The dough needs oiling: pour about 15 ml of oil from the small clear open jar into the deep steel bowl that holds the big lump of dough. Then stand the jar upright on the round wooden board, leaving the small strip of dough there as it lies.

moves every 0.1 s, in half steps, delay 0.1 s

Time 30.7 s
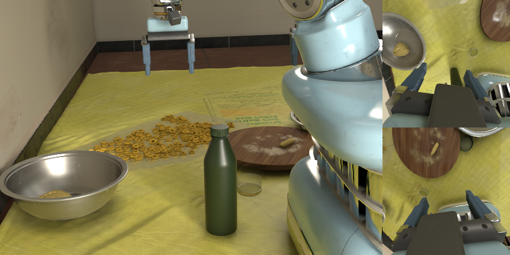C518 R580576608500600500600500505094e619464564 L487573578500600500600500505094e509452533

hold
L508510499502504501500
L520524501504510501500
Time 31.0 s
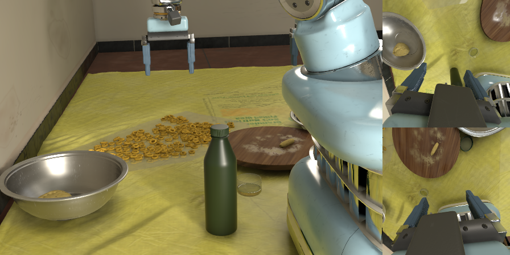C518 R580576608500600500600500505094e619464564 L487573578500600500600500504094e509453533

L531538499507518501500
R501502498 L538548500508524499500
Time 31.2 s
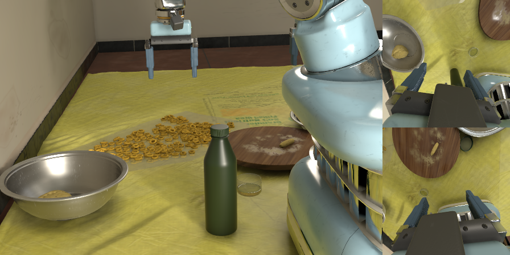C518 R580576608500600500600500505094e619464564 L490577579500600503600500498094e508454534

L544554499511530499500
L544556499511532499500
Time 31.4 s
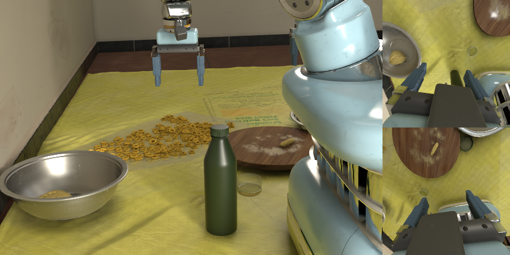C518 R580576608500600500600500505094e619464564 L494583579501600506599500488094e507456536

L542554498512534497500
L541552500512534497500
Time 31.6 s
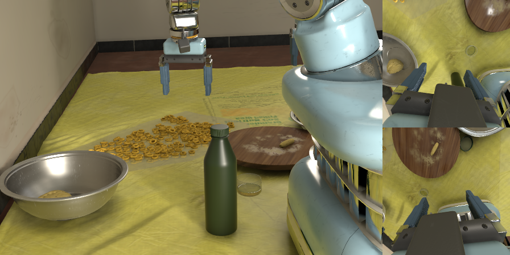C518 R580576608500600500600500505094e619464564 L499589579503599510597500476094e506458539

L541550500512534497500
L541548500512534494500
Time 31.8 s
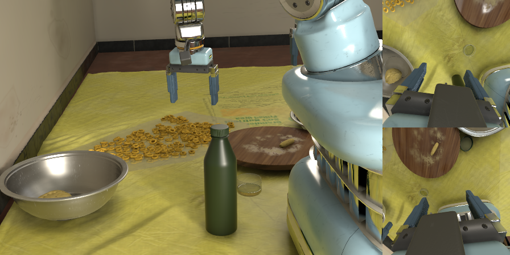C518 R580576608500600500600500505094e619464564 L503594579505599514593500464094e504462542

L540546498512534494500
L540546498512534494500
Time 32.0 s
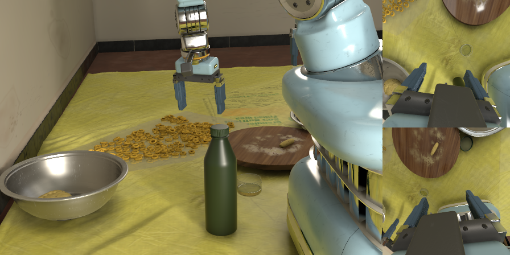C518 R580576608500600500600500505094e619464564 L507599579509598517588500452094e502466543

L541546500511534493500
L540544498509534492500
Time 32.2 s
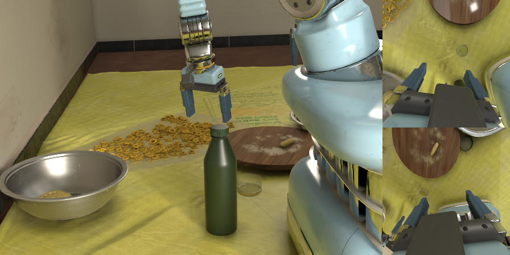C518 R580576608500600500600500505094e619464564 L512604579514597520581500441094e499470545

L541544500509534492500
L544546499509534492500
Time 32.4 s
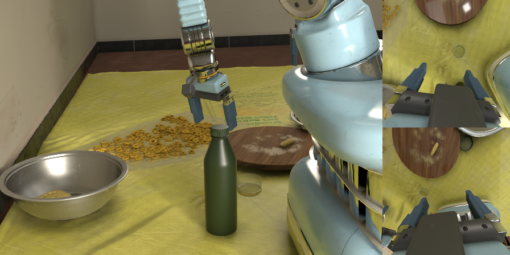C518 R580576608500600500600500505094e619464564 L516608579519596520573500432094e496475546

L547548496509534492500
L547550496509534492500
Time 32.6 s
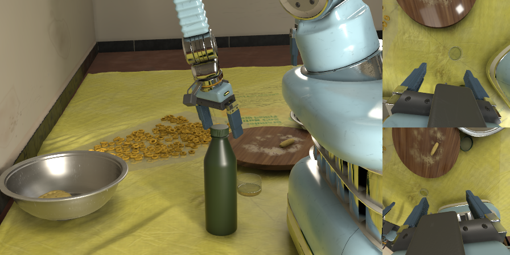C518 R580576608500600500600500505094e619464564 L521613578525595521564500423094e494481548

L544552497507532491500
L542552495505528491500
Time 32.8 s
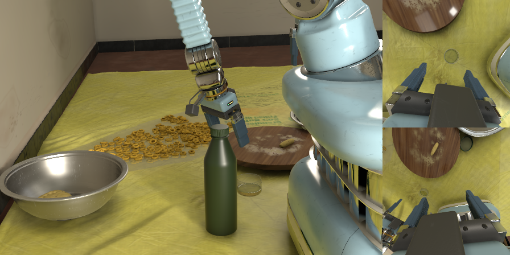C518 R580576608500600500600500505094e619464564 L526619578531593520554500416094e491488549

L532546498503522493500
L525540497505518494500
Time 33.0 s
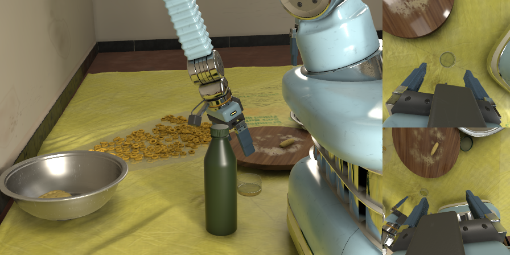C518 R580576608500600500600500505094e619464564 L529623578534592518548500412094e489492549

L515534497504514495500
L508526499502510497500
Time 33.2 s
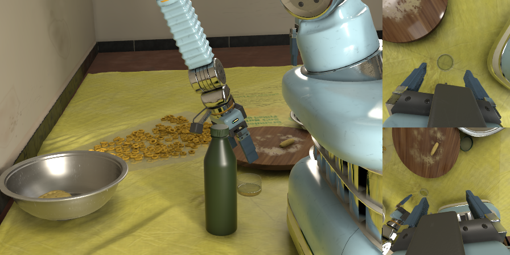C518 R580576608500600500600500505094e619464564 L531628577538591517541500409094e486500547

L504516501
hold
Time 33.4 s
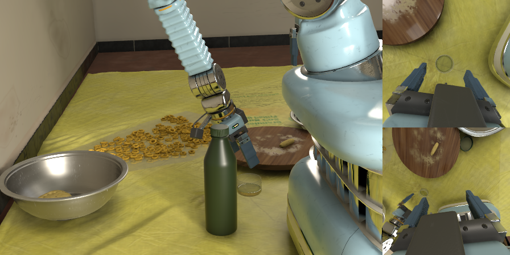C518 R580576608500600500600500505094e619464564 L532629578539591517539500408094e485503546

hold
L500504500
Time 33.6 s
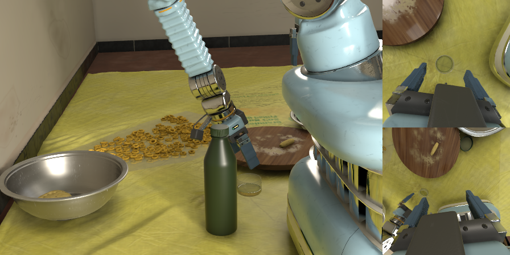C518 R580576608500600500600500505094e619464564 L532630578539591517539500408094e485503547

L503518502
L508538506
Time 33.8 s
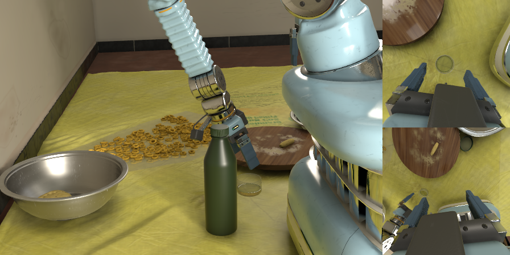C518 R580576608500600500600500505094e619464564 L532631578539591517539500408094e485505547

L514558508
L517572508
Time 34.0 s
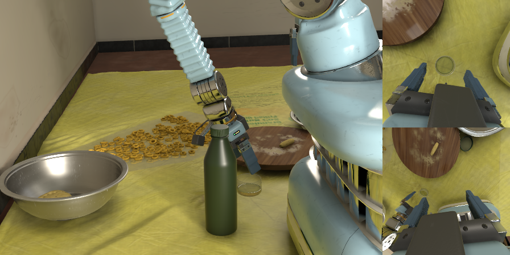C518 R580576608500600500600500505094e619464564 L533637579539591517539500408094e487510551

L515570507
L511556506500500500496
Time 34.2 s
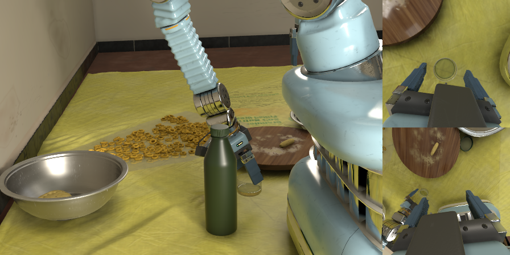C518 R580576608500600500600500505094e619464564 L535644579539591517539500408094e489517554

L506540505
L505526504502500501496
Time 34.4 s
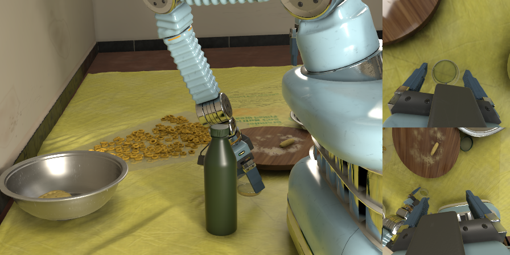C518 R580576608500600500600500505094e619464564 L536649580539590517539500408090e489521554

hold
L500504500499500502496
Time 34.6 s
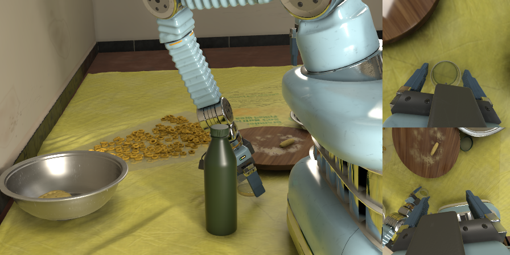C518 R580576608500600500600500505094e619464564 L537650580539590517539501408086e491522556

L498502499
L500502500500500500496
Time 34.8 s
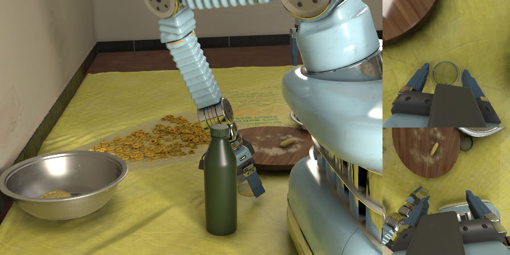C518 R580576608500600500600500505094e619464564 L536651580539591516539500408082e491522556

hold
L500500500500500500496
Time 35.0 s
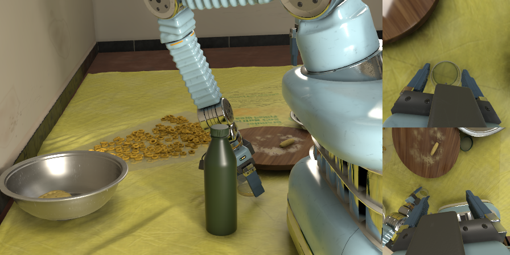C518 R580576608500600500600500505094e619464564 L536651580539591517539500408078e490523556

hold
L500500500500500500496
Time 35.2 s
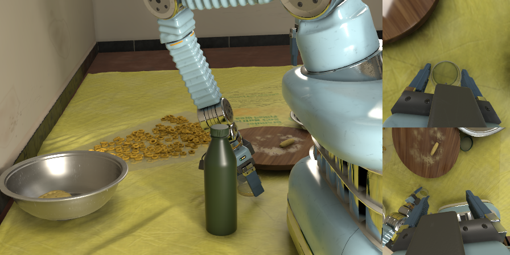C518 R580576608500600500600500505094e619464564 L536651580539591516539500408074e490523556

hold
L500500500502500501496
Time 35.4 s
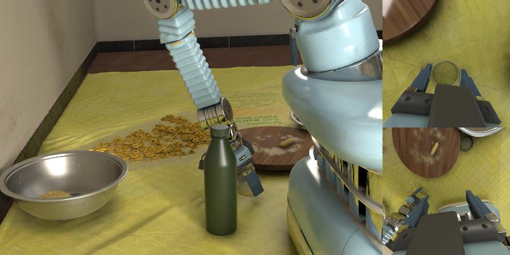C518 R580576608500600500600500505094e619464564 L536651580539591516539500408070e490523556

hold
L500502500500500500496
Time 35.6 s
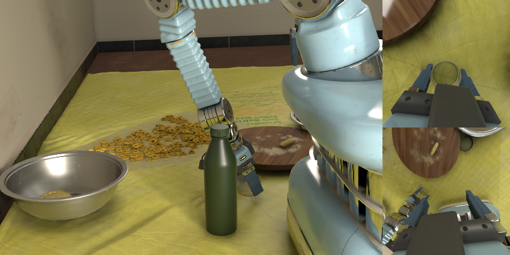C518 R580576608500600500600500505094e619464564 L536650580539591517539500408066e491522557

hold
L500502500500500500496
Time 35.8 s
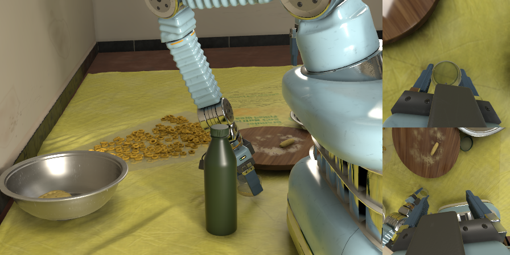C518 R580576608500600500600500505094e619464564 L536650580539591517539500408063e491522556

hold
hold
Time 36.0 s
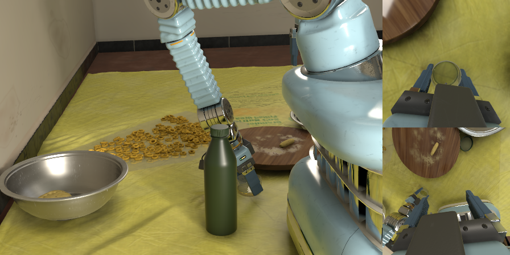C518 R580576608500600500600500505094e619464564 L536650580539591517539500408063e491522556

hold
hold
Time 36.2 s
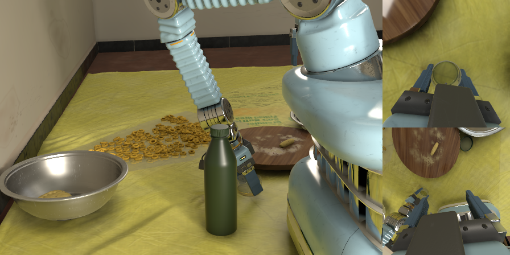C518 R580576608500600500600500505094e619464564 L536650580539591517539500408063e491522556

L496482499
L488462498
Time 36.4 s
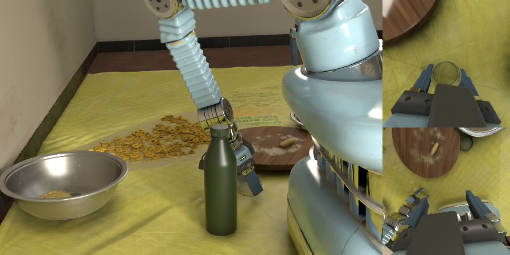C518 R580576608500600500600500505094e619464564 L536649580539591517539500408063e490521556

L471446495500498500500
L452438490
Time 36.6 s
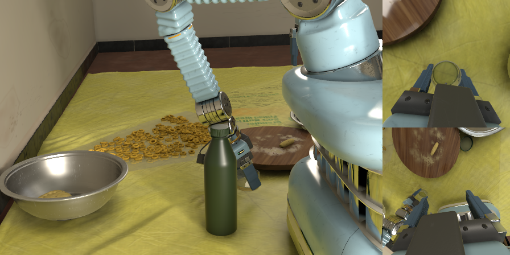C518 R580576608500600500600500505094e619464564 L533644580538591517540500408063e488516552

L432438486500496500500
L417442485
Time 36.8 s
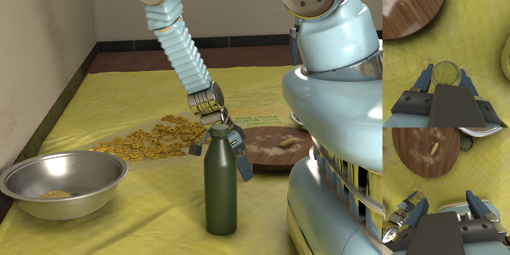C518 R580576608500600500600500505094e619464564 L527637578538591517541500409063e481512541

L408448483501496498500
L406452484501496498500
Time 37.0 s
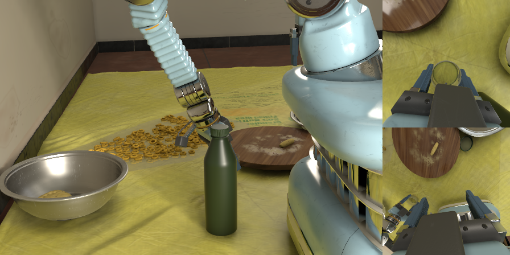C518 R580576608500600500600500505094e619464564 L517631577538591518542500409063e475511526

L404456482500494500500
L404460482
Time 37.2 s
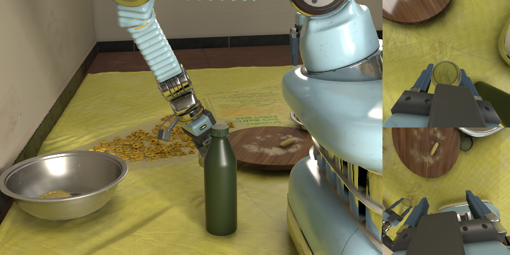C518 R580576608500600500600500505094e619464564 L507626575538591518543500410063e473510517

L401462483500496500500
L401464483501494498500
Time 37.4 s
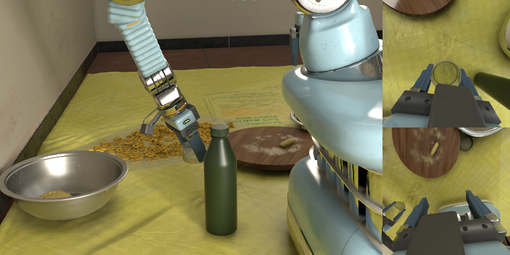C518 R580576608500600500600500505094e619464564 L497622573538591518545500411063e472509509

L404468482
L403470481502494501500
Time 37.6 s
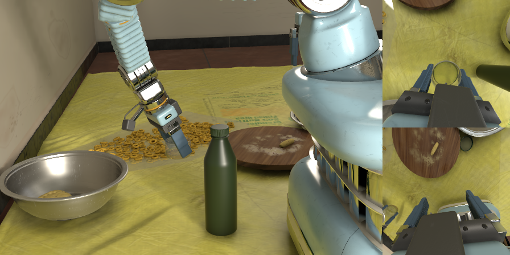C518 R580576608500600500600500505094e619464564 L486618571538590520546500411063e472509503

L401472483e499508469
L398474483500494500500e500514474
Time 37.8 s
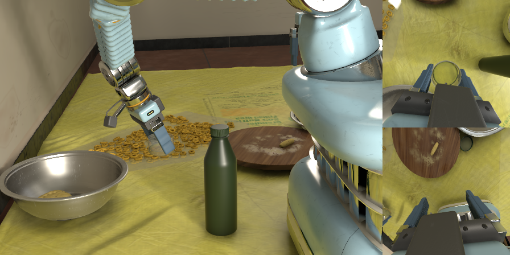C518 R580576608500600500600500505094e619464564 L478616569537591521548500412063e472509502

L398478483500494500500e499518489
L397482482499496504500e498518499
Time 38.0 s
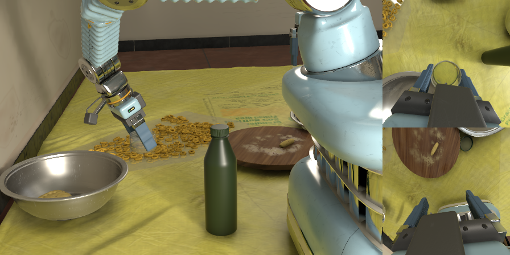C518 R580576608500600500600500505094e619464564 L465613567537590521550500413063e472511498

L395488480494496511500
L392496478489496520500
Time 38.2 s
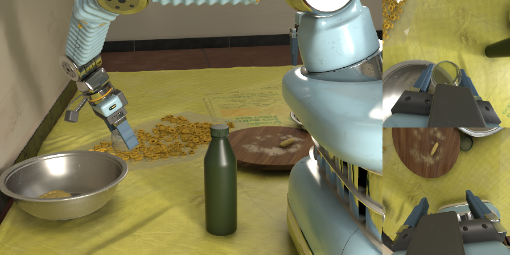C518 R580576608500600500600500505094e619464564 L454611565534592520551500414063e472513499

L392504478484496526500
L395510480481496531500
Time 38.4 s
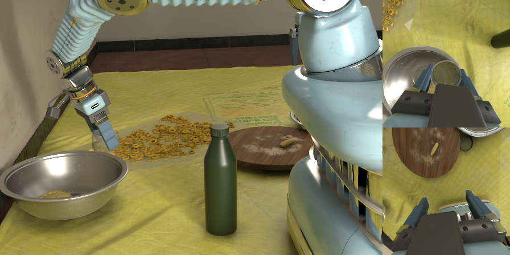C518 R580576608500600500600500505094e619464564 L442611563526595516552500415063e472513503

L404516482482496529500
L416520484486498524500
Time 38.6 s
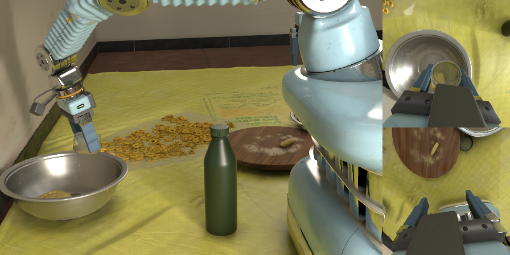C518 R580576608500600500600500505094e619464564 L432613561516598510554500416063e472514507

L433522488491498518500
L448520492494498513500
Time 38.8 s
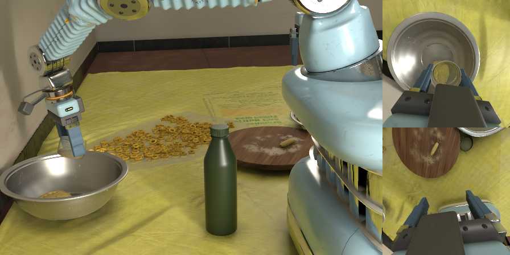C518 R580576608500600500600500505094e619464564 L425615559510599506554500416063e472517511

L465518495
L480512497
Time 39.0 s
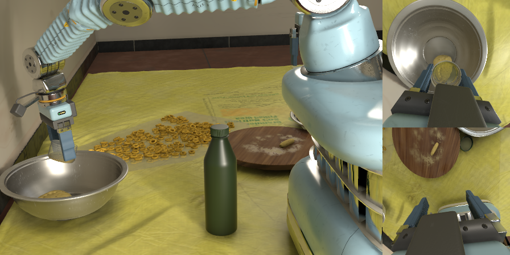C518 R580576608500600500600500505094e619464564 L421616559508600505554500416063e472519512

L491506498
hold
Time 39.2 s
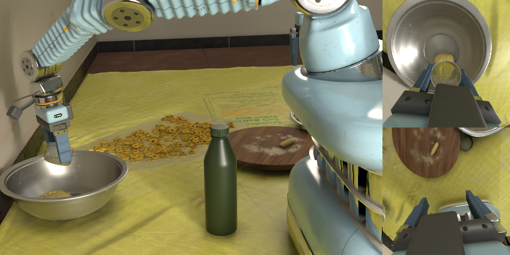C518 R580576608500600500600500505094e619464564 L419617558507600505555500416063e473522514

hold
hold
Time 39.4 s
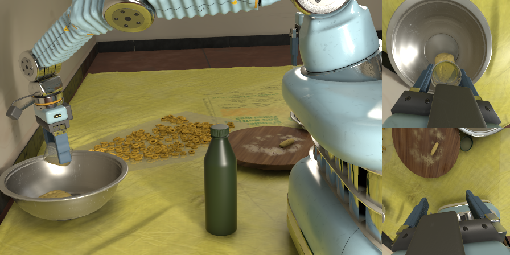C518 R580576608500600500600500505094e619464564 L419618558507600505554500416063e473522514

hold
hold
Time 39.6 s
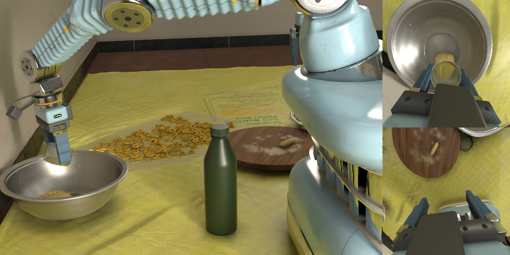C518 R580576608500600500600500505094e619464564 L419618558507600505554500416063e473522514

hold
hold
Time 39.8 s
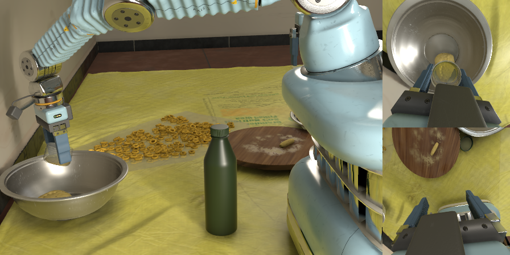C518 R580576608500600500600500505094e619464564 L419618558507600505554500416063e473522514

hold
hold
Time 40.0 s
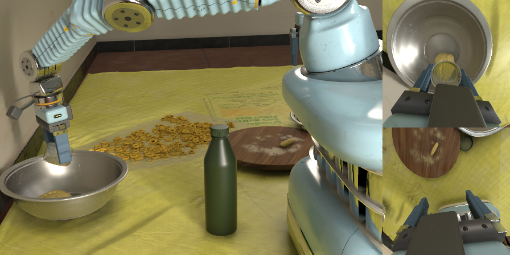C518 R580576608500600500600500505094e619464564 L420618558507600505554500416063e473522514

L500502500495500506500
L498506499490500513500
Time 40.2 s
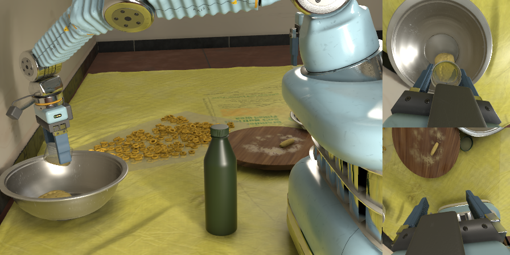C518 R580576608500600500600500505094e619464564 L419618558506600504555500416063e473521514

L498510499488500518500
L497514498486500524500
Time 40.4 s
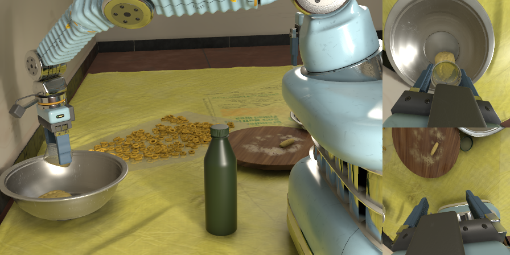C518 R580576608500600500600500505094e619464564 L419619558499600499555500416063e473519515

L498516499482500529500e503476522
L498516499481500531500
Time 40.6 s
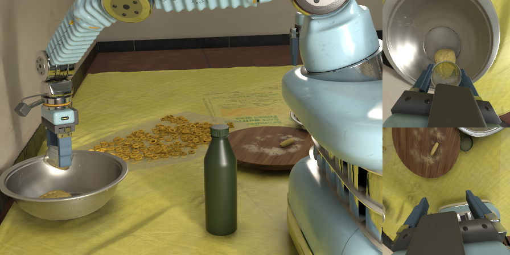C518 R580576608500600500600500505094e619464564 L419621558489599493555500416063e473517518

L500514500481500531500
L498510499479500532500
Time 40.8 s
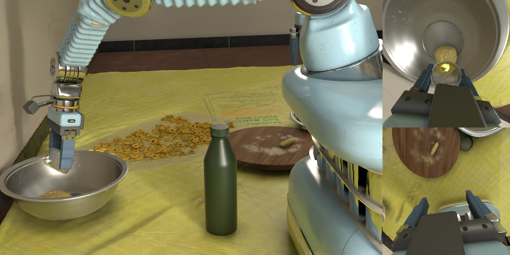C518 R580576608500600500600500505094e619464564 L419623558478597486555500416063e474515522

L500504500479500532500
L503498500481500531500
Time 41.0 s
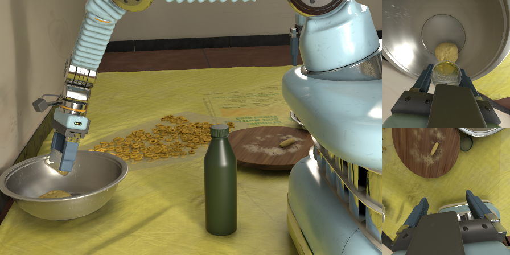C518 R580576608500600500600500505094e619464564 L419623558467592479554500416063e476513528

L502492501479500529500
L500490500482498526500
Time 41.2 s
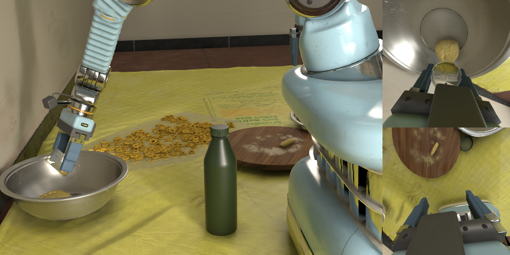C518 R580576608500600500600500505094e619464564 L419622558458586473554500416063e478512533

L502492501486498524500
L502492501489500520500
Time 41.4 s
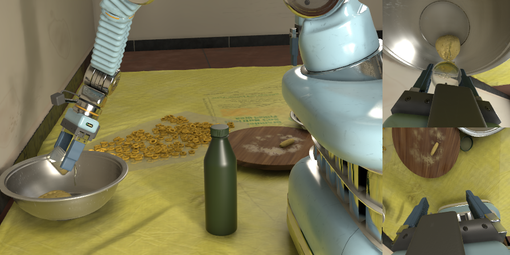C518 R580576608500600500600500505094e619464564 L419622558450581468555500416063e479512538

L502496501492500514500
L503498500493500509500
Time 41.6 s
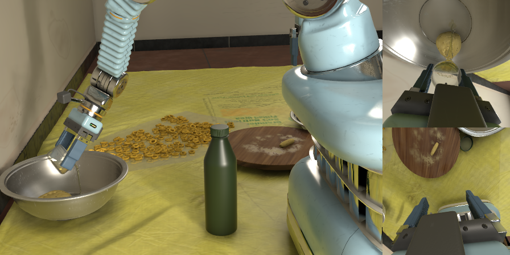C518 R580576608500600500600500505094e619464564 L419621558446577465555501416063e481513540

hold
L502498501
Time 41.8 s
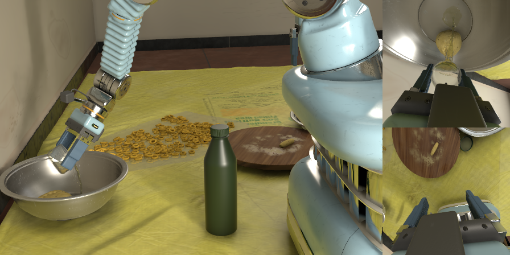C518 R580576608500600500600500505094e619464564 L419621558444575464554500416063e481513541

hold
hold
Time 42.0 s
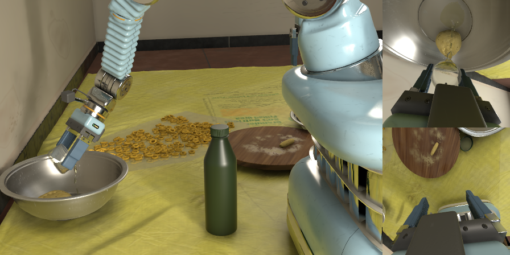C518 R580576608500600500600500505094e619464564 L419621558445575464554500416063e481513541

hold
hold
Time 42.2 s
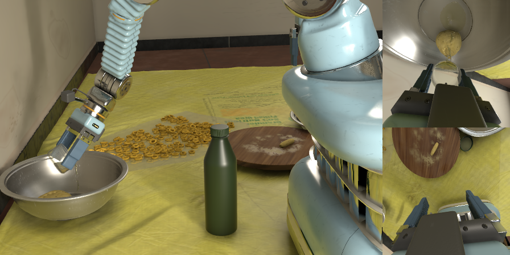C518 R580576608500600500600500505094e619464564 L419621558445575464554500416063e481513541

hold
hold
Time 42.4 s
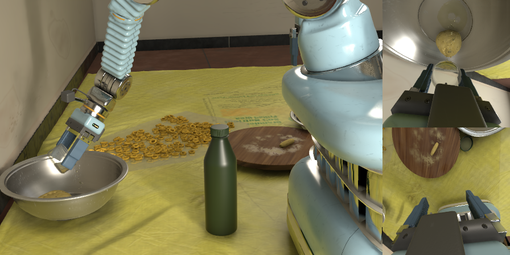C518 R580576608500600500600500505094e619464564 L419621558445575464555500416063e481513541

hold
hold
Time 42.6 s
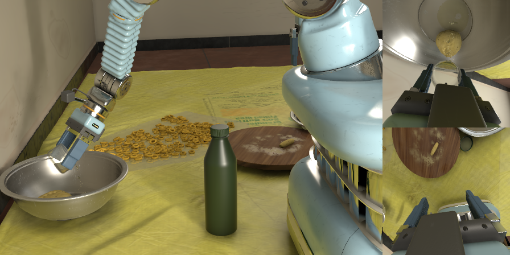C518 R580576608500600500600500505094e619464564 L419621558445575464555500416063e481513541

L500502500504500495500
L498506499507500488500
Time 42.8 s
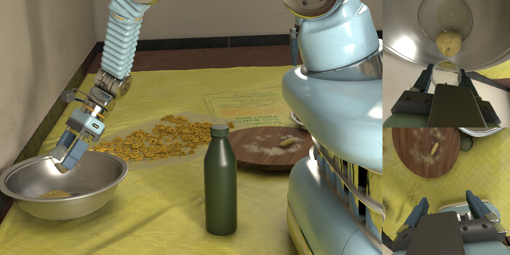C518 R580576608500600500600500505094e619464564 L419621558446576465554500416063e481513541

L500508497513500480500
L500508497518500474500
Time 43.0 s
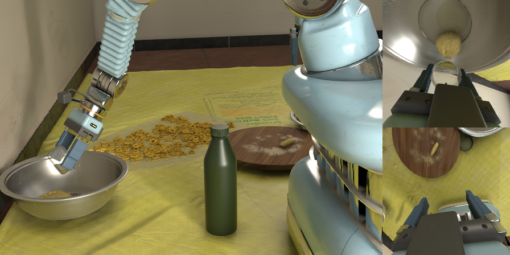C518 R580576608500600500600500505094e619464564 L419622558451581468555500416063e479512538

L498508499521500471500
L497506500521500468500
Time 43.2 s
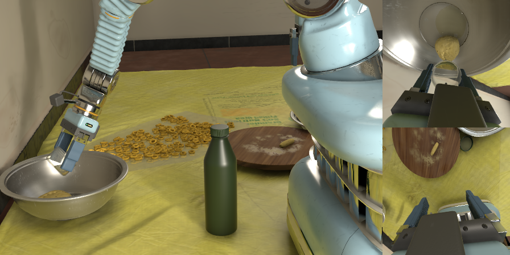C518 R580576608500600500600500505094e619464564 L419623558460588474555500416063e477512533

L498500499521500468500
L500494500523500467500
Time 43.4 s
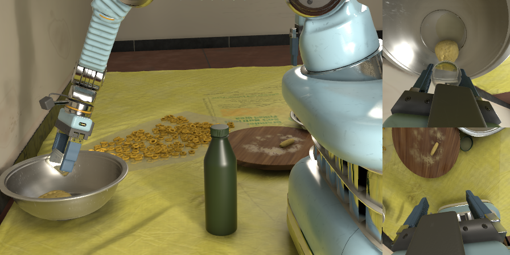C518 R580576608500600500600500505094e619464564 L419623558471594480555499416063e476513527

L502490501523500467500e485520442
L506488502523500467500e487526446
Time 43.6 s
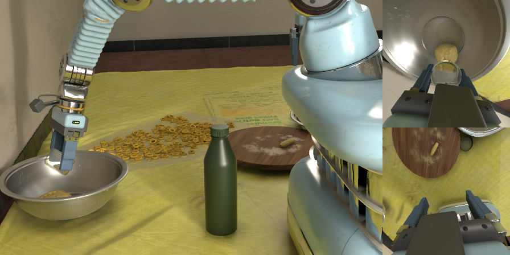C518 R580576608500600500600500505094e619464564 L419622558483598489555500416063e474515521

Re501500498 L514484508521500468500e492526458
L523476513521500468500
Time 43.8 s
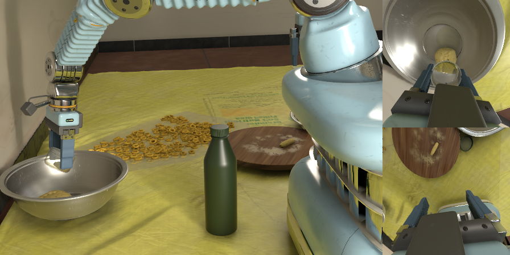C518 R580576608500600500600500505094e619464563 L420620559494600496555500416063e473517517

L538474523522500466500
L551474533522502466500
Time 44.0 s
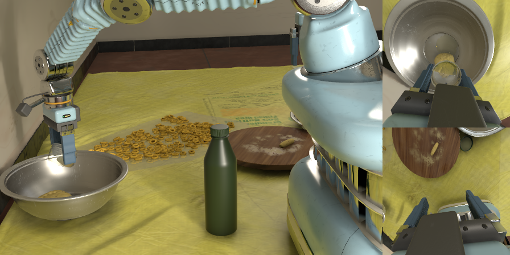C518 R580576608500600500600500505094e619464564 L424617561506600504555500416063e473519514

L566474542522502466500
L580476551521500468500
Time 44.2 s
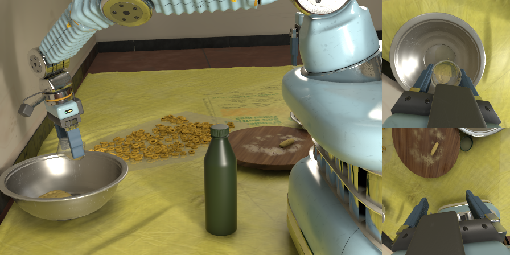C518 R580576608500600500600500505094e619464564 L430615566518598512554500416063e472519512

L590482557519498469500
L598488563518500474500
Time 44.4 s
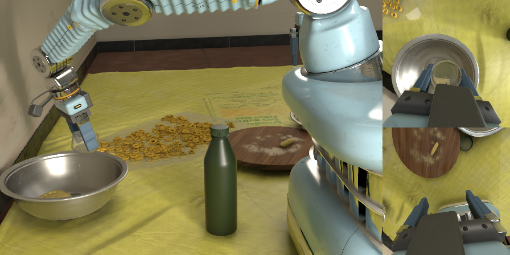C518 R580576608500600500600500505094e619464564 L439612572529594519555500416063e472519511

L598496563511500483500
L597502562e501486508
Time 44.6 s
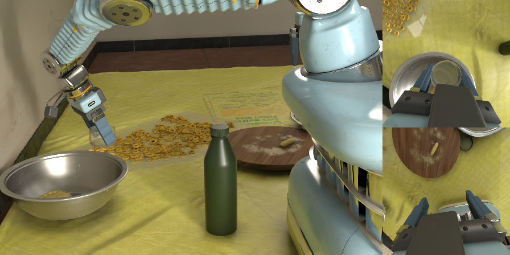C518 R580576608500600500600500505094e619464564 L450612578535591523555500416063e472518511

L595506561e502484517
L595510561
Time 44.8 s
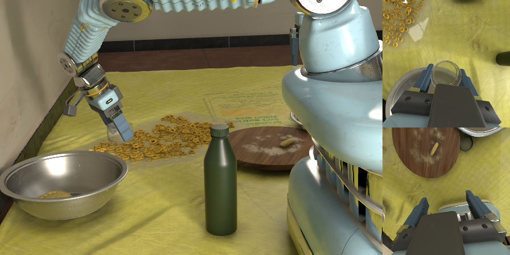C518 R580576608500600500600500505094e619464564 L460612585535591523555500416063e472517513

L595514561
L595516561
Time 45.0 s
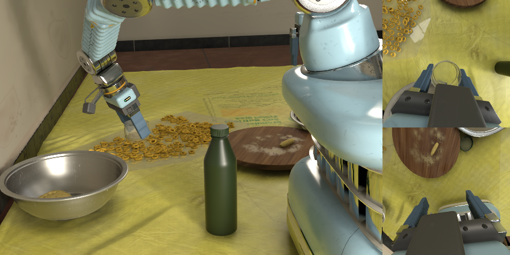C518 R580576608500600500600500505094e619464564 L470614591536591523555500416063e473515517

L593516559
L593518559
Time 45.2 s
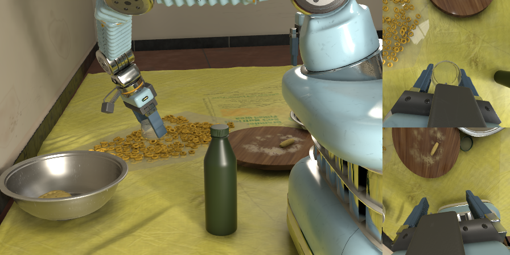C518 R580576608500600500600500505094e619464564 L479616598535591523555500416063e474515522

L593520559
L593520559
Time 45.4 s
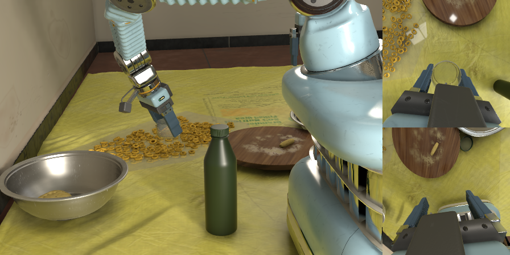C518 R580576608500600500600500505094e619464564 L489618604536591523555500416063e476515528

L592522561e523512564
L592522561e529512567
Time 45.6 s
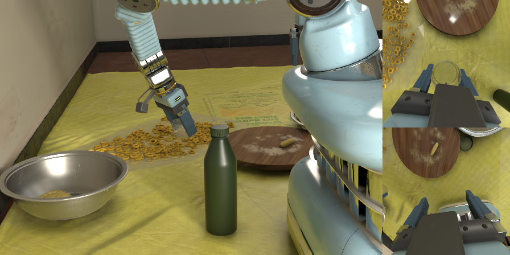C518 R580576608500600500600500505094e619464564 L499620610536591523555500416063e478516535

L591522560e533514570
L592522558e539512572
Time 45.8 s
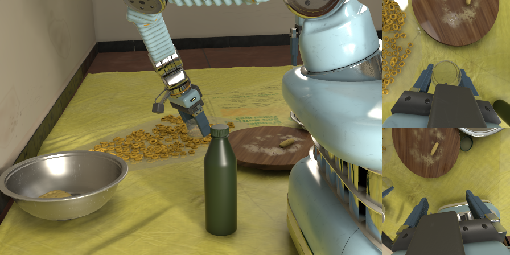C518 R580576608500600500600500505094e619464564 L509623617536591523555500416063e482517543

L592522561e543518571
L591522560
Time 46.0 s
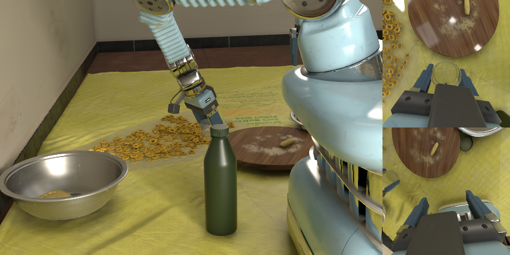C518 R580576608500600500600500505094e619464564 L519625623536591523555500416063e486519550

L592524558
L592524558
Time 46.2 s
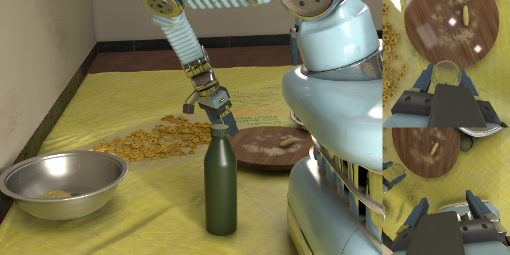C518 R580576608500600500600500505094e619464564 L528628629536591523555500416063e492522558

L580526554
L569526545
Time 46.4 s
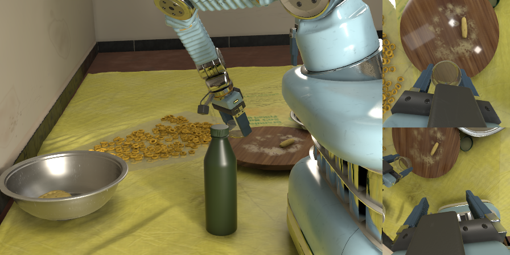C518 R580576608500600500600500505094e619464564 L537630635536591523555500416063e498525564

L552528534
L537530524
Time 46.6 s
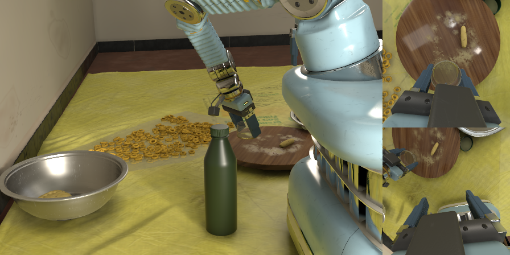C518 R580576608500600500600500505094e619464564 L543633639536591523555500416063e504528568

L520526513
L511520506
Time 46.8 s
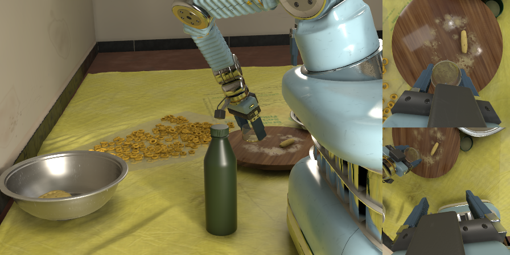C518 R580576608500600500600500505094e619464564 L546636641536591523555500416063e506531570

L502512501
hold
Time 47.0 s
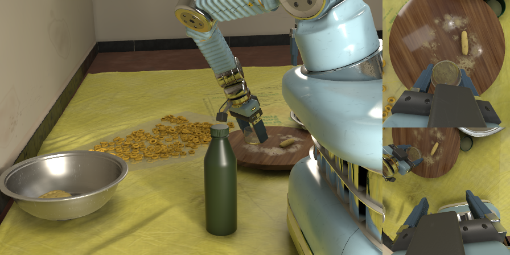C518 R580576608500600500600500505094e619464564 L546638641536591523555500416063e507532570

hold
hold
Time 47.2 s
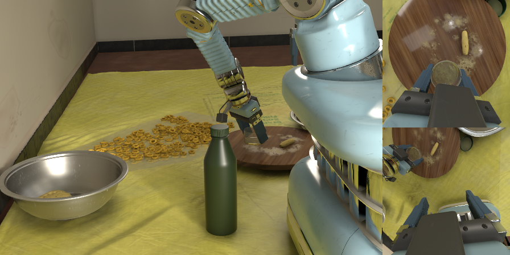C518 R580576608500600500600500505094e619464564 L546638641536591523555500416063e507532570

L500500500
hold
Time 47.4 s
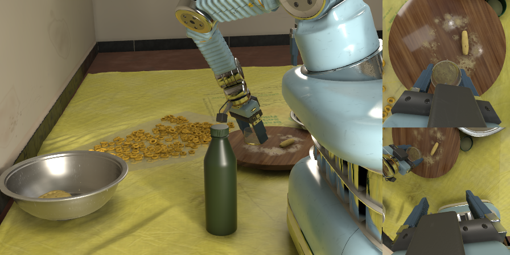C518 R580576608500600500600500505094e619464564 L546638641536591523555500416063e507532570

hold
hold
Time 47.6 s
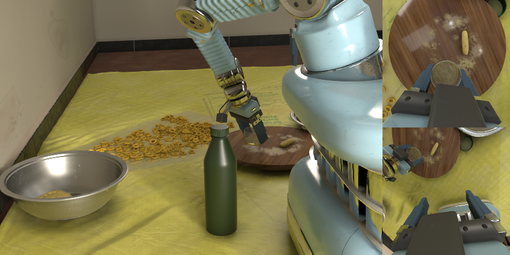C518 R580576608500600500600500505094e619464564 L546638641536591523555500416063e507532570

hold
hold
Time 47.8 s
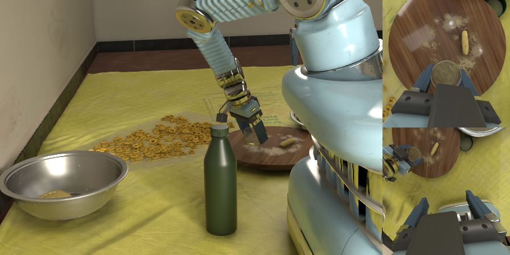C518 R580576608500600500600500505094e619464564 L546638641536591523555500416063e507532570

hold
hold
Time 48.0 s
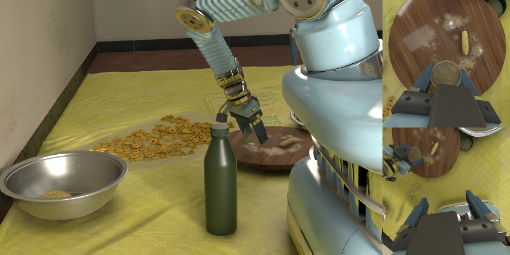C518 R580576608500600500600500505094e619464564 L546638641536591523555500416063e507532570

hold
hold
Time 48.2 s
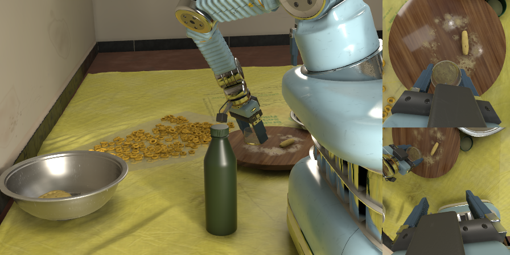C518 R580576608500600500600500505094e619464564 L546638641536591523555500416063e507532570

hold
hold
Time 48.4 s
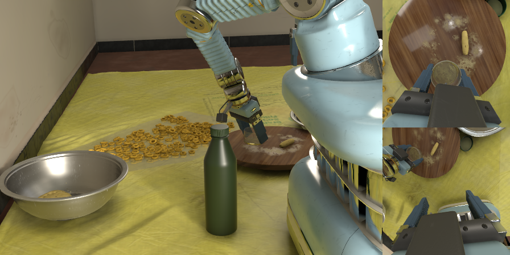C518 R580576608500600500600500505094e619464564 L546638641536591523555500416063e507532570

hold
hold
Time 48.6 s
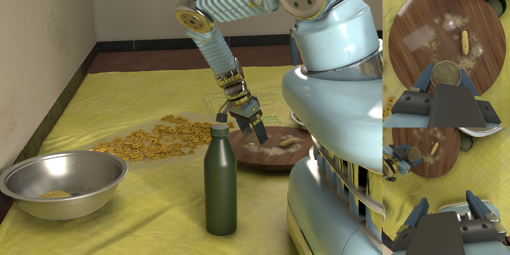C518 R580576608500600500600500505094e619464564 L546638641536591523555500416063e507532570

hold
hold
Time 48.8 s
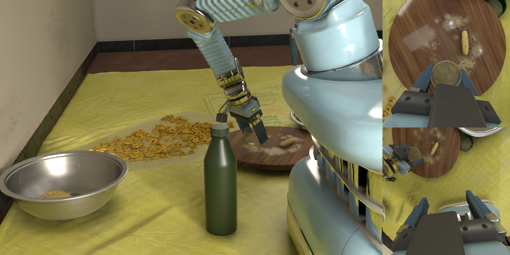C518 R580576608500600500600500505094e619464564 L546638641536591523555500416063e507532570

hold
hold
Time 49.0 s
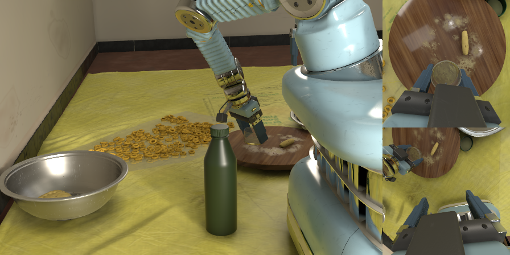C518 R580576608500600500600500505094e619464564 L546638641536591523555500416063e507532570

hold
hold
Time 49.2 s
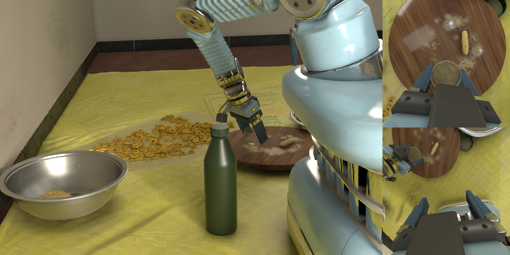C518 R580576608500600500600500505094e619464564 L546638641536591523555500416063e507532570

hold
hold
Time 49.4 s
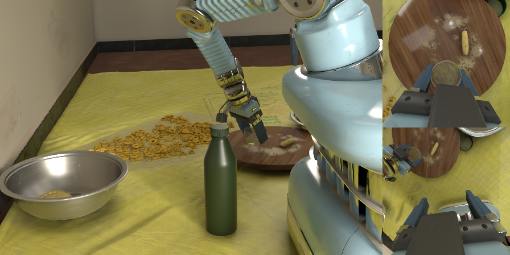C518 R580576608500600500600500505094e619464564 L546638641536591523555500416063e507532570

hold
hold
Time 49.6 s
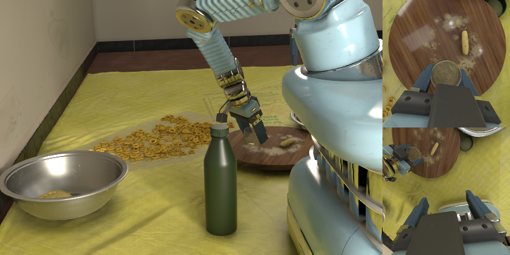C518 R580576608500600500600500505094e619464564 L546638641536591523555500416063e507532570

hold
hold
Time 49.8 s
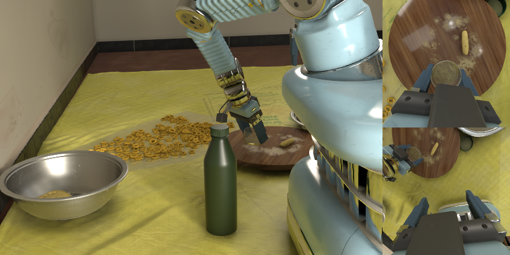C518 R580576608500600500600500505094e619464564 L546638641536591523555500416063e507532570

hold
hold
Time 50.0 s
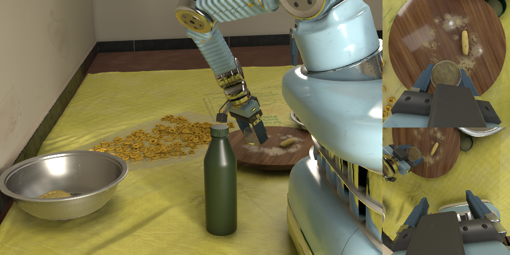C518 R580576608500600500600500505094e619464564 L546638641536591523555500416063e507532570

hold
hold
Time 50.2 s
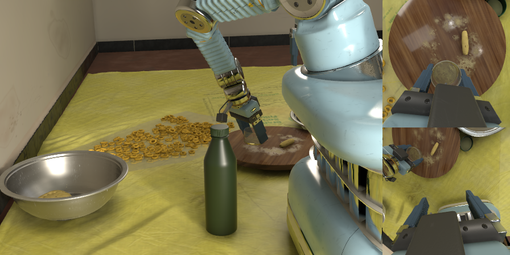C518 R580576608500600500600500505094e619464564 L546638641536591523555500416063e507532570

hold
hold
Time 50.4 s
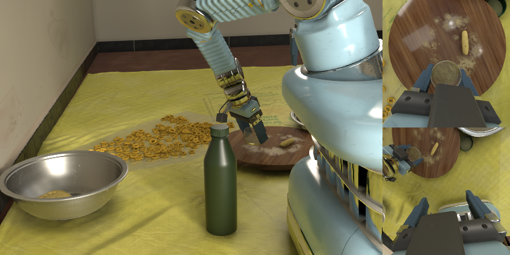C518 R580576608500600500600500505094e619464564 L546638641536591523555500416063e507532570

hold
hold
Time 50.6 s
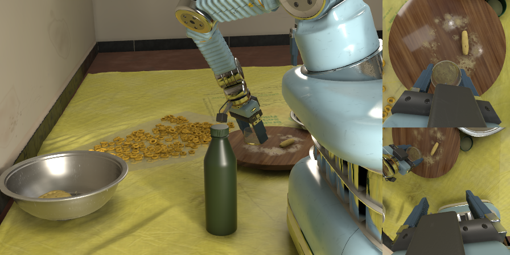C518 R580576608500600500600500505094e619464564 L546638641536591523555500416063e507532570

L500502500
L500508500
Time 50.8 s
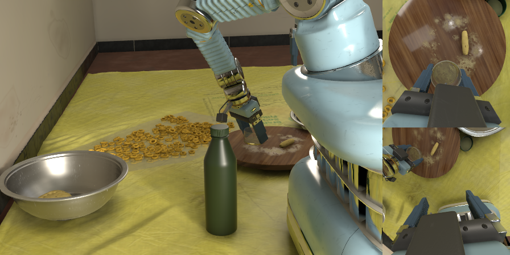C518 R580576608500600500600500505094e619464564 L546638641536591523555500416063e507532570

L500512500
L500512500
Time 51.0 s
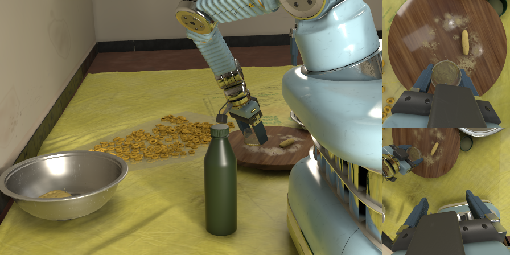C518 R580576608500600500600500505094e619464564 L546639641536591523555500416063e507533570

L500510500
L500512500
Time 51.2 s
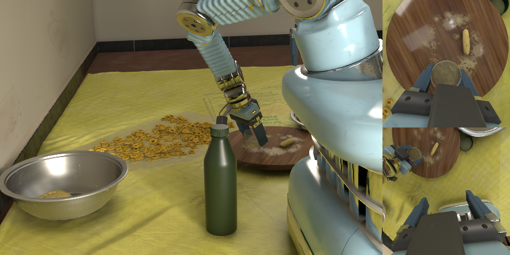C518 R580576608500600500600500505094e619464564 L546640641536591523555500416063e507534570

L500512500
L500510500
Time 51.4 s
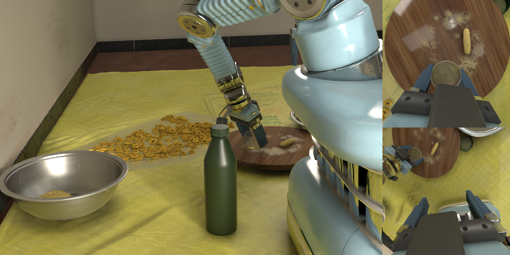C518 R580576608500600500600500505094e619464564 L546641641536591523555500416063e508535570

L500506500
L500506500
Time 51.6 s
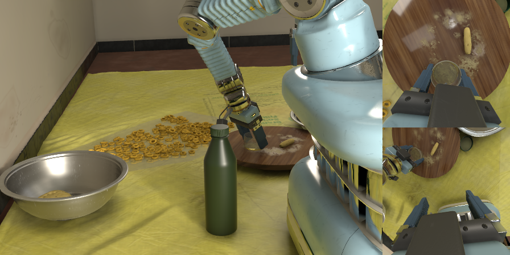C518 R580576608500600500600500505094e619464564 L546642641536591523555500416063e508536570

L500506500
L500500500
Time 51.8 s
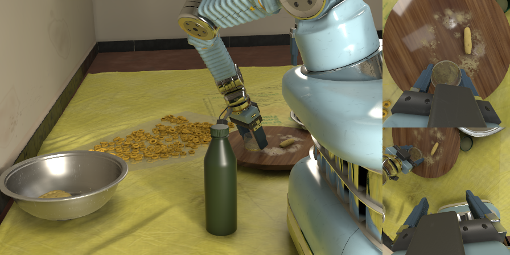C518 R580576608500600500600500505094e619464564 L546642641535591523555500416063e508536570

hold
hold
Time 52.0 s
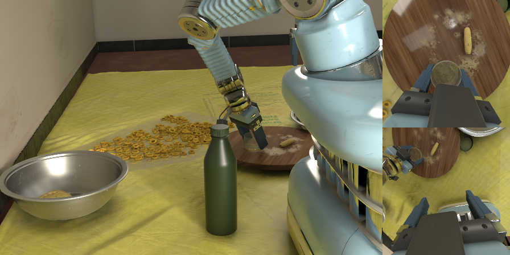C518 R580576608500600500600500505094e619464564 L546642641536591523555500416063e508536570

hold
hold
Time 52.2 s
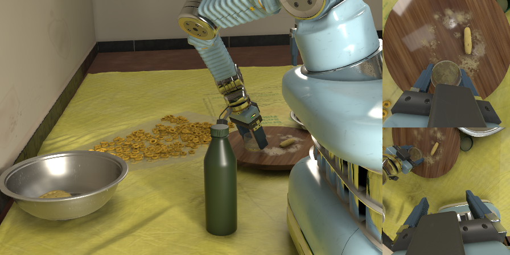C518 R580576608500600500600500505094e619464564 L546642641536591523555500416063e508536570

hold
hold
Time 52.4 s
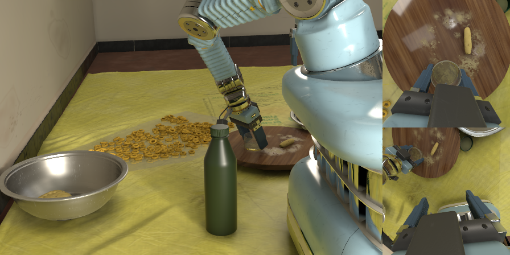C518 R580576608500600500600500505094e619464564 L546642641536591523555500416063e508536570

hold
hold
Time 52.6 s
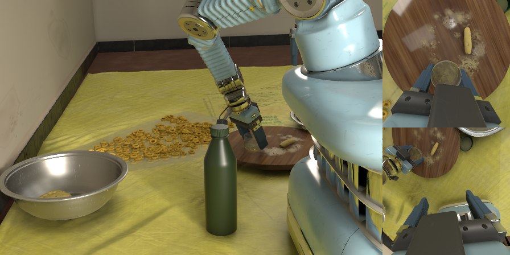C518 R580576608500600500600500505094e619464564 L546642641536591523555500416063e508536570

L500500500500500500522
hold
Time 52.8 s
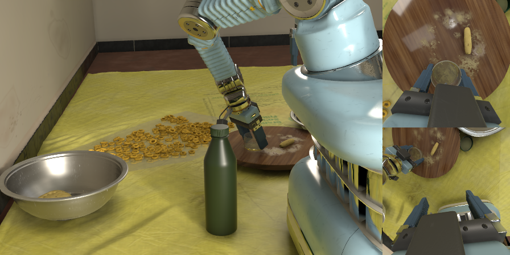C518 R580576608500600500600500505094e619464564 L546642641536591523555500416069e508536570

hold
hold
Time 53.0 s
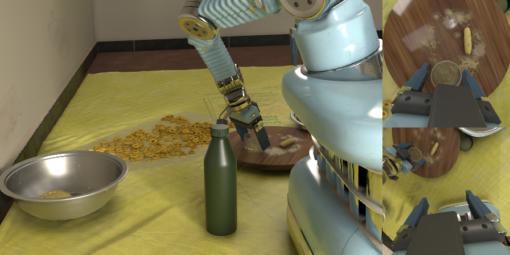C518 R580576608500600500600500505094e619464564 L546642641536591523555500416085e508536570

hold
L498490499
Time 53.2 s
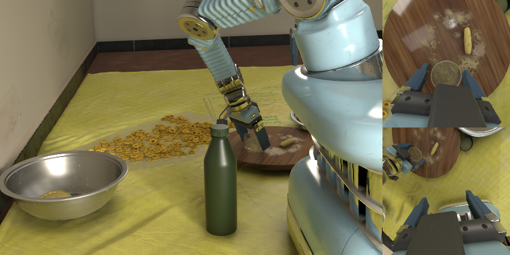C518 R580576608500600500600500505094e619464564 L546642641536591523555500416085e508536570

L497474498
L495456496
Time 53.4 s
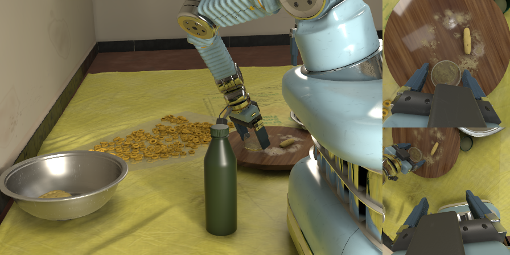C518 R580576608500600500600500505094e619464564 L546639641536591523555500416085e507534570

L494440495500500500510
L491422493
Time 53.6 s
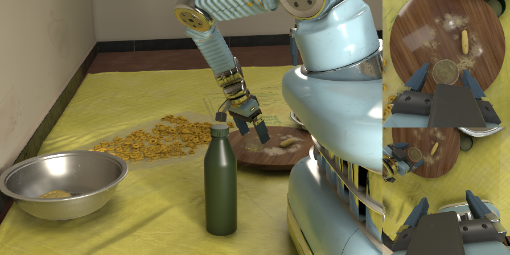C518 R580576608500600500600500505094e619464564 L545633640535591523555500416094e505528570

L489412491
L489422491
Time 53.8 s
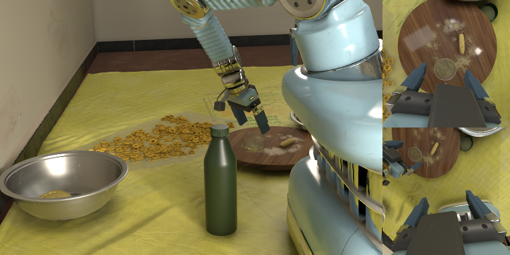C518 R580576608500600500600500505094e619464564 L544624639535591523555500416094e503519569

L491438493
L494458495
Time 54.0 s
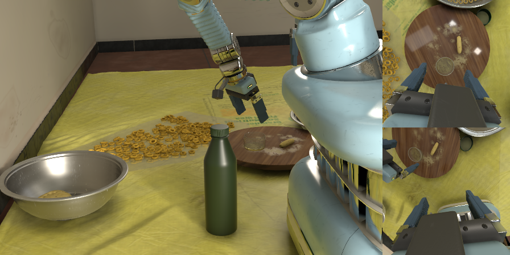C518 R580576608500600500600500505094e619464564 L543617639535591523555500416094e501513567

L497470498
L498486499
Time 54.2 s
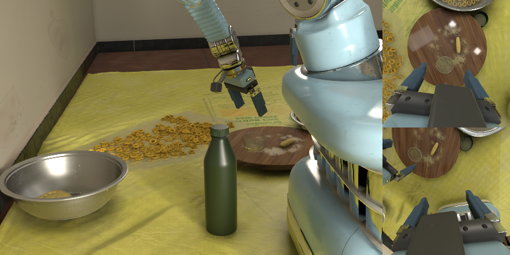C518 R580576608500600500600500505094e619464564 L542614638535591523555500416094e500511566

hold
hold
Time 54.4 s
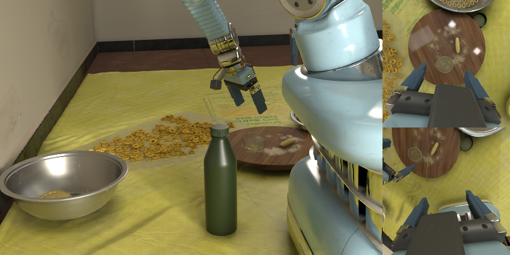C518 R580576608500600500600500505094e619464564 L542613638536591523555500416094e500510566

hold
hold
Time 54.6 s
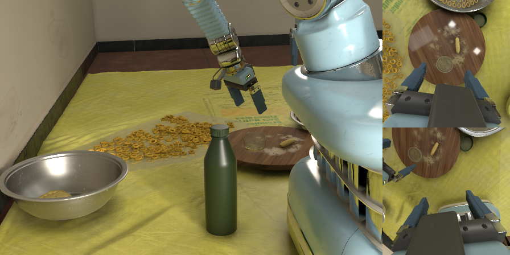C518 R580576608500600500600500505094e619464564 L542613638536591523555500416094e500510566

hold
hold
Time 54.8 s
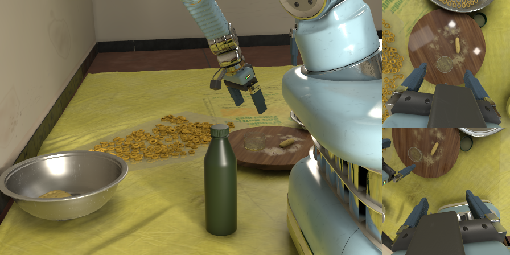C518 R580576608500600500600500505094e619464564 L542613638536591523555500416094e500510566

hold
hold
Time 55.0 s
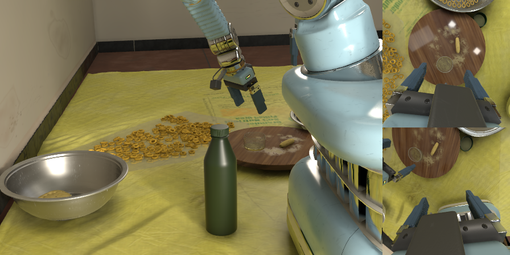C518 R580576608500600500600500505094e619464564 L542613638536591523555500416094e500510566

hold
hold
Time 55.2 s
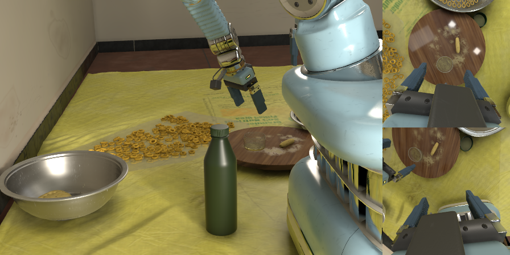C518 R580576608500600500600500505094e619464564 L542613638536591523555500416094e500510566

hold
hold
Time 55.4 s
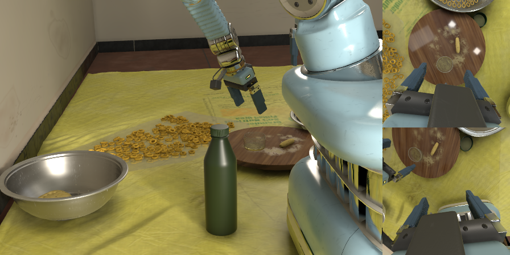C518 R580576608500600500600500505094e619464564 L542613638536591523555500416094e500510566

hold
hold
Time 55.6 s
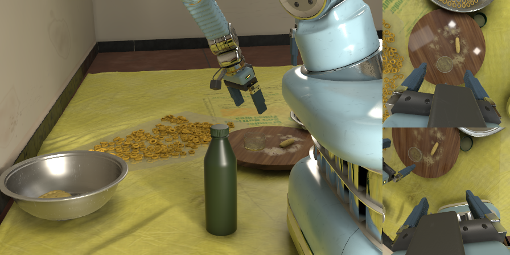C518 R580576608500600500600500505094e619464564 L542613638536591523555500416094e500510566

hold
hold
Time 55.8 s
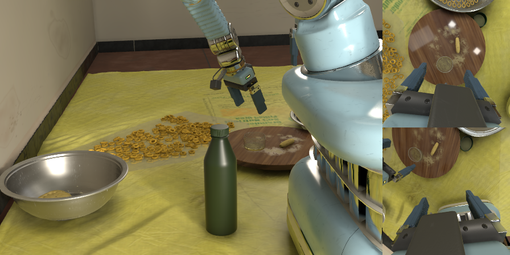C518 R580576608500600500600500505094e619464564 L542613638536591523555500416094e500510566

hold
hold
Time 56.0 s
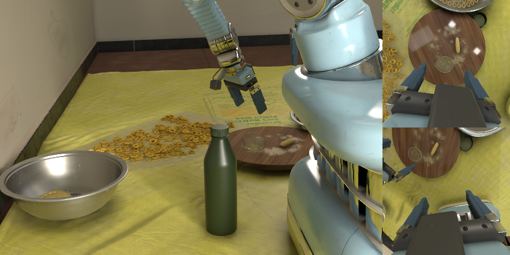C518 R580576608500600500600500505094e619464564 L542613638536591523555500416094e500510566

hold
hold
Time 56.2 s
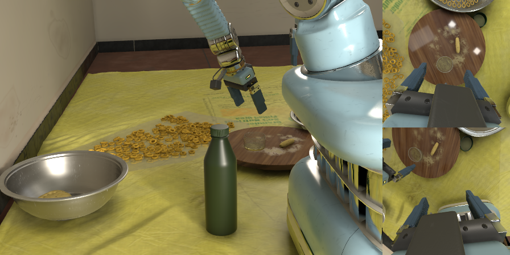C518 R580576608500600500600500505094e619464564 L542613638536591523555500416094e500510566

hold
hold
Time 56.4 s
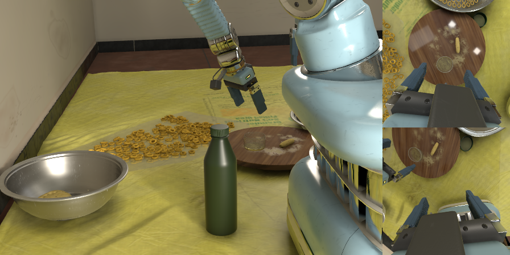C518 R580576608500600500600500505094e619464564 L542613638536591523555500416094e500510566

hold
hold
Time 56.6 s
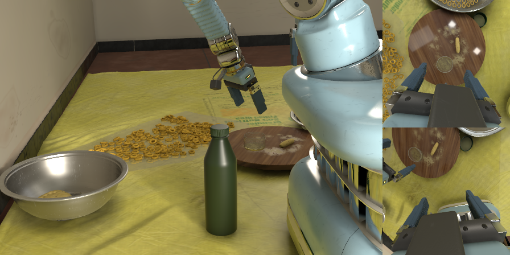C518 R580576608500600500600500505094e619464564 L542613638536591523555500416094e500510566

hold
hold
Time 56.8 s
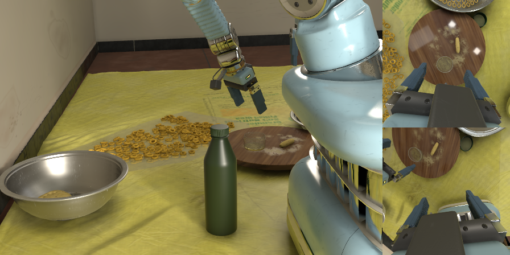C518 R580576608500600500600500505094e619464564 L542613638536591523555500416094e500510566

hold
hold
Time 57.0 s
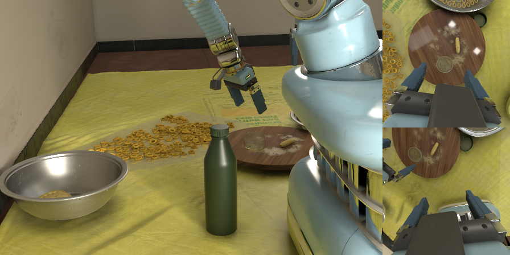C518 R580576608500600500600500505094e619464564 L542613638536591523555500416094e500510566

hold
hold
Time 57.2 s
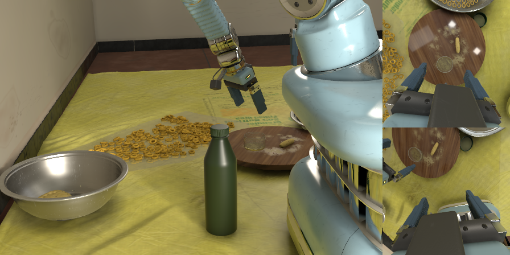C518 R580576608500600500600500505094e619464564 L542613638536591523555500416094e500510566

hold
hold
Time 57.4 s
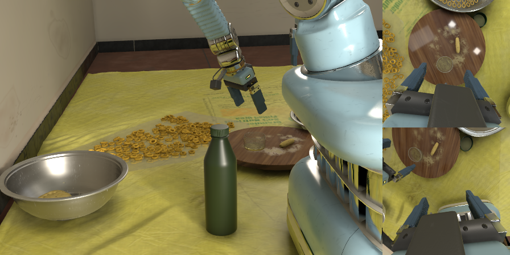C518 R580576608500600500600500505094e619464564 L542613638536591523555500416094e500510566

hold
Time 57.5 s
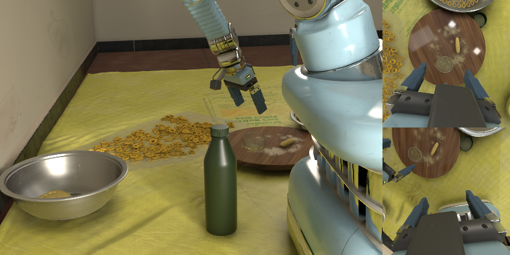C518 R580576608500600500600500505094e619464564 L542613638536591523555500416094e500510566

hold
hold
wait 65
done
